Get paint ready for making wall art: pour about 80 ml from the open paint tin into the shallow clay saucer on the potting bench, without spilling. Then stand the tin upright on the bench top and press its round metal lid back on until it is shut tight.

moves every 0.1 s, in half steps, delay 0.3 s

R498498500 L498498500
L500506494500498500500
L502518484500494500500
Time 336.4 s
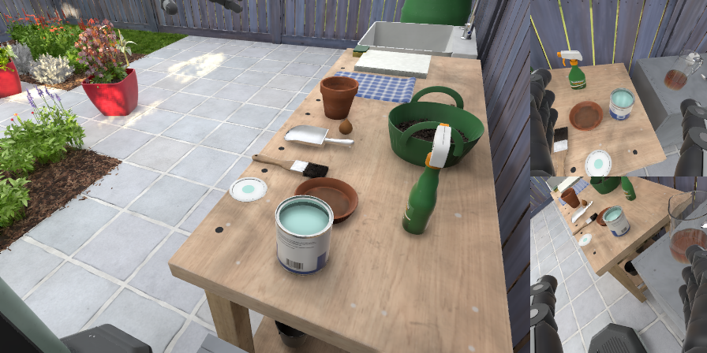C538 R430543263560549563554533423126t500425645i523574647m500574647r477574647e312494199 L472523411567539437433497426126t500576645i523426647m500426647r477426647e349472463

L507534471501486502500
L512548460501482502500
L514562450501478502500
L518572443501474502500
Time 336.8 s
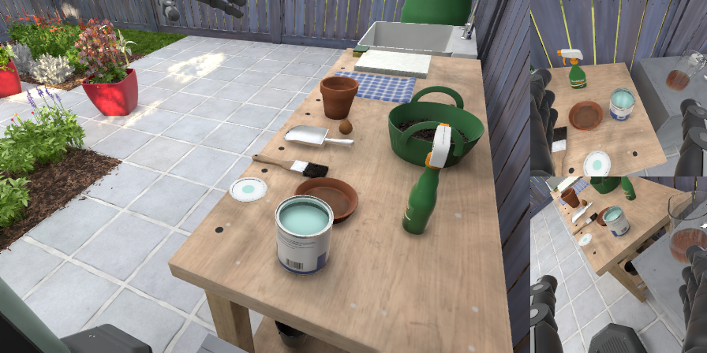C538 R430542263560549563554533423126t500425645i523574647m500574647r477574647e312494199 L473526408569539440435497424126t500576645i523426647m500426647r477426647e350472464

L519574439501472502500
L519576439503472503500
R496498501 L518578436503472503500
L517576438501472502500
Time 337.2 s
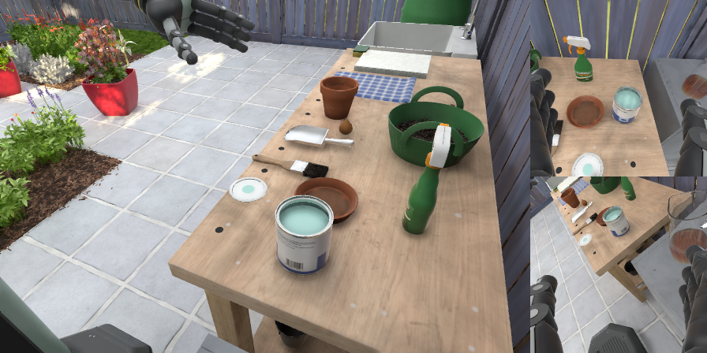C538 R430542263560549563554533423126t500425645i523574647m500574647r477574647e312494199 L477541397578542453449497414126t500576645i523426647m500426647r477426647e361474466

L519572441501472504500
L518568445503474503500
L517566449503474503500
L516566451501474502500
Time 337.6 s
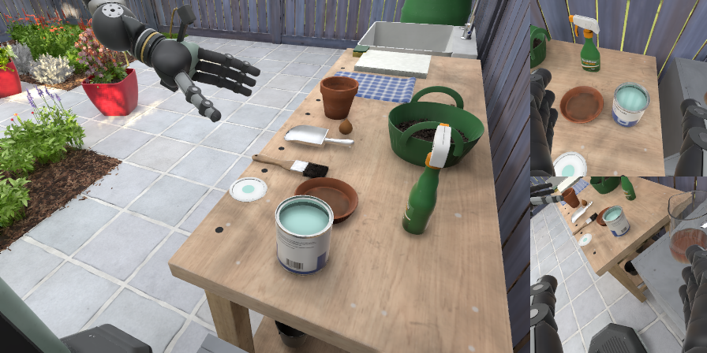C538 R430542263560549563554533423126t500425645i523574647m500574647r477574647e312494199 L482558383585545471468497405126t500576645i523426647m500426647r477426647e386488469

L517566447501476502500e586662429
L517564447501476502500e576644412
L517556449501478502500e556636407
L510548461501482502500e529606423
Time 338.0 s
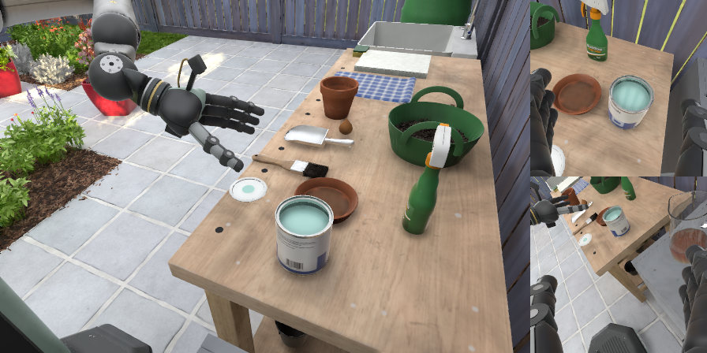C538 R430542263560549563554533423126t500425645i523574647m500574647r477574647e312494199 L486574372587547488487498401126t500576645i523426647m500426647r477426647e409522463

L506536475502488500500e516564444
L501518488502494500500e509532471
R497498503 Le503512488
hold
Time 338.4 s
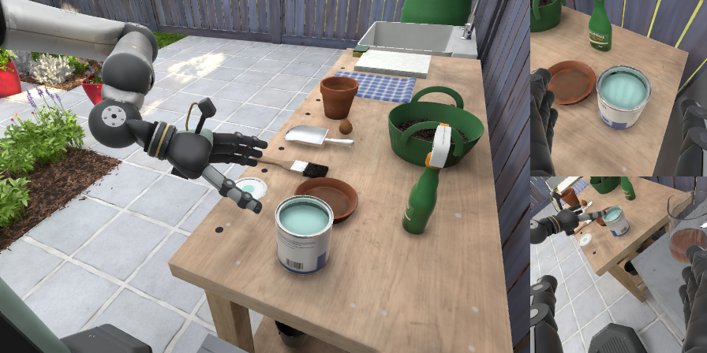C538 R430543263560549563554533423126t500425645i523574647m500574647r477574647e312494199 L490585362588548501501500400126t500576645i523426647m500426647r477426647e421549446

hold
L500498500
hold
L500504498
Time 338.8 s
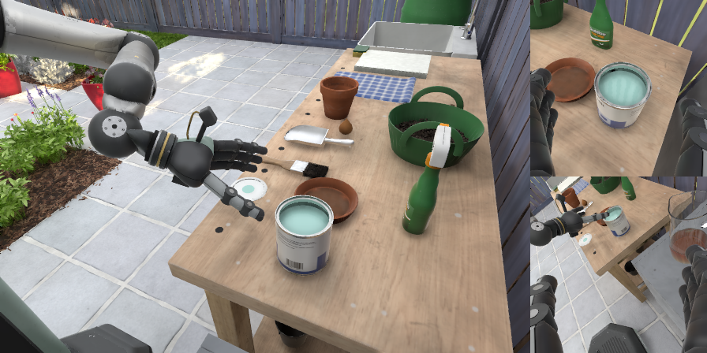C538 R430543263560549563554533423126t500425645i523574647m500574647r477574647e312494199 L490586362588548502502500400126t500576645i523426647m500426647r477426647e422553442

L507516498
L513524497
L517528498
L516530500
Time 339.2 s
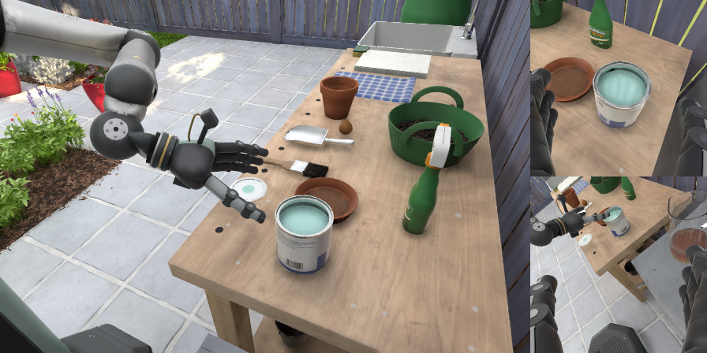C538 R430543263560549563554533423126t500425645i523574647m500574647r477574647e312494199 L491588361587548502502500400126t500576645i523426647m500426647r477426647e423552442

L516532502e520452493
L521544499e521462483
L530558497e532464463
L538560497e534472453
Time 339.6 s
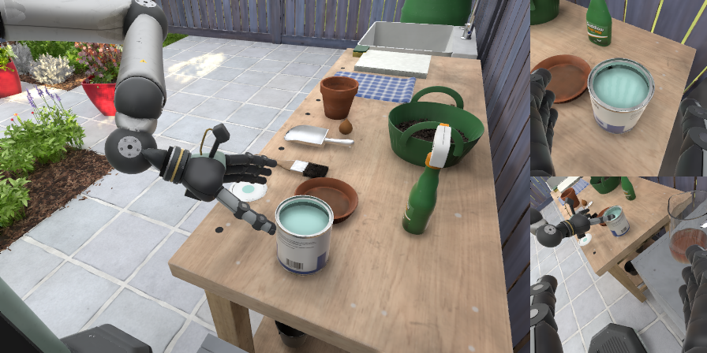C538 R430543263560549563554533423126t500425645i523574647m500574647r477574647e312494199 L495594360588548503503500400126t500576645i523426647m500426647r477426647e431537440

L540566498
L536562497
L533552498
L527540500
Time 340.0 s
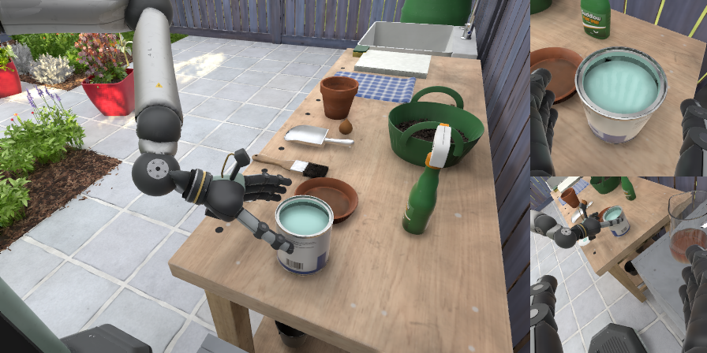C538 R430543263560549563554533423126t500425645i523574647m500574647r477574647e312494199 L503607360588548503503500400126t500576645i523426647m500426647r477426647e437529434

L518528502
L508514502
hold
L498498500
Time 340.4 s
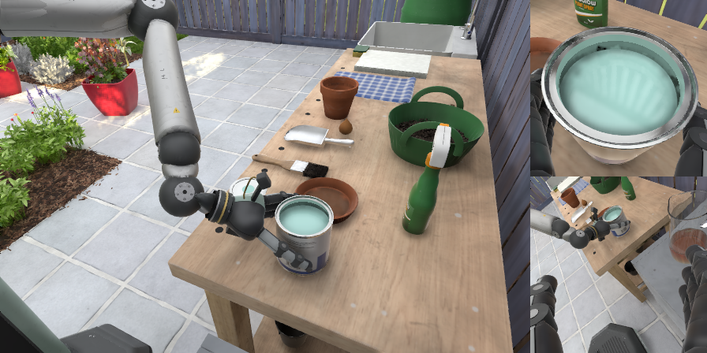C538 R430543263560549563554533423126t500425645i523574647m500574647r477574647e312494199 L510617359588548502503500400126t500576645i523426647m500426647r477426647e441530425

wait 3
L498498501
hold
hold
L498496501t500499500i500501500m500501500r500501500
Lt500496500i500504500m500504500r500504500
L498498501t500495500i500505500m500505500r500505500
Lt500495500i500505500m500505500r500505500
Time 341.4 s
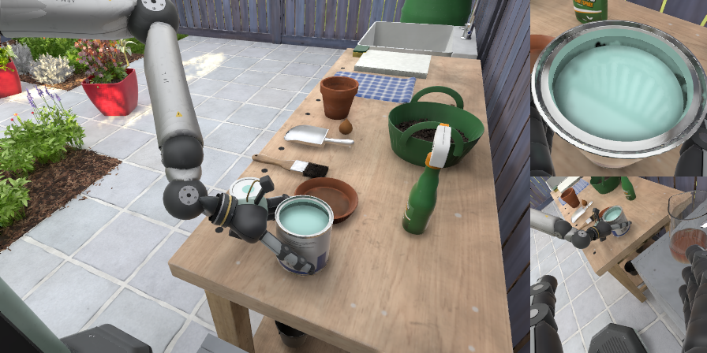C538 R430543263560549563554533423126t500425645i523574647m500574647r477574647e312494199 L511619359587548502503500400126t500576645i523426647m500426647r477426647e442531424

Lt500496500i500504500m500504500r500504500
Lt500497500i500504500m500504500r500504500
Lt500497500i500504500m500504500r500504500
Lt500497500i500504500m500504500r500504500
Lt500497500i500504500m500504500r500504500
Lt500497500i500504500m500504500r500504500
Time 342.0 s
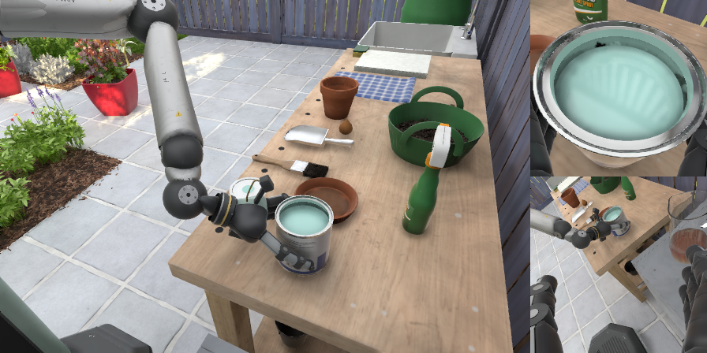C538 R430543263560549563554533423126t500425645i523574647m500574647r477574647e312494199 L511619359587548502503500400114t500568645i523436647m500436647r477436647e442531424

Lt500497500i500504500m500504500r500504500
Lt500497500i500504500m500504500r500504500
Lt500497500i500504500m500499500r500499500
Lt500496500i500504500
Li500499500
Lt500496500i500499500
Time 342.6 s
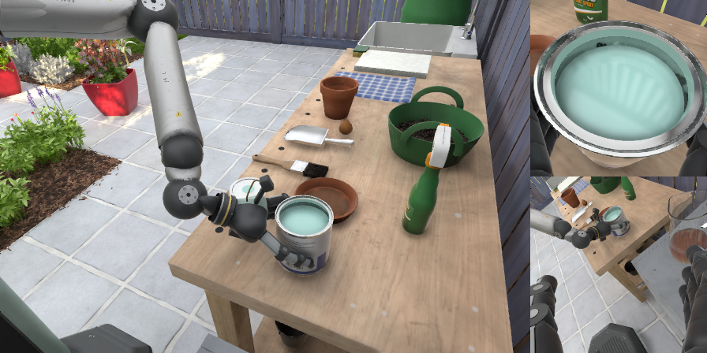C538 R430543263560549563554533423126t500425645i523574647m500574647r477574647e312494199 L511619359587548502503500400105t500563646i523442647m500441647r477441647e442531424

Lt500494500i500505500m500504500r500504500
Lt500484501i500512501m500510501r500510501
Lt500473500i500518501m500516502r500515502
Lt500472500i500518501r500515502
Lt500471499i500518500m500516501r500515501
hold
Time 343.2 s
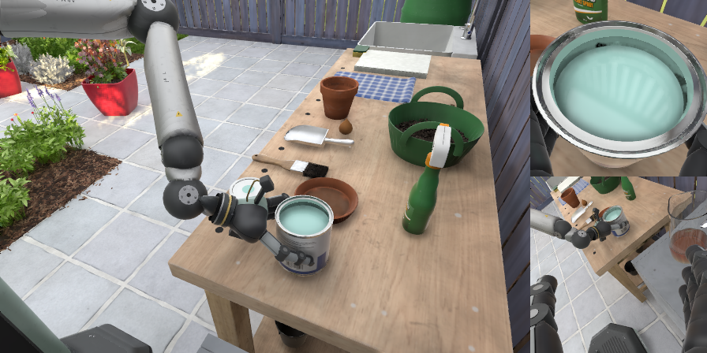C538 R430543263560549563554533423126t500425645i523574647m500574647r477574647e312494199 L511619359587548502503500400099t500558645i523443647m500441647r477441647e442531424

hold
L498486501
L498474501
L500452506498498500500
L502438515498496501500
L507436537495490505500
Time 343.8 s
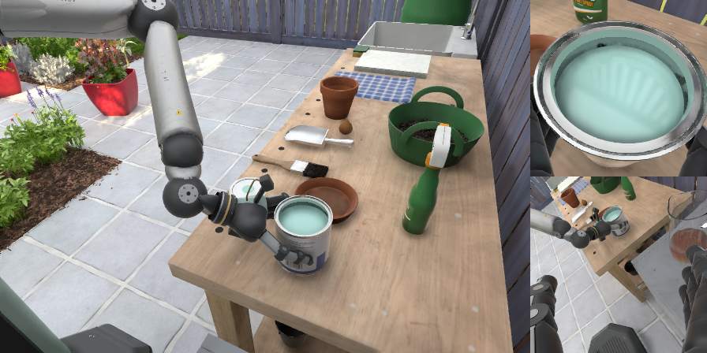C538 R430543263560549563554533423126t500425645i523574647m500574647r477574647e312494199 L510618360587549502502500400098t500558646i523444647m500442647r477442647e441531425

L515446555492486508500
L521464571489484512500
L523486574488484514500
L521494571488484516500
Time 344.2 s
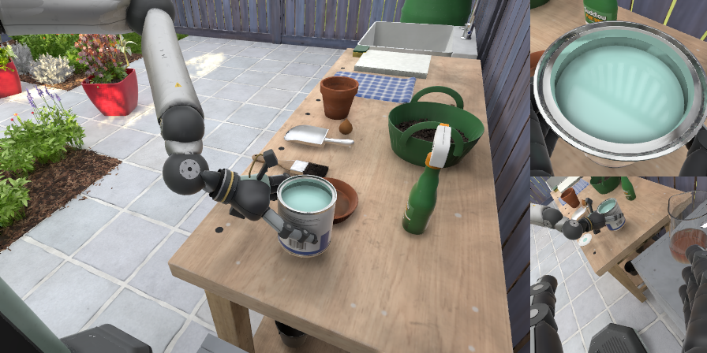C538 R430543263560549563554533423126t500425645i523574647m500574647r477574647e311494199 L512607365585552505507497400098t500558646i523444647m500442647r477442647e438529432

L518492560485486517500
L513490548486488515500
L508492535489490512500
L502492523492494508500t500469498m500517500r500517500
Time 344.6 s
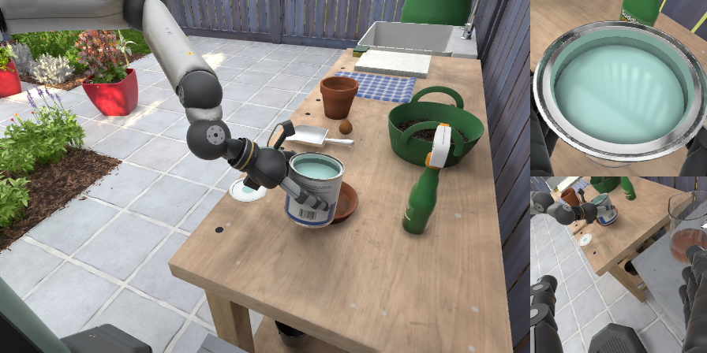C538 R430543263560549563554533423126t500425645i523574647m500574647r477574647e311494199 L518605380578562509520490402098t500558646i523444646m500442647r477442647e433528441

L500492516494496507500
L498492508
hold
hold
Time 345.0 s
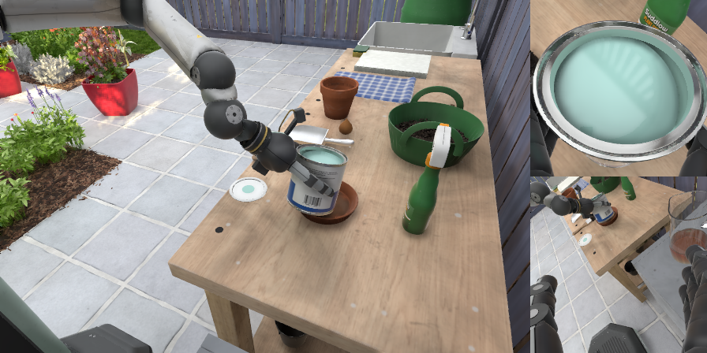C538 R430543263560549563554533423126t500425645i523574647m500574647r477574647e311494199 L520606388572569509527484405098t500558645i523444646m500442647r477442647e430526444

hold
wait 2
L495490497
hold
hold
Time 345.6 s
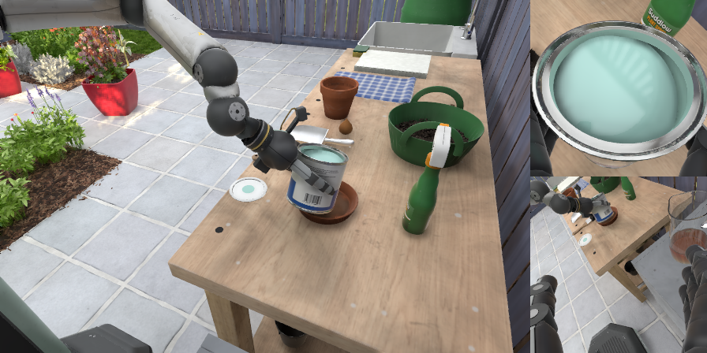C538 R430543263560549563554533423126t500425645i523574647m500574647r477574647e311494199 L520605389571570509528484405098t500557645i523444646m500442646r477442647e430526444

hold
L494490499497500505500
L494488499491500510500
L492484498486500513500
L492486498486500515500
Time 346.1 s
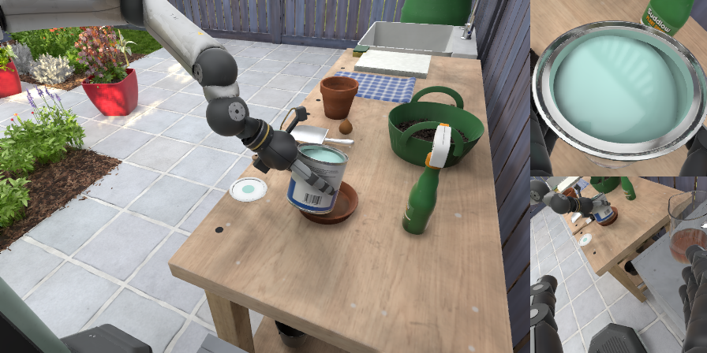C538 R430543263560549563554533423126t500425645i523574647m500574647r477574647e311494199 L520605388571570509528484405098t500557645i523444646m500442646r477442647e430526444

L494486499486500513500
L494488499486500513500
L492488498486500513500
L494486499489500510500
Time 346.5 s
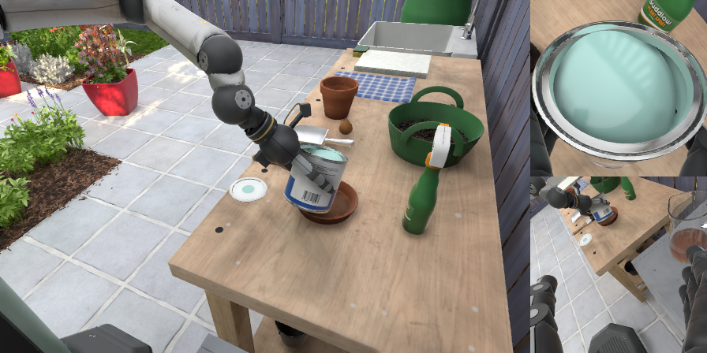C538 R430543263560549563554533423126t500425645i523574647m500574647r477574647e311494199 L520604388564577503530479407098t500557645i523444646m500441646r477442646e430525445

L494490499492500508500
L496490499492500506500
L496490499495500505500
L496490499495500505500
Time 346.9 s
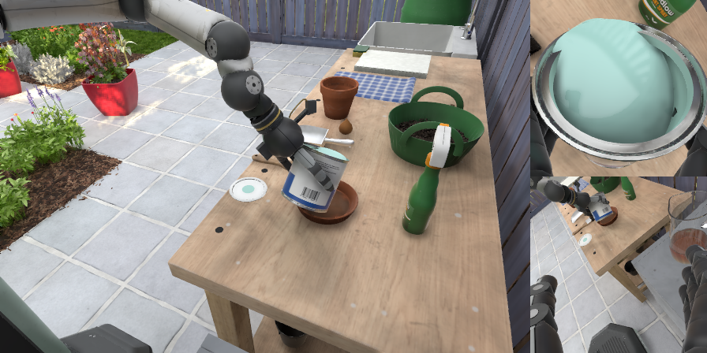C538 R430543263560549563554533423126t500425645i523574647m500574647r477574647e311494199 L519604388556583495532473409098t500557645i523444646m500441646r477442646e429524446

hold
L496490499498500501500
L494490499498500501500
L494492499498500501500
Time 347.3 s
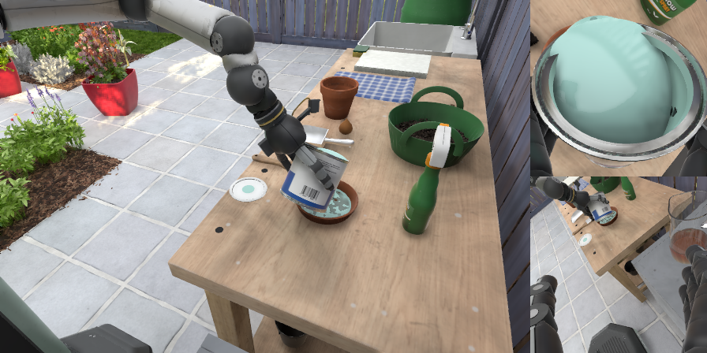C538 R430543263560549563554533423126t500425645i523574647m500574647r477574647e311494199 L519604387552585491534470411098t500557645i523444646m500441646r477442646e430524446

L494492500
L496492501500500502500
hold
L496490499498500501500
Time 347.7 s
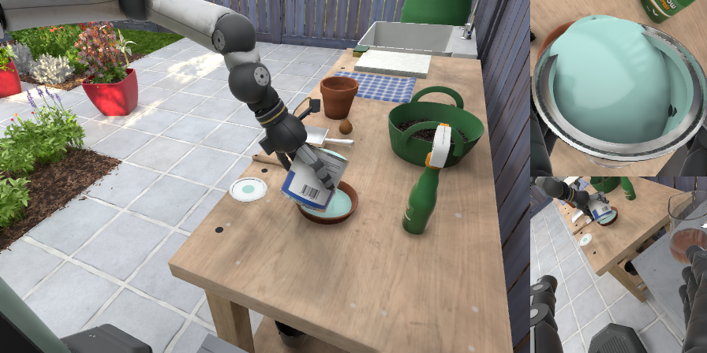C538 R430543263560549563554533423126t500425645i523574647m500574647r477574647e311494199 L519603387551585489534469411098t500557645i523444646m500441646r477442646e429524446

hold
L494492499
L494492499
hold
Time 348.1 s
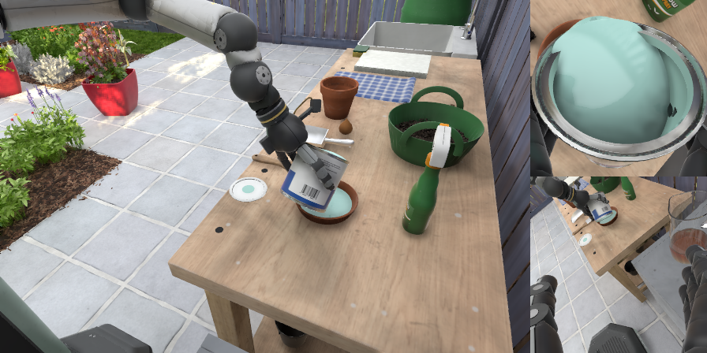C538 R430543263560549563554533423126t500425645i523574647m500574647r477574647e311494199 L519603387550586488534468412098t500557645i523444646m500441646r477441646e430523446

hold
L496492499498500501500
hold
L496492499500500500500
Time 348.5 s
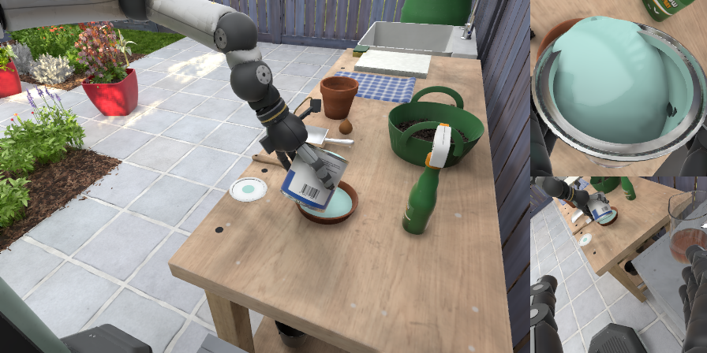C538 R430543263560549563554533423126t500425645i523574647m500574647r477574647e311494199 L519603387550586488535468412098t500557645i523444646m500441646r477441646e429523446

hold
hold
L494490500505500495500
L494492500509500490500
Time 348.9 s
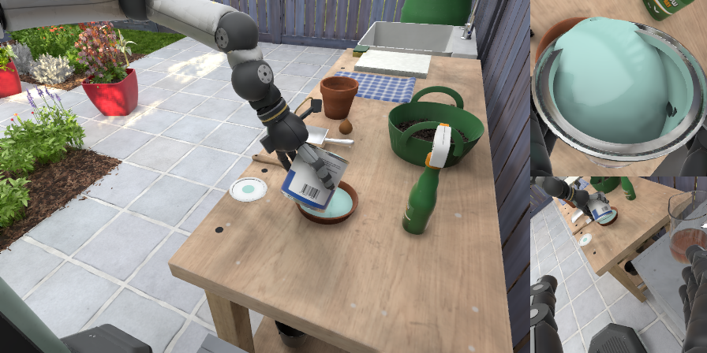C538 R430543263560549563554533423126t500425645i523574647m500574647r477574647e311494199 L519603387549586487535468412098t500557645i523444646m500441646r477441646e430524445

L494494499514500487500
L496496499518500484500
L497498497519500480500
L498500501520500478500
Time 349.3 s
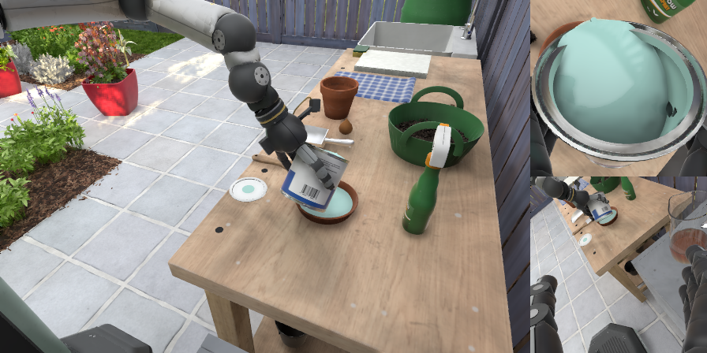C538 R430543263560549563554533423126t500425645i523574647m500574647r477574647e311494199 L519603387552585490533469411098t500557645i523444646m500441646r477441646e429524446

L497502503522500477500
L499500504522500477500
L499502504522500479500
L501506504522500479500
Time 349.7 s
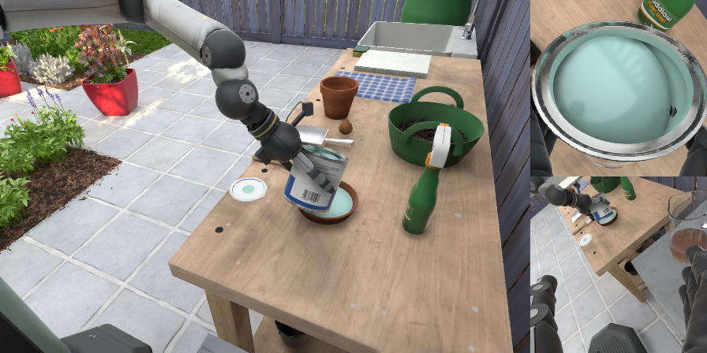C538 R430543263560549563554533423126t500425645i523574647m500574647r477574647e311494199 L520604388564577502530478407098t500557645i523444646m500441646r477442646e430525445

L501508504522500479500e511510482
L502506507522500479500e511508482
L503504505517500480500
L500504506512498484500
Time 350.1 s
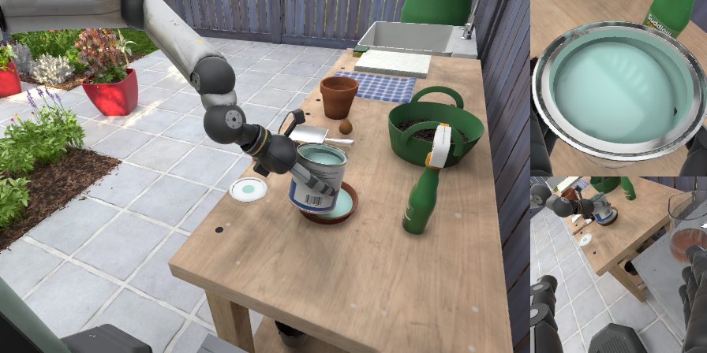C538 R430543263560549563554533423126t500425645i523574647m500574647r477574647e311494199 L521606389575564514527490404098t500557645i523444646m500441646r477442646e431528443

L497500503508500492500
Lt500469498i500519500m500518501r500518501
hold
hold
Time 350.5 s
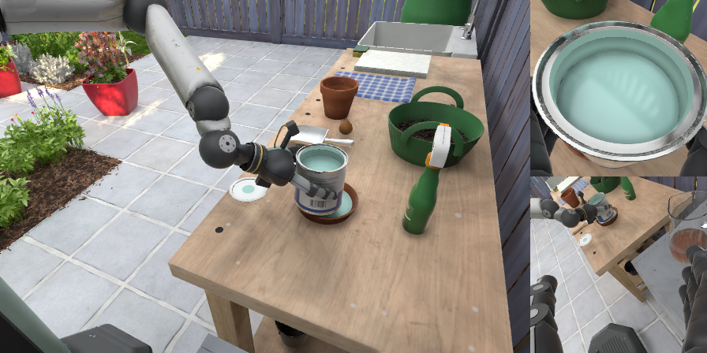C538 R430543263560549563554533423126t500425645i523574647m500574647r477574647e311494199 L523609391583550522526499404098t500557645i523444646m500442646r477442646e433530440

hold
hold
hold
hold
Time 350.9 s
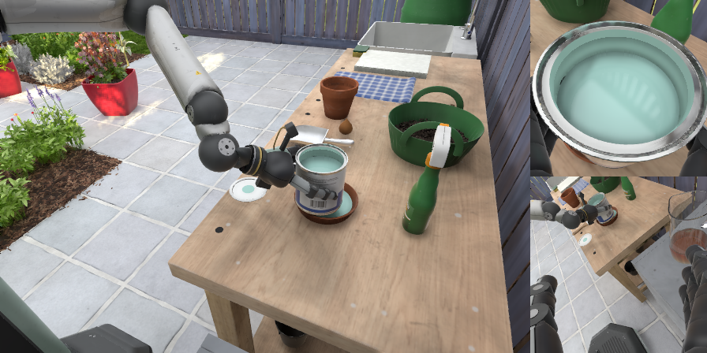C538 R430543263560549563554533423126t500425645i523574647m500574647r477574647e311494199 L523609391584549523526500403098t500558645i523444646m500442646r477442646e433529440

hold
hold
hold
L495490497495500505500
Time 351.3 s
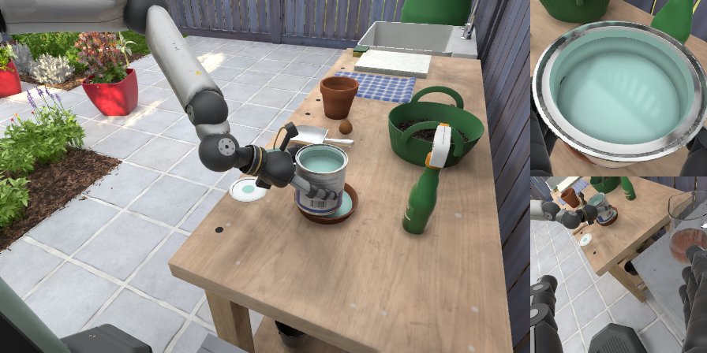C538 R430543263560549563554533423126t500425645i523574647m500574647r477574647e311494199 L523609391584549522526500403098t500558645i523444646m500442646r477442646e433529440

L491484496487500511500
L489480493482500516500
L489478493479500519500
L489478493478500523500
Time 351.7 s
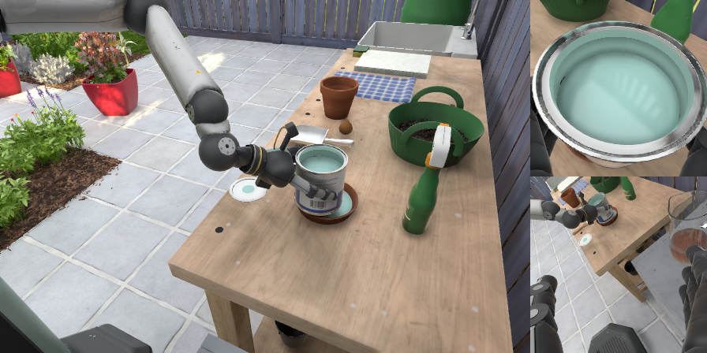C538 R430543263560549563554533423126t500425645i523574647m500574647r477574647e311494199 L523609390583551522526499403098t500558645i523444646m500442646r477442646e433530440

L489478493477500525500
L491478494476500523500
L491480494476500521500
L493484496484500517500
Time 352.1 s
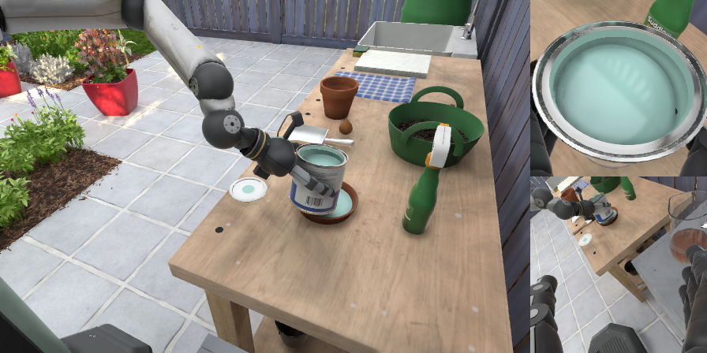C538 R430543263560549563554533423126t500425645i523574647m500574647r477574647e311494199 L521606389574566512527488404098t500558645i523444646m500442646r477442646e431528443

L494488499491500512500
L494490499492500508500
L495488497490500508500
L496488499489500510500
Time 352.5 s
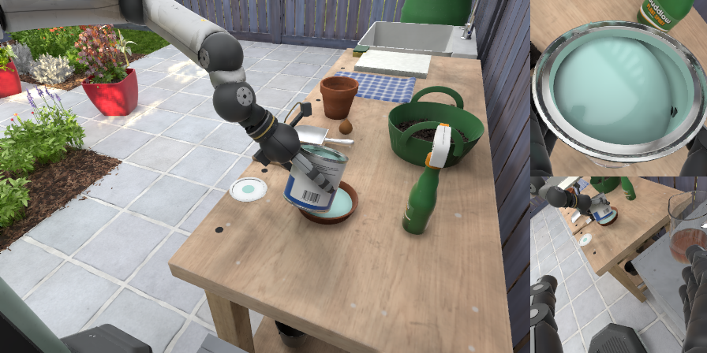C538 R430543263560549563554533423126t500425645i523574647m500574647r477574647e311494199 L520604388563578501530477407098t500557645i523444646m500442646r477442646e430525445

L496488499491500510500
L494490500492500508500
L496490499492500506500
L496492499492500506500
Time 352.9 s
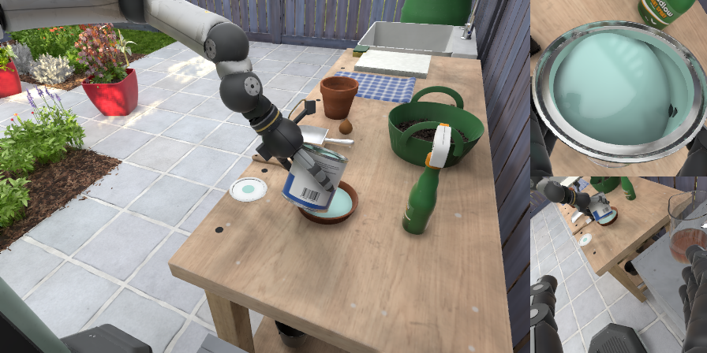C538 R430543263560549563554533423126t500425645i523574647m500574647r477574647e311494199 L519604387557582495532473409098t500557645i523444646m500442646r477442646e429525446

L497490497492500506500
L496492501495500505500
L494492500497500503500
L494492500497500503500
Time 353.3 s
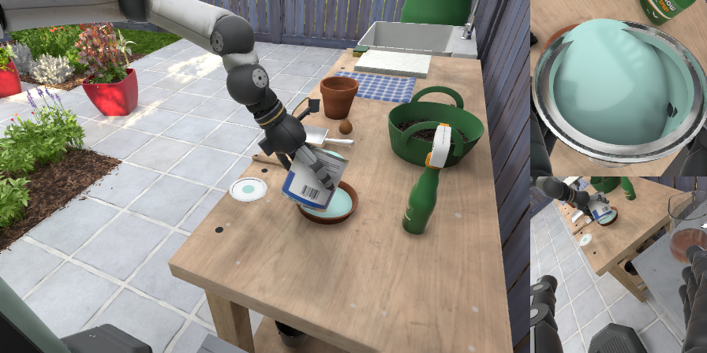C538 R430543263560549563554533423126t500425645i523574647m500574647r477574647e311494199 L519603387552585490533469411098t500557645i523444646m500442646r477442646e429524446

hold
hold
L496492499498500501500
hold
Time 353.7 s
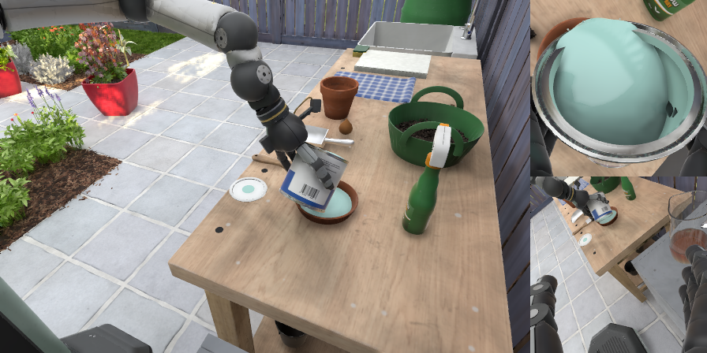C538 R430543263560549563554533423126t500425645i523574647m500574647r477574647e311494199 L519603387549586488535468412098t500557645i523444646m500442646r477442646e429524446

L496492499500500500500
L494492499505500495500
L494492499509500490500
L494494499514500485500
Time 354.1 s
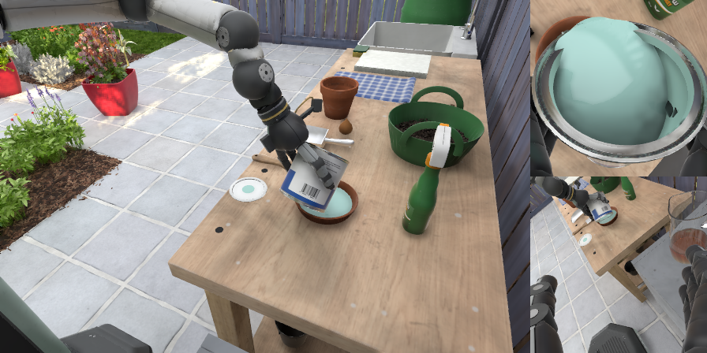C538 R430543263560549563554533423126t500425645i523574647m500574647r477574647e311494199 L519603387548587487535467412098t500557645i523444646m500442646r477442646e429524446

L496496499519500482500
L496498499521500481500
L498498501522500479500
L497500503522500477500
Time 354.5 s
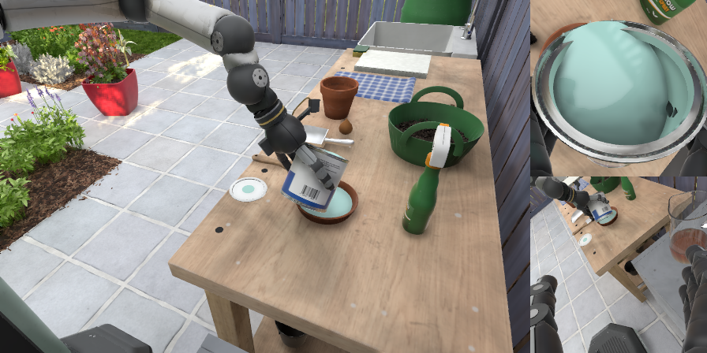C538 R430543263560549563554533423126t500425645i523574647m500574647r477574647e311494199 L519603387554584492533471410098t500557645i523444646m500442646r477442646e429524446

L499502504522500477500
L501504504522500479500
L501506504522500477500
L501508504522500477500
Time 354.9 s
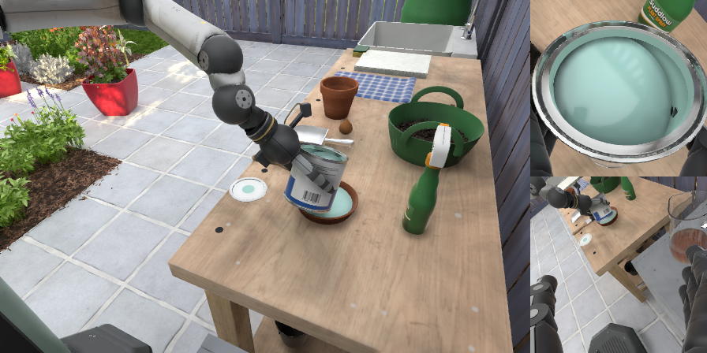C538 R430543263560549563554533423126t500425645i523574647m500574647r477574647e311494199 L520605388567574505529481406098t500557645i523444646m500442646r477442646e430526445

L502508507522500479500
L502504507517500482500
L499504504514500485500
L498498501
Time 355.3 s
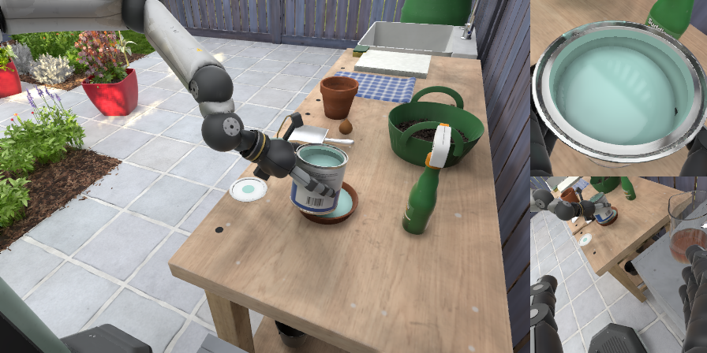C538 R430543263560549563554533423126t500425645i523574647m500574647r477574647e311494199 L521607389578560517526493404098t500557645i523444646m500442646r477442646e431530443

L496494501501500496500
hold
hold
hold
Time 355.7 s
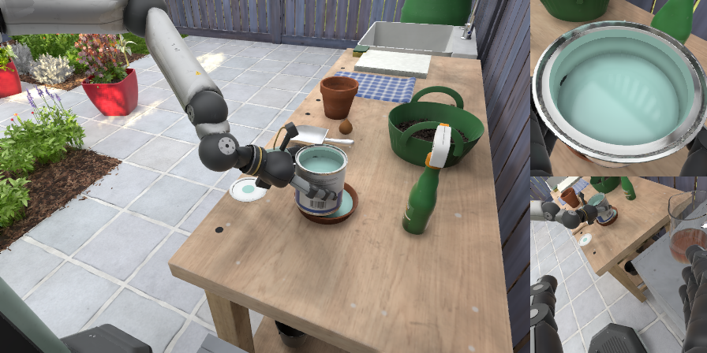C538 R430543263560549563554533423126t500425645i523574647m500574647r477574647e311494199 L523609391584550522526500403098t500558645i523444646m500442646r477442646e432531441

hold
hold
hold
hold
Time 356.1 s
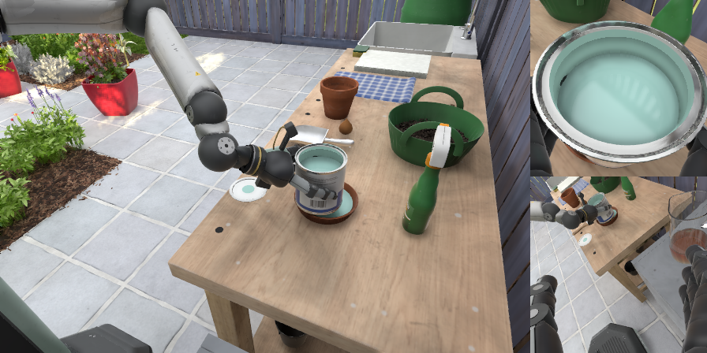C538 R430543263560549563554533423126t500425645i523574647m500574647r477574647e311494199 L522609391584549522526500403098t500558645i523444646m500442646r477442646e432531441

hold
hold
hold
L486490488500502500500
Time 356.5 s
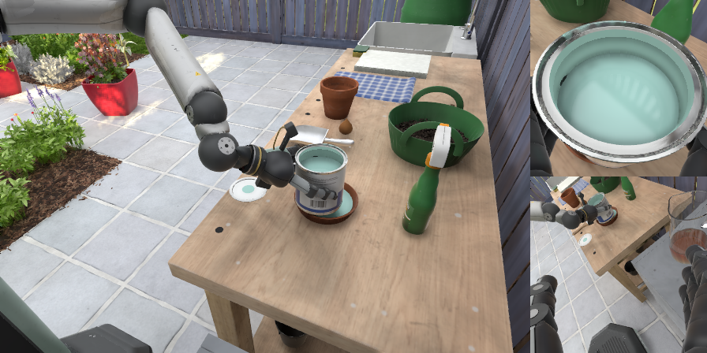C538 R430543263560549563554533423126t500425645i523574647m500574647r477574647e311494199 L523609391584549522526500403098t500558645i523444646m500442646r477442646e432531441

L475488477500504500500
L461486466500508500500
L452486459500510498500
L444488451500512498500
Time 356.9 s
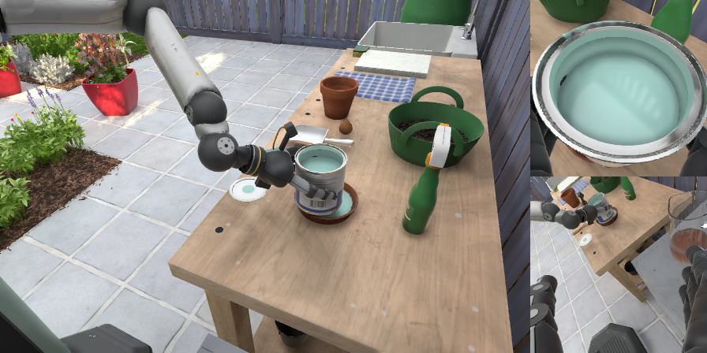C538 R430543263560549563554533423126t500425645i523574647m500574647r477574647e311494199 L522609390584549522525500403098t500558645i523444646m500442646r477442646e432531441

L439490446500512500500
L436492441500514500500
L436498441500514500500
L440510444500512500500
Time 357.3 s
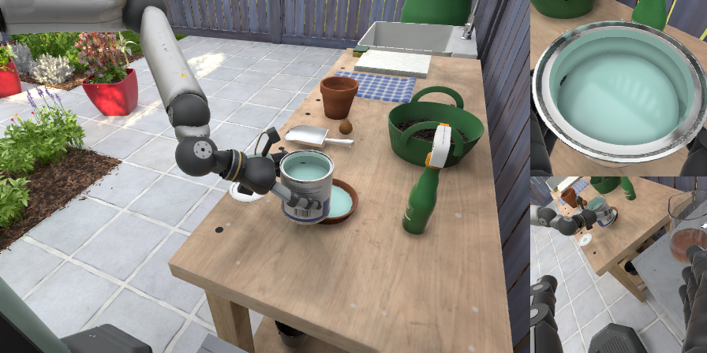C538 R430543263560549563554533423126t500425645i523574647m500574647r477574647e311494199 L513607381586549516518500402098t500558645i523444646m500442646r477442646e432530442

L445524449500512500500
L459536465500510500500
L474540479500506498500
L486534490
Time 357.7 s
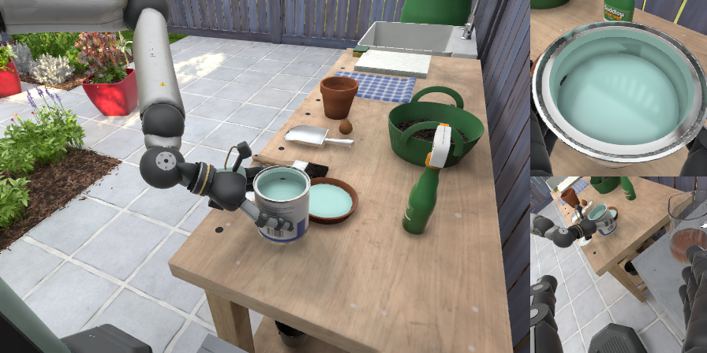C538 R430543263560549563554533423126t500425645i523574647m500574647r477574647e311494199 L500608368587549507508500400098t500558645i523444646m500442646r477442646e434530438

L492522498
L495508503
hold
hold
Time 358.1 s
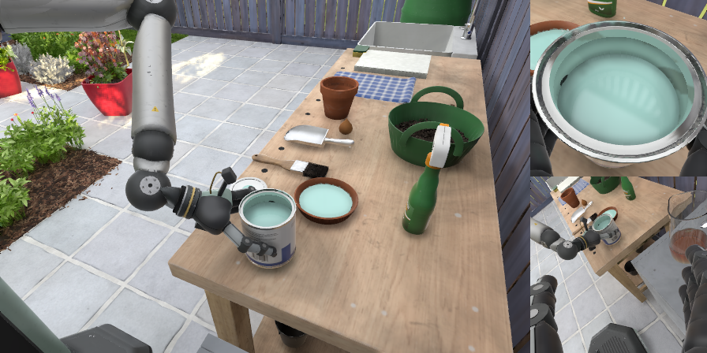C538 R430543263560549563554533423126t500425645i523574647m500574647r477574647e312494199 L494617363587549503503500400098t500558645i523444646m500442646r477442646e440527428

hold
hold
hold
hold
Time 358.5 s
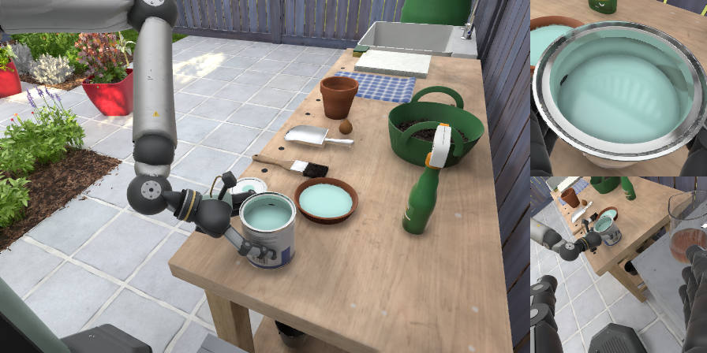C538 R430543263560549563554533423126t500425645i523574647m500574647r477574647e311494199 L494619363587549503504500400098t500558645i523444646m500442646r477442646e441528427

hold
hold
hold
L498498501t500472500i500513502m500516502r500512502
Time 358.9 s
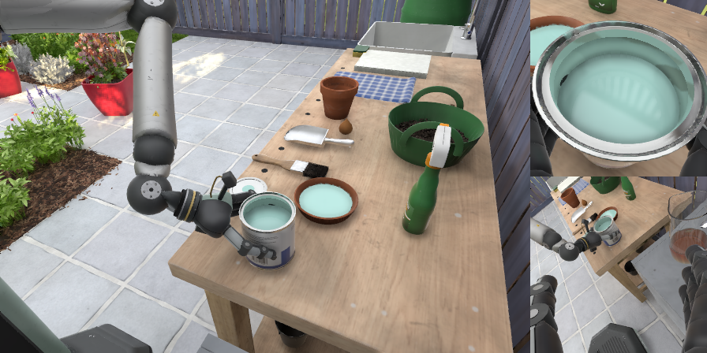C538 R430543263560549563554533423126t500425645i523574647m500574647r477574647e312494199 L494619363587549503504500400098t500558645i523444646m500442646r477442646e441528427

Lt500488502i500498502m500508503r500502501
Lt500503503i500480498m500499503r500477496
Lt500513501i500464489m500488500r500465489
L500500502t500518499i500465486m500491500r500465485
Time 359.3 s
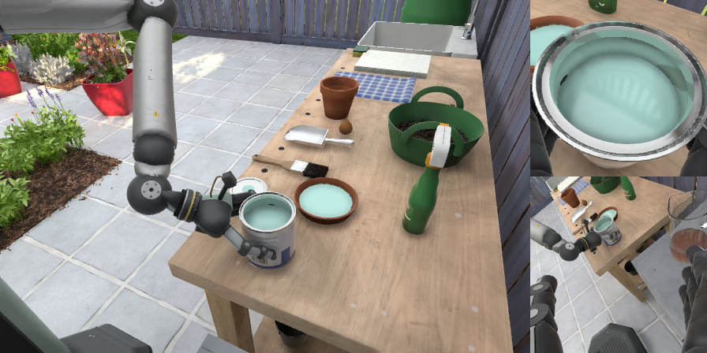C538 R430543263560549563554533423126t500425645i523574647m500574647r477574647e312494199 L494619363587549503503500400098t500558645i523444646m500442646r477442646e441528427

Lt500513498i500478488m500489498r500480489
Li500489492m500494499r500490493
Lt500503499i500493495r500494495
hold
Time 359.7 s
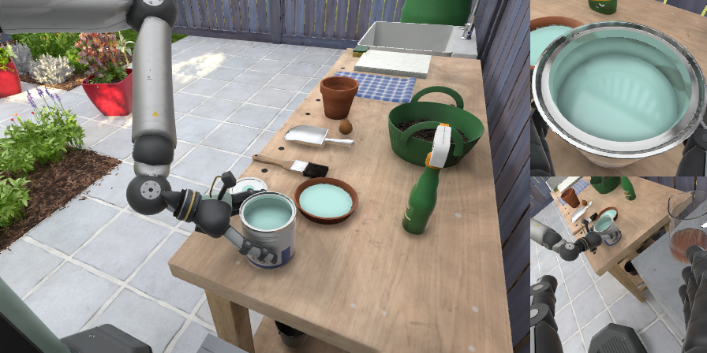C538 R430543263560549563554533423126t500425645i523574647m500574647r477574647e312494199 L494618363587549503504500400118t500568647i523411639m500432648r477409638e441528427

Li500497498
L489496501
L475490502500502502500
L454480503500502506500
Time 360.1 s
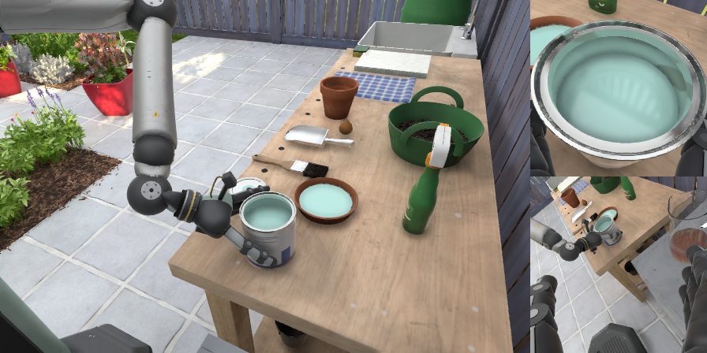C538 R430543263560549563554533423126t500425645i523574647m500574647r477574647e312494199 L494619363587549503504500400126t500575645i523398630m500426647r477399630e441528427

L436474507500500508500
L437476511500500510500
L455480514500502508500
L471486516500502506500
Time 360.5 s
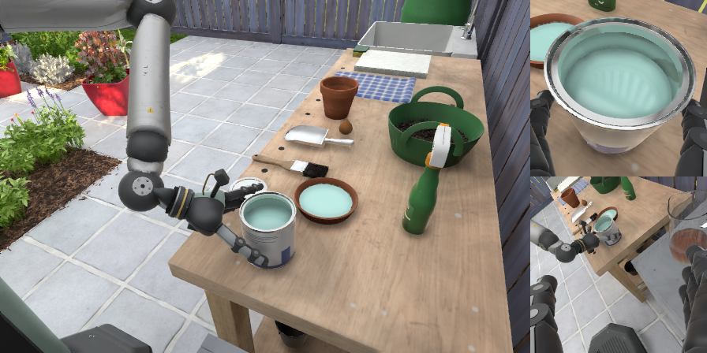C538 R430543263560549563554533423126t500425645i523574647m500574647r477574647e312494199 L489616363586551502503500400126t500576645i523397629m500426647r477398629e440527430

L476488513500502506500
L474492514500502508500
L472490512498502508500
L472488514498502508500e453538540
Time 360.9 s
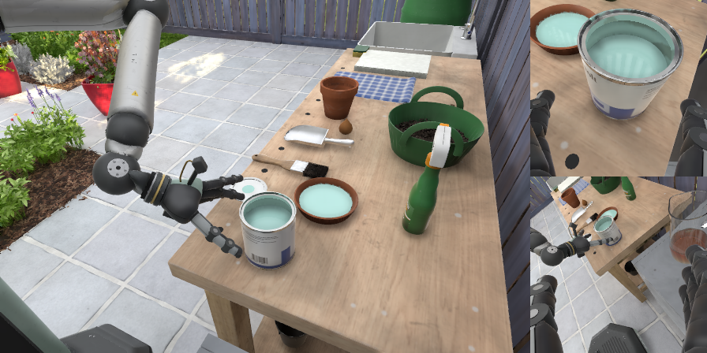C538 R430542263560549563554533423126t500425645i523574647m500574647r477574647e312494199 L478612365583556502502500400126t500576645i523397629m500426647r477398629e433529439

L481490512499502506500e448544535
L490494514500500506500e455544530
L497494520501500504500e457534522
L500494518501502504500e465528518
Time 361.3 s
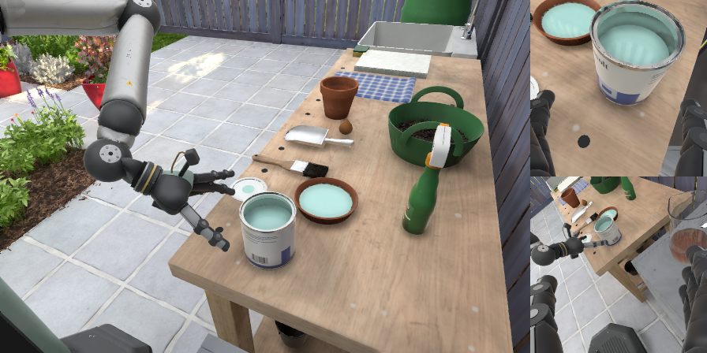C538 R430543263560549563554533423126t500425645i523574647m500574647r477574647e312494199 L473610367579561500500500400126t500576645i523397629m500426647r477398629e424535448

L498496516499502506500e472528512
L498494518499500506500e476524506
L497496520500500506500e482518506
L498496518500500506500e489514503
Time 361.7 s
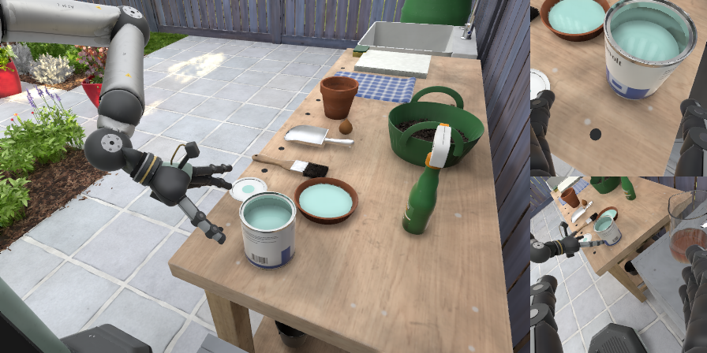C538 R430543263560549563554533423126t500425645i523574647m500574647r477574647e312494199 L472610371576565500499501400126t500576645i523397629m500426647r477398629e415543454

L498496518501500504500e491510502
L496498517501500504500e495502505
L496498517500500506500e499498504
L499498531499502512500e497476512
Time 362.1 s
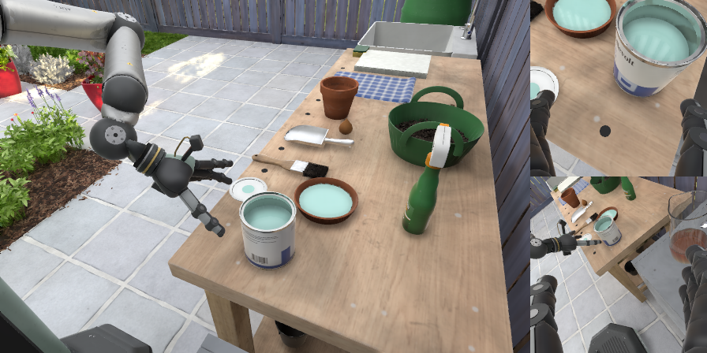C538 R430543263560549563554533423126t500425645i523574647m500574647r477574647e312494199 L471609375573569499498500400126t500576645i523397629m500426647r477398629e411546456

L506498565499504522500
L510498593501506531500
L512498600500506533500
L513496596500506533500
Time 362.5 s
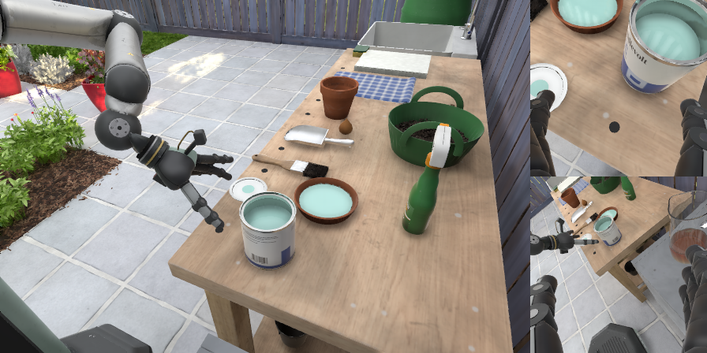C538 R430543263560549563554533423126t500425645i523574647m500574647r477574647e312494199 L471609380569573498498500400126t500576645i523397629m500426647r477398629e409543458

L511496587501506531500
L507496572500506527500
L505496555499504520500
L502498535499502514500
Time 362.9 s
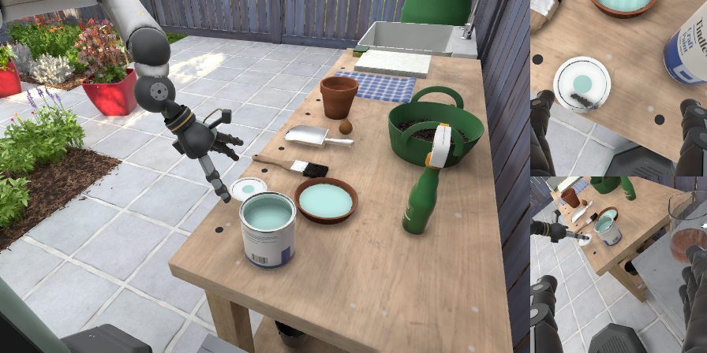C538 R430542263560549563554533423126t500425645i523574647m500574647r477574647e312494199 L473609401549587496494499400126t500576645i523398629m500426647r477398629e406516465

L498498516
L497498505
hold
hold
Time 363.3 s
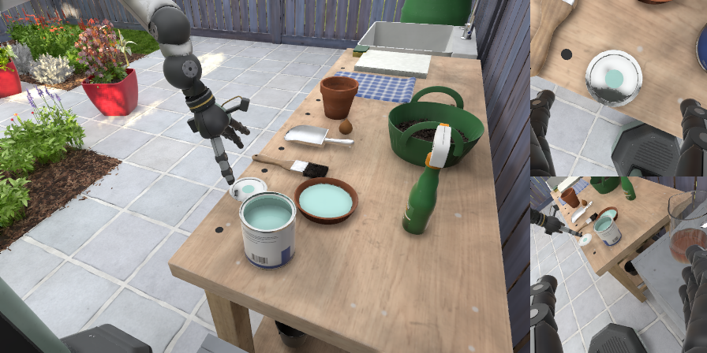C538 R430543263560549563554533423126t500425645i523574647m500574647r477574647e312494199 L475609413535594494491497400126t500576645i523398629m500426647r477398629e405505465

hold
hold
L500500500
L500502500
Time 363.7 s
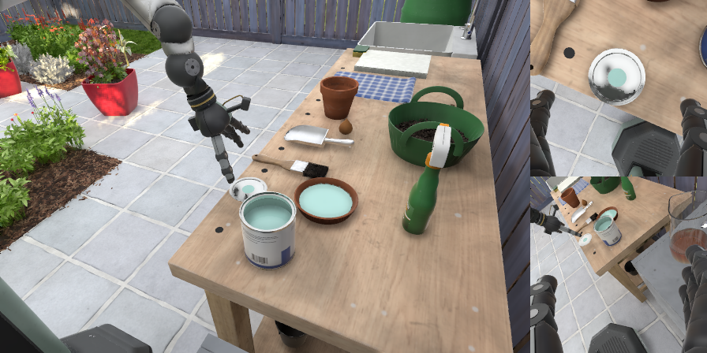C538 R430543263560549563554533423126t500425645i523574647m500574647r477574647e312494199 L475609414534594494491497400126t500576645i523397629m500426647r477398629e405505465

hold
hold
L500508500t500499500m500501500
L504520499t500495500m500505500
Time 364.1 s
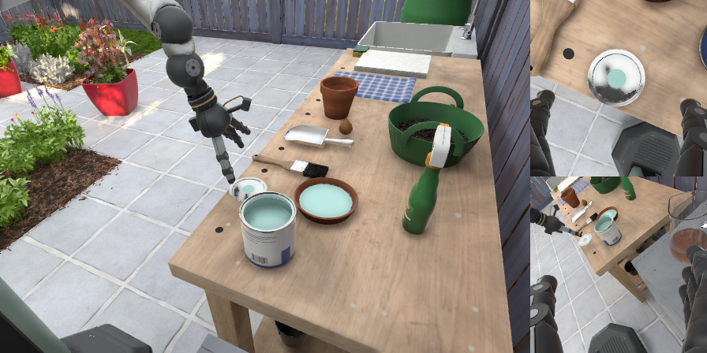C538 R430543263560549563554533423126t500425645i523574647m500574647r477574647e312494199 L475609413534594494491497400126t500576645i523398629m500426647r477398629e405506465

L511536499
L513546497t500496500m500504500
L515554498t500496500m500504500
L513556497t500496500m500504500
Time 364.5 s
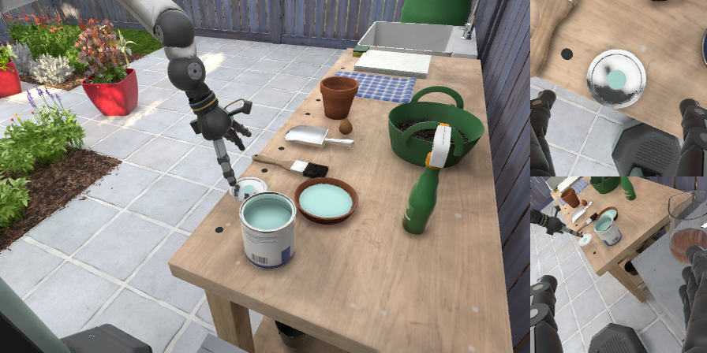C538 R430543263560549563554533423126t500425645i523574647m500574647r477574647e312494199 L476612413534594494491497400126t500574645i523398629m500428647r477398629e406509465

L509552498t500495501i500501501m500510502r500501501
L504544499t500501500i500500499m500500499r500499500
L500530500t500501500m500501500
L496518499t500492501i500501501m500511501r500503503
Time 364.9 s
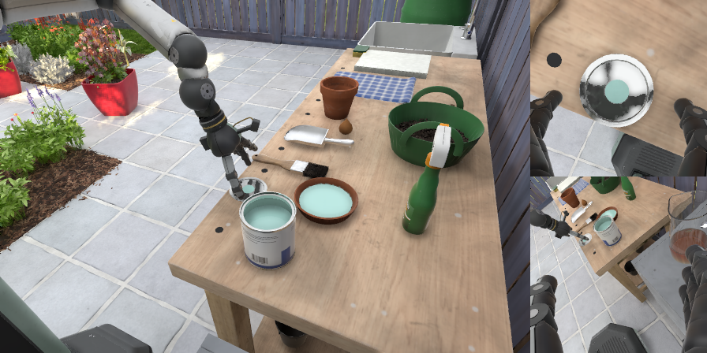C538 R430543263560549563554533423126t500425645i523574647m500574647r477574647e312494199 L479624413534594494491497400116t500568645i523397629m500434647r477398629e407523465

L496516501t500499499i500498498m500498500r500501500
L496516501i500496496r500499499
Lm500497500
Li500497498r500496496
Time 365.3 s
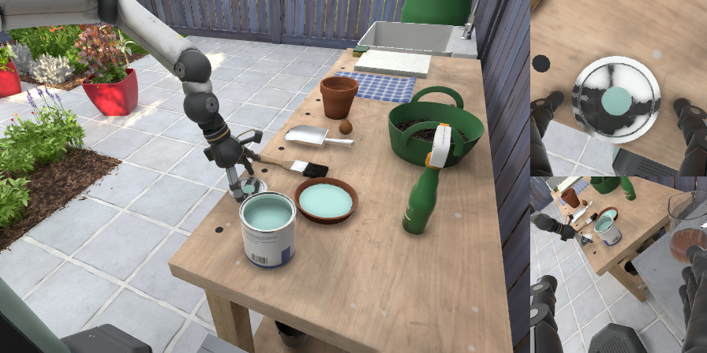C538 R430542263560548563554533423126t500425645i523574647m500574647r477574647e312494199 L480629412535594496491499400112t500566646i523401632m500437647r477398630e407529464

L497514505495500503500t500498500i500497497m500502501r500498498
L497512505t500494500m500507501r500498498
Lt500491500m500510501
Lt500489500m500513501
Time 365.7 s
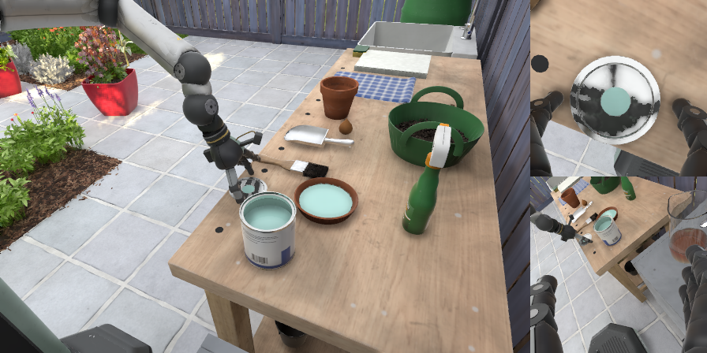C538 R430543263560548563554533423126t500425645i523574647m500574647r477574647e312494199 L480630412535594497491500400114t500566645i523400632m500435646r477399631e407530463

Lt500490500m500515501
Lt500491500m500515501
L494512499m500516501
Lt500493501m500517502
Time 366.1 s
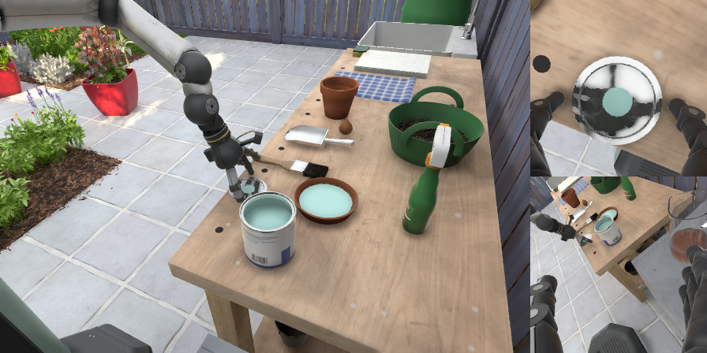C538 R430543263560549563554533423126t500425645i523574647m500574647r477574647e312494199 L480630413535594497491500400106t500561645i523398629m500437645r477400631e407530463

Lt500493500m500517501
R500498502 Lt500492501m500517500
Lt500492500m500517499
Lt500498501m500513503r500498498
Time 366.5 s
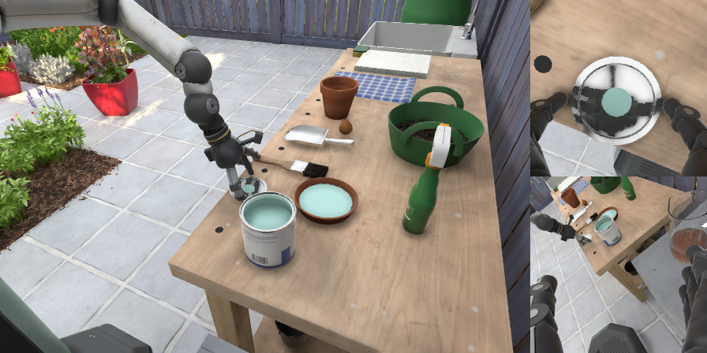C538 R430543263560549563554533423126t500425645i523574647m500574647r477574647e312494199 L481630413535594496491499400098t500556644i523398629m500440645r477400631e407530463

Lt500491501i500503503m500518503r500500499
Lt500490500i500504504m500519502r500501501
Lt500489500i500506505m500519501r500501501
Lt500491500m500519500
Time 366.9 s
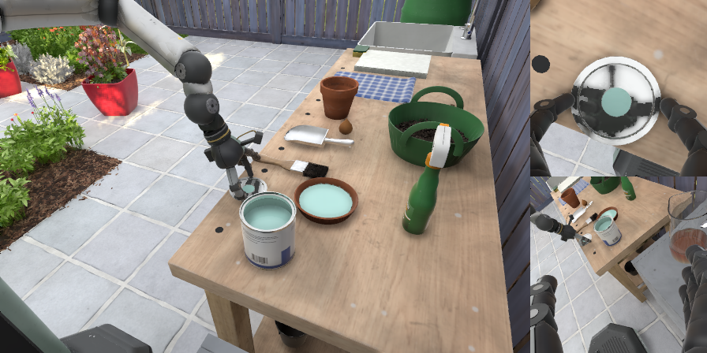C538 R430542263560549563554533423126t500425645i523574647m500574647r477574647e312494199 L481630413535594496491499400088t500553645i523398629m500448644r477400632e407530463

Lt500490500m500522500r500501500
Lt500489500i500504503m500524500r500501501
Lt500487499i500505503m500526499r500502501
Lt500486499i500505503m500527498r500504503
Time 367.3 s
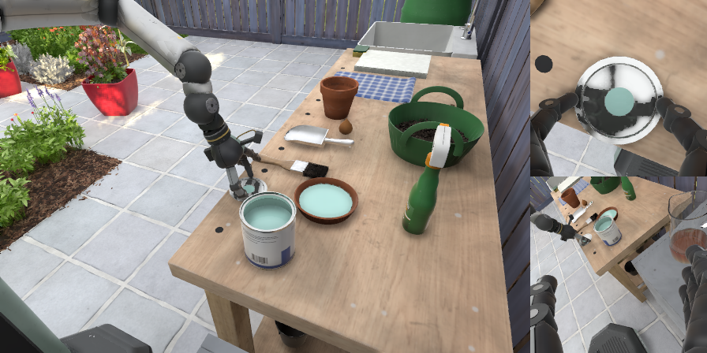C538 R430542263560549563554533423126t500425645i523574647m500574647r477574647e312494199 L480630413535594496491500400080t500549645i523403634m500451645r477402634e407530463

L495512497t500485499i500504502m500529497r500503502
L495498497t500484499i500503502m500530496r500504503
L495480495t500483499m500532496r500504503
L497462495t500481498i500502502m500532495
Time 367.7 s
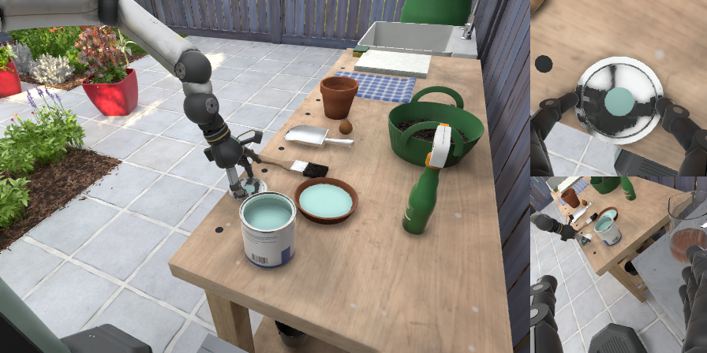C538 R430542263560549563554533423126t500425645i523574647m500574647r477574647e312494199 L480630413535594497491500400080t500548645i523409638m500451645r477405636e407530463

L497446497t500479498i500502501m500533494
R492498498 L495432497
L496422493t500477497i500503501m500535493
L499412487t500476497i500502501m500536493r500501500
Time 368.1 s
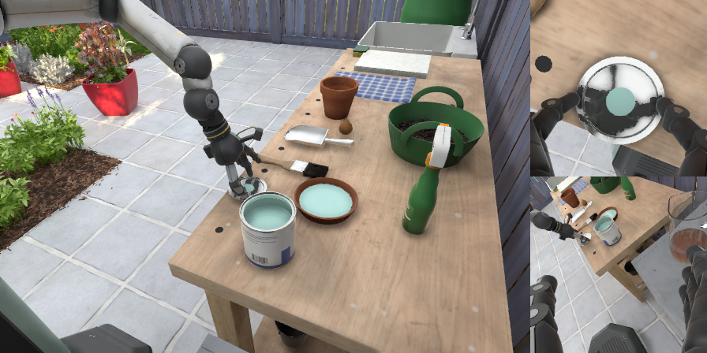C538 R431543263560549563554533423126t500425645i523574647m500574647r477574647e312494199 L480626412534594495491498400079t500549645i523411639m500452646r477409639e407527464

L501408480500502500500i500502502m500538492
L504412466500504500500t500475497i500502502m500539492r500502501
L505424456t500474497i500503502m500540491r500505503
L505448456500502502500t500473496m500541490r500506503
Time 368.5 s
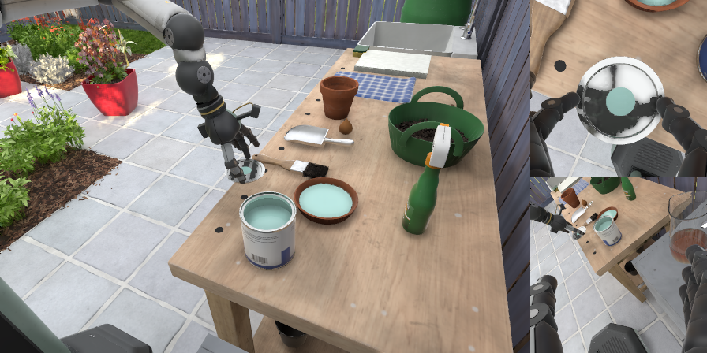C538 R430542263560549563554533423126t500425645i523574647m500574647r477574647e311494199 L480610410534594495491498400079t500549645i523415641m500452646r477411639e407518465

L501474461500502502500t500472496m500543490e534546471
L503484464500502500500t500471496i500502501m500544489r500504502e533506475
L503482464500502500500t500470495i500502501m500545488r500503502e532490477
L501482461500502500500t500469495i500502501m500546487r500503502e532484477
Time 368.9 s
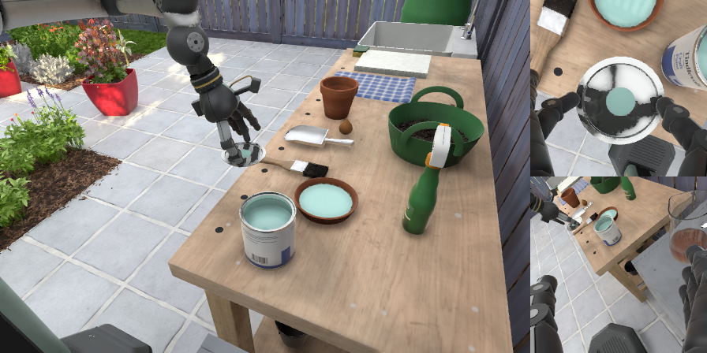C538 R430543263560549563554533423126t500425645i523574647m500574647r477574647e312494199 L482594402534594494489497401079t500549645i523417643m500452646r477415642e411526462

L502486457500504500500e532484477
L506488450i500502501m500547487r500502501e538484470
L506490450500502500500e539486466
L506490444e543484459
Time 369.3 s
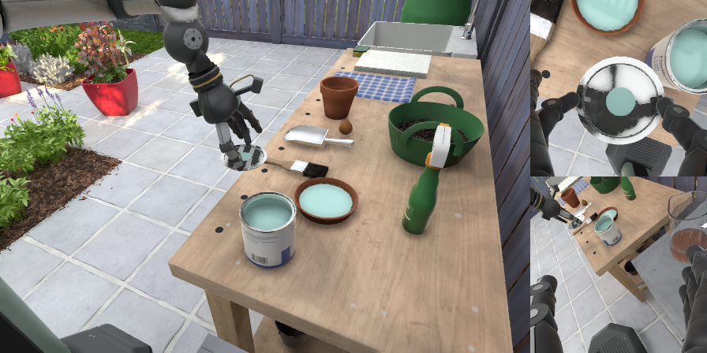C538 R430542263560549563554533423126t500425645i523574647m500574647r477574647e311494199 L483590394533594493487497401079t500549645i523419644m500452646r477419644e417525457

L507492430500504500500e550484449
L509492424e551484443
L507494432500502498500e545486445
L505496446500502498500e533486457
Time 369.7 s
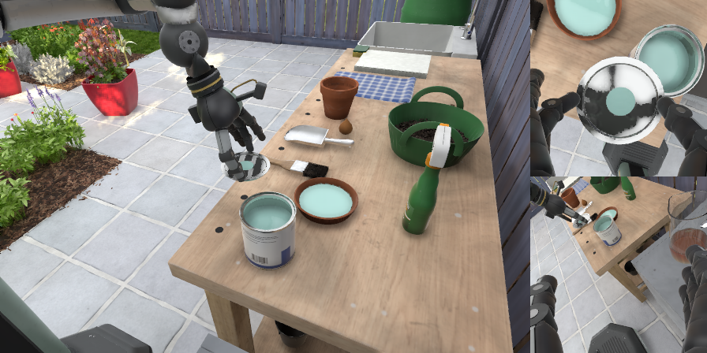C538 R430543263560549563554533423126t500425645i523574647m500574647r477574647e311494199 L484589382533594493485497401080t500550645i523420645m500452646r477421645e425522450

R498498501 L501496461e524486469
L499498477e515490481
Le506496491
L498498500
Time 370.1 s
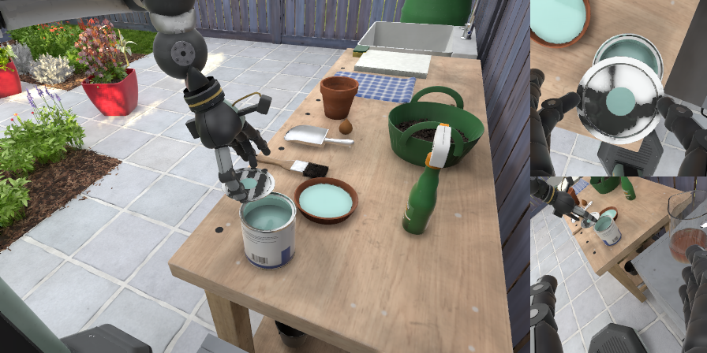C538 R430543263560549563554533423126t500425645i523574647m500574647r477574647e311494199 L486588367533594492483498401080t500550645i523420645m500452646r477421645e435518439

hold
hold
L508504500
L520512501501502496500
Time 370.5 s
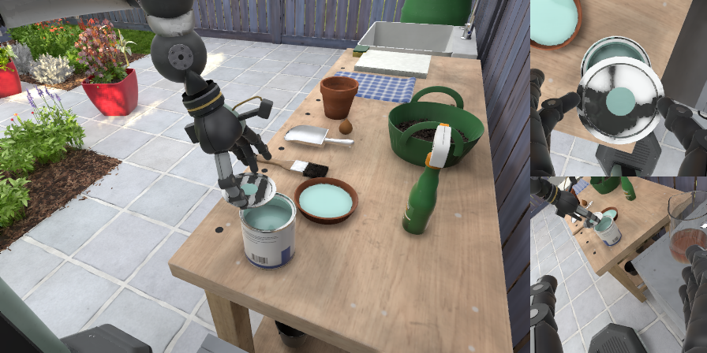C538 R430542263560549563554533423126t500425645i523574647m500574647r477574647e311494199 L487588364534594492483498401080t500550645i523420645m500452646r477421645e436516437

R498498501 L531520499501500494500e509494488
L533526498501500494500e512490486
L523532499e507496487
L508538502e504504493
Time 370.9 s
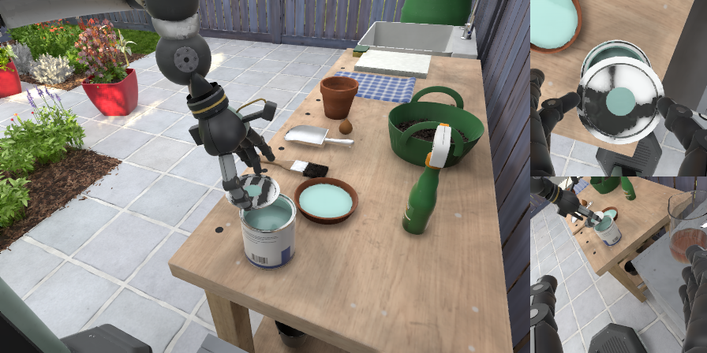C538 R430543263560549563554533423126t500425645i523574647m500574647r477574647e312494199 L489589364534594492482499402080t500550645i523420645m500452646r477421645e437517436

L500532502
L498522501
L498514501
L498510501
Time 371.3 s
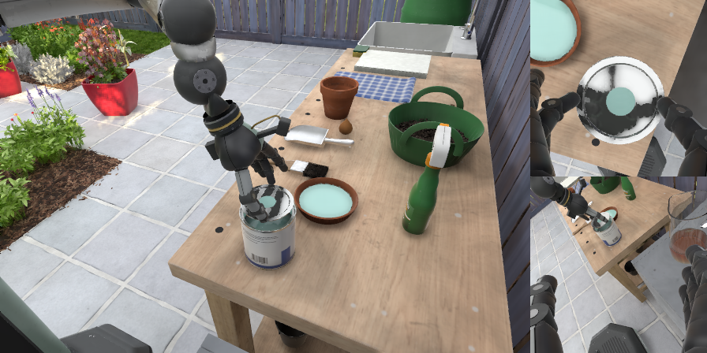C538 R430543263560549563554533423126t500425645i523574647m500574647r477574647e311494199 L495597364536593493482500402080t500550645i523420645m500452646r477421645e438516434

L497514503t500485496i500502500m500513494r500501500
L497518503t500506494i500482489m500483496r500481488
L499522506t500507483i500482489m500476497
L496520507t500513484m500477497r500486491
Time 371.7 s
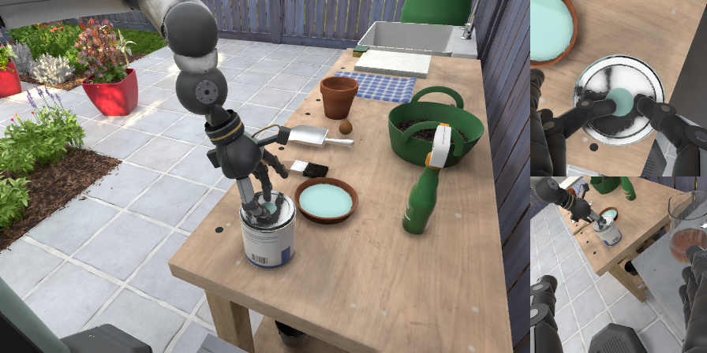C538 R430542263560549563554533423126t500425645i523574647m500574647r477574647e311495199 L495600364537593492482499402014t500525642i523420645m500494635r477421645e438517434

Lt500517492i500490492m500483502r500490492
Lt500516503m500487505
L498500501t500506508m500488506
Lt500500507m500487506
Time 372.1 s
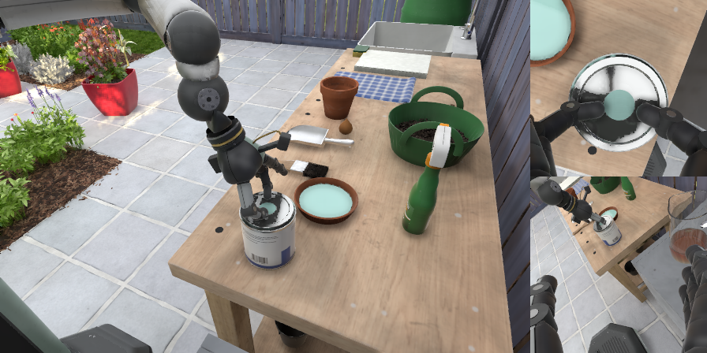C538 R430543263560549563554533423126t500425645i523574647m500574647r477574647e312495199 L495603364537593493482499402034t500528628i523405635m500477631r477404635e438519434

L499504506t500496504i500499499m500487505
Lm500487505
Lt500497501m500487504
L501500504500500500500m500487504
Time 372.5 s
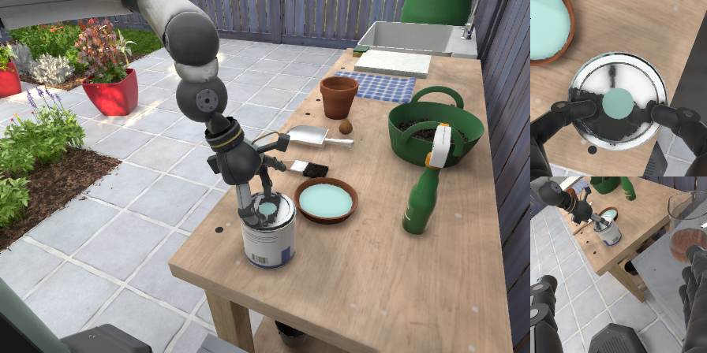C538 R430542263560548563554533423126t500425645i523574647m500574647r477574647e311495199 L494602363537593493482500402052t500540631i523398630m500470633r477398630e438518434

Lm500487504
Lm500489502
L499504504
Lt500501500m500492501
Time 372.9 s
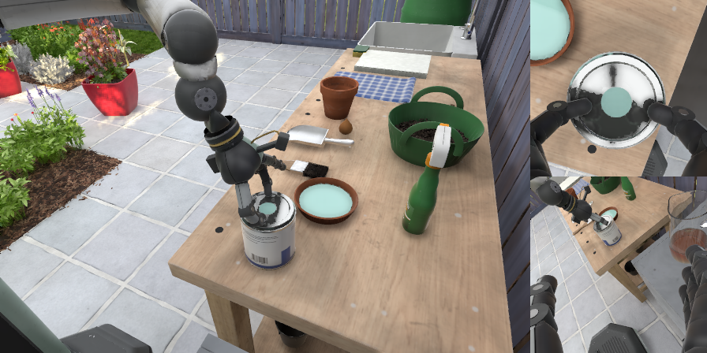C538 R430543263560548563554533423126t500425645i523574647m500574647r477574647e312495199 L494602363537593493482500402055t500537633i523398629m500465636r477398629e438518434

Lm500494501
Lm500495501
Lm500496501
Lm500497501
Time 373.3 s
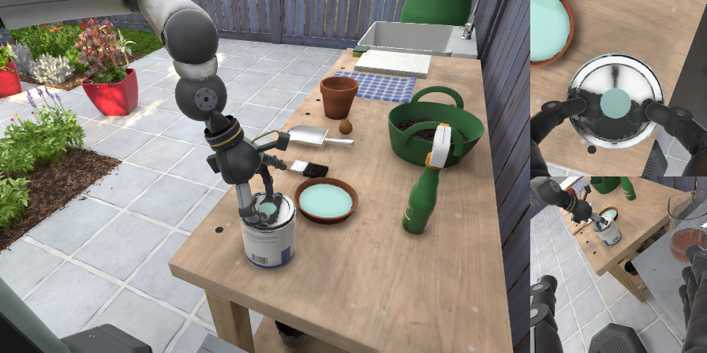C538 R430543263560549563554533423126t500425645i523574647m500574647r477574647e312495199 L494601363537593493482500402058t500536634i523398629m500461636r477398629e438518433

hold
L499506506502500500500m500498501
L497508505506500500500m500499501
L497514503
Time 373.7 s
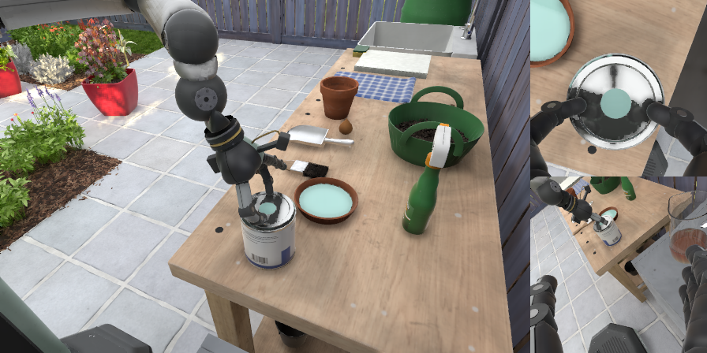C538 R430542263560549563554533423126t500425645i523574647m500574647r477574647e311495199 L495602363537593493482500402058t500537633i523398629m500461636r477398629e438518433

L497520503t500500501m500499501
L497528505502500500500m500501501
L498536508
L498546508m500503501
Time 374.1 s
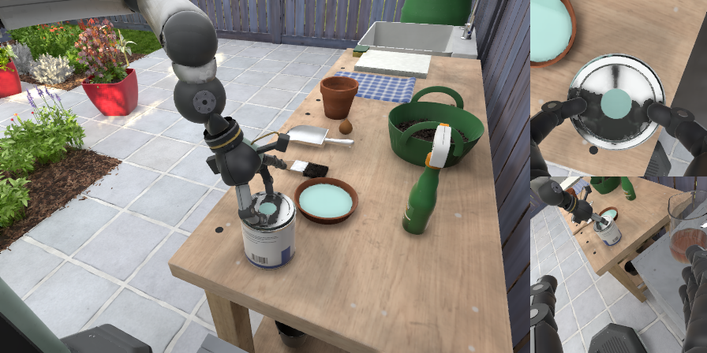C538 R430542263560548563554533423126t500425645i523574647m500574647r477574647e311495199 L495602363538592495482502402058t500537633i523398629m500461636r477398629e439518432

L498552510t500501503m500504502
L498558510t500502504m500506502
L497560512t500502505m500507503
L497562512t500503506m500509504
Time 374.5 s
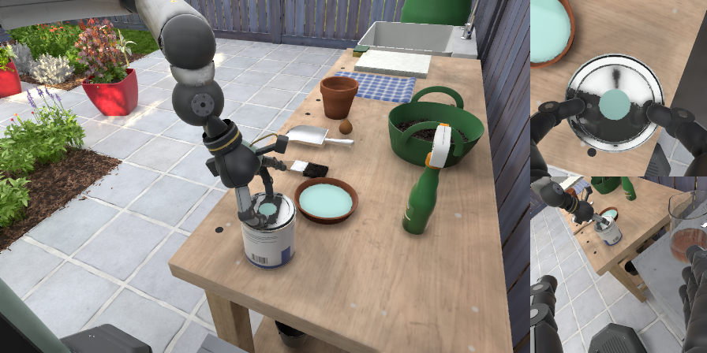C538 R429542263561548563554533423126t500425645i523574647m500574647r477574647e312494199 L495602362540592495482502402059t500536631i523398629m500459634r477398629e439519432

R509502504 L507506504500500500500t500503507m500511504
Lm500512505
Lt500503506m500510502
L497512503m500503501
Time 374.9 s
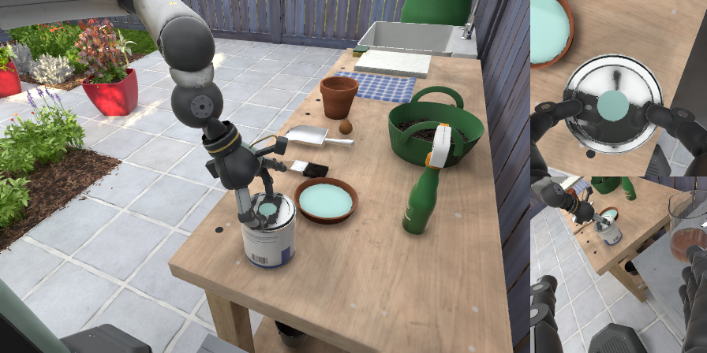C538 R429542263561548563554533423126t500425645i523574647m500574647r477574647e312494199 L495603362540591495482502402060t500536630i523398629m500458633r477398629e440519431

Lm500502500
L499514504t500504503m500500499
L499512504t500505503m500499499
L499510504t500506503m500497499
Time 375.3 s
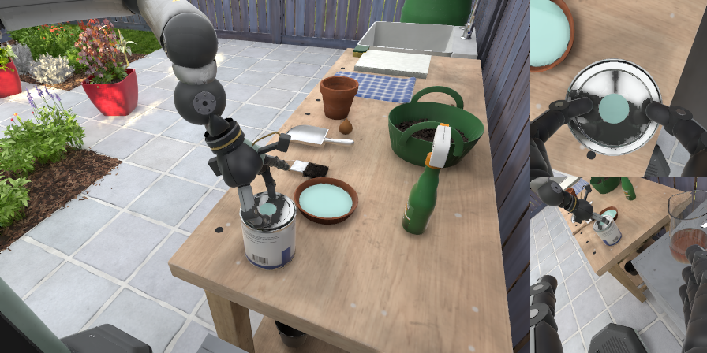C538 R430543263560549563554533423126t500425645i523574647m500574647r477574647e312495199 L496602362540591494482501402051t500536635i523398629m500467637r477398629e439519432

L499508504t500506502m500497499
L497506503t500506502
L497506503
L497504503t500506501
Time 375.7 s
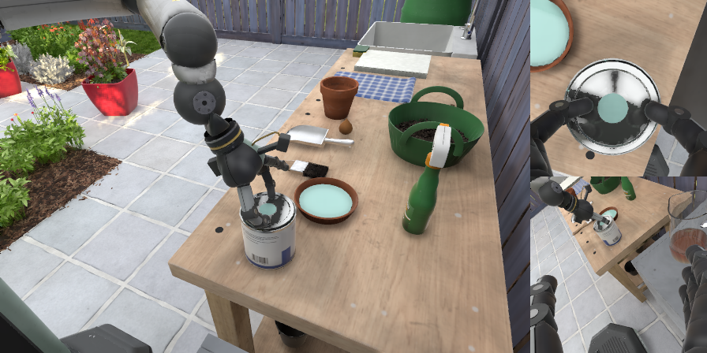C538 R430543263560549563554533423126t500425645i523574647m500574647r477574647e312495199 L496601362540591493482501402051t500535635i523398629m500467636r477398629e439519432

hold
hold
hold
Lt500504501
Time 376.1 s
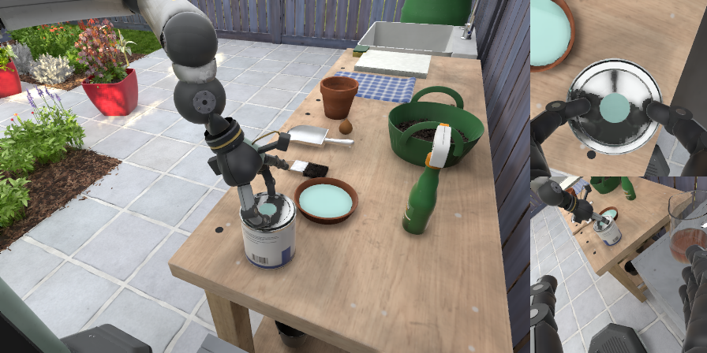C538 R430543263560549563554533423126t500425645i523574647m500574647r477574647e312495199 L496601362540591494482501402055t500537635i523398629m500465636r477398629e439519433

Lt500504500
hold
Lt500503500
hold
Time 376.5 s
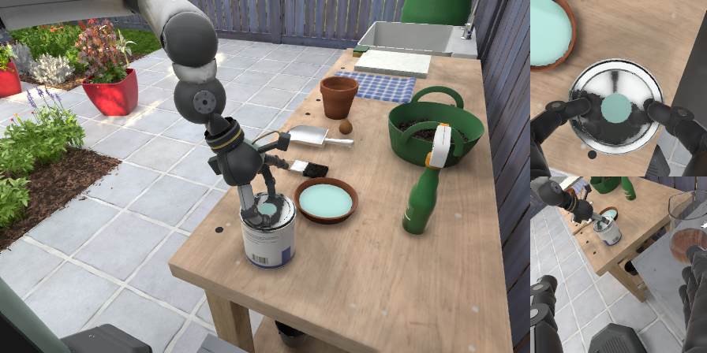C538 R430543263560549563554533423126t500425645i523574647m500574647r477574647e312495199 L496601363540591494482502402056t500538635i523398629m500465636r477398629e439519433

hold
hold
hold
Lt500502501
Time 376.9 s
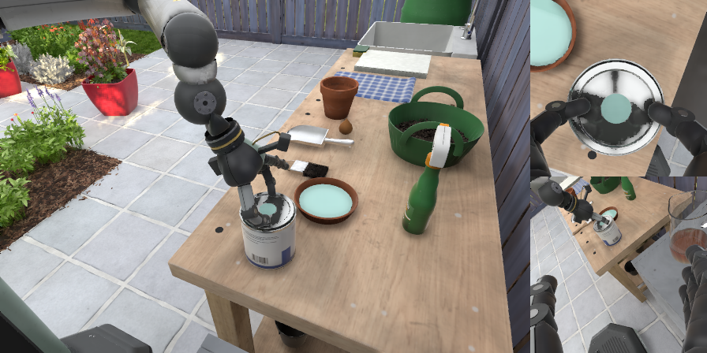C538 R430543263560549563554533423126t500425645i523574647m500574647r477574647e312495199 L496602362540591494482502402056t500538634i523398629m500465636r477398629e439519432

L496496499t500506505m500496504
L494484499t500509509m500493509
L490468500t500511511m500493510
L483452502t500509507m500490506
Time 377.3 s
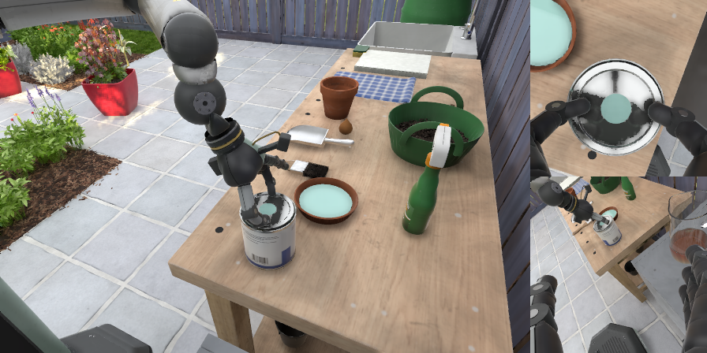C538 R430543263560549563554533423126t500425645i523574647m500574647r477574647e312495199 L496602362540591495482502402056t500538634i523398629m500465636r477398629e439519432

Re504498499 L470440505t500507503m500490503e494468509
L452438509t500508501m500489501e488450516
Re504498501 L442444510498500501500t500510500m500489500e487446517
L442456510t500511500m500489500e483454518
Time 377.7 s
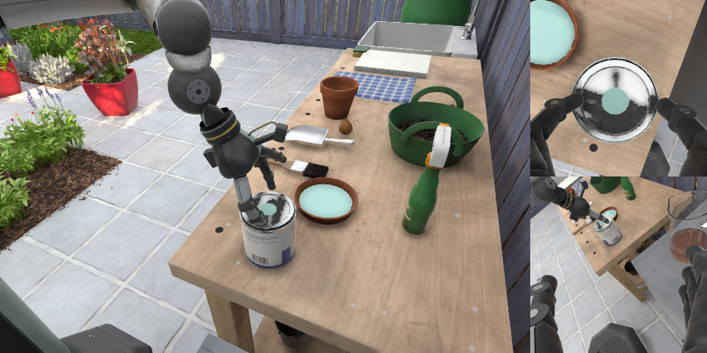C538 R430543263560549563554533423126t500425645i523574647m500574647r477574647e311495199 L494595362540591495482502402077t500550644i523398629m500455646r477398629e439516433

R498498500 L448468510t500509500m500489500e487460511
L459482508t500509500m500491500e490468508
L474486504t500508500e496480499
L489494503t500505500e499490498
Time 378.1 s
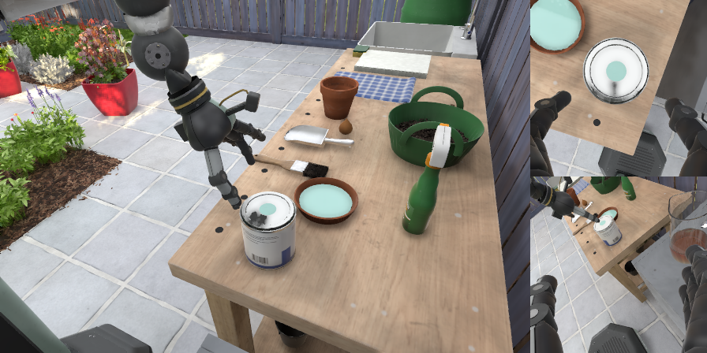C538 R430542263560548563554533423126t500425645i523574647m500574647r477574647e311494199 L483583364540591494482501402102t500560645i523398629m500441647r477398629e435506438

L496498501t500502500e500496498
Le503500497
hold
hold
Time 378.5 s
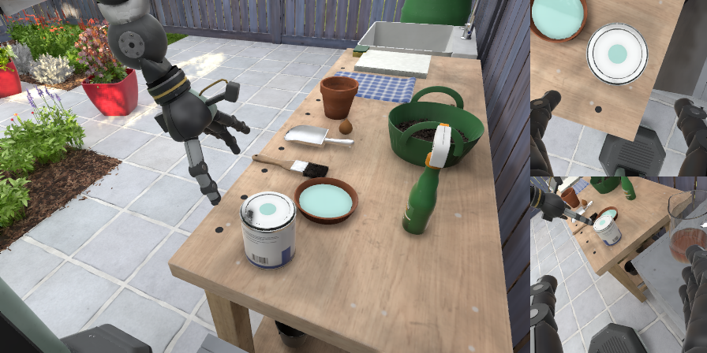C538 R430543263560549563554533423126t500425645i523574647m500574647r477574647e312495199 L477581365540592494482501402120t500570645i523398629m500432647r477398629e433501439

hold
R498498501
hold
hold
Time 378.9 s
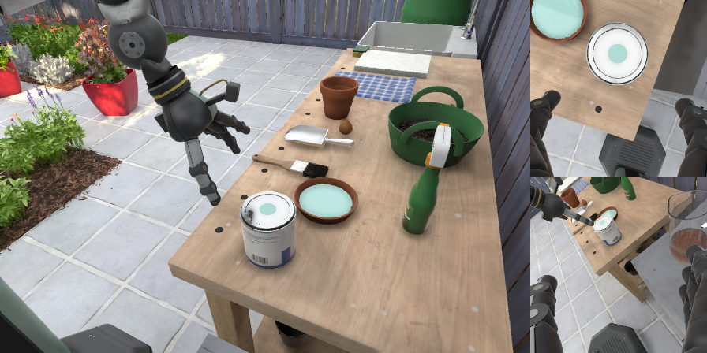C538 R430543263560549563554533423126t500425645i523574647m500574647r477574647e311494199 L477581365540592494482501402120t500570645i523398629m500432647r477398629e433501439

hold
hold
hold
hold
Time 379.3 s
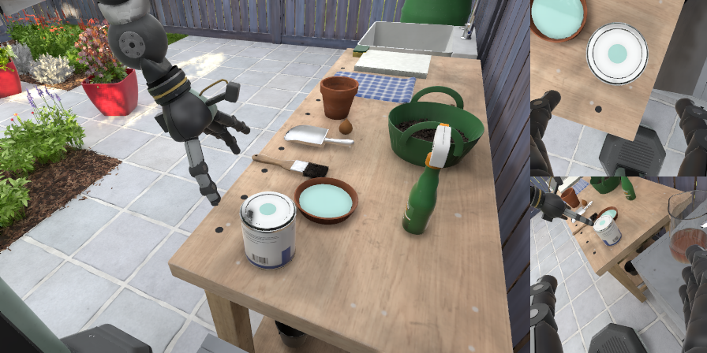C538 R430543263560549563554533423126t500425645i523574647m500574647r477574647e312494199 L477581365540592494482501402121t500570645i523398629m500432647r477398629e433501439

hold
hold
hold
hold
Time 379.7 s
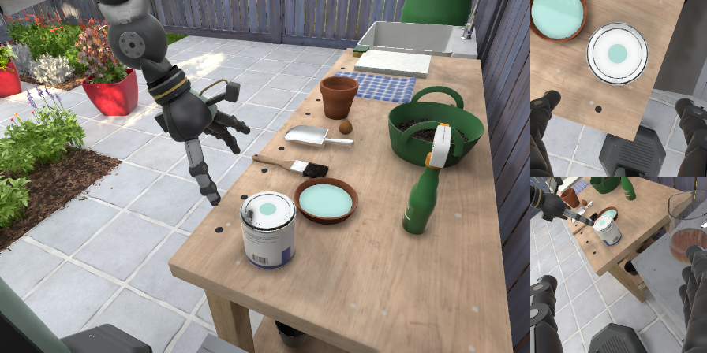C538 R430543263560549563554533423126t500425645i523574647m500574647r477574647e312494199 L477581365540592494482501402121t500570645i523398629m500432647r477398629e433501439

hold
hold
hold
hold
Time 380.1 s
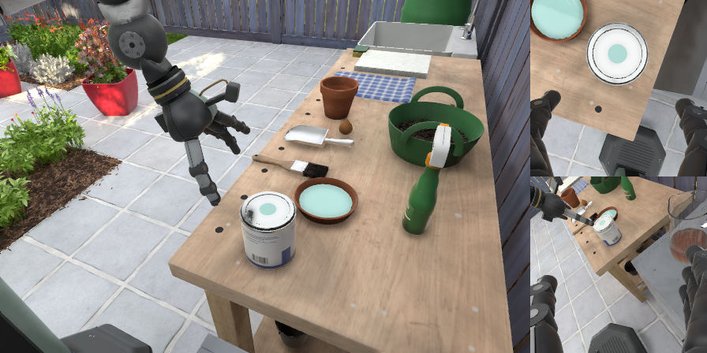C538 R430543263560549563554533423126t500425645i523574647m500574647r477574647e312494199 L477581365540592494482501402121t500570645i523398629m500432647r477398629e433501439

done
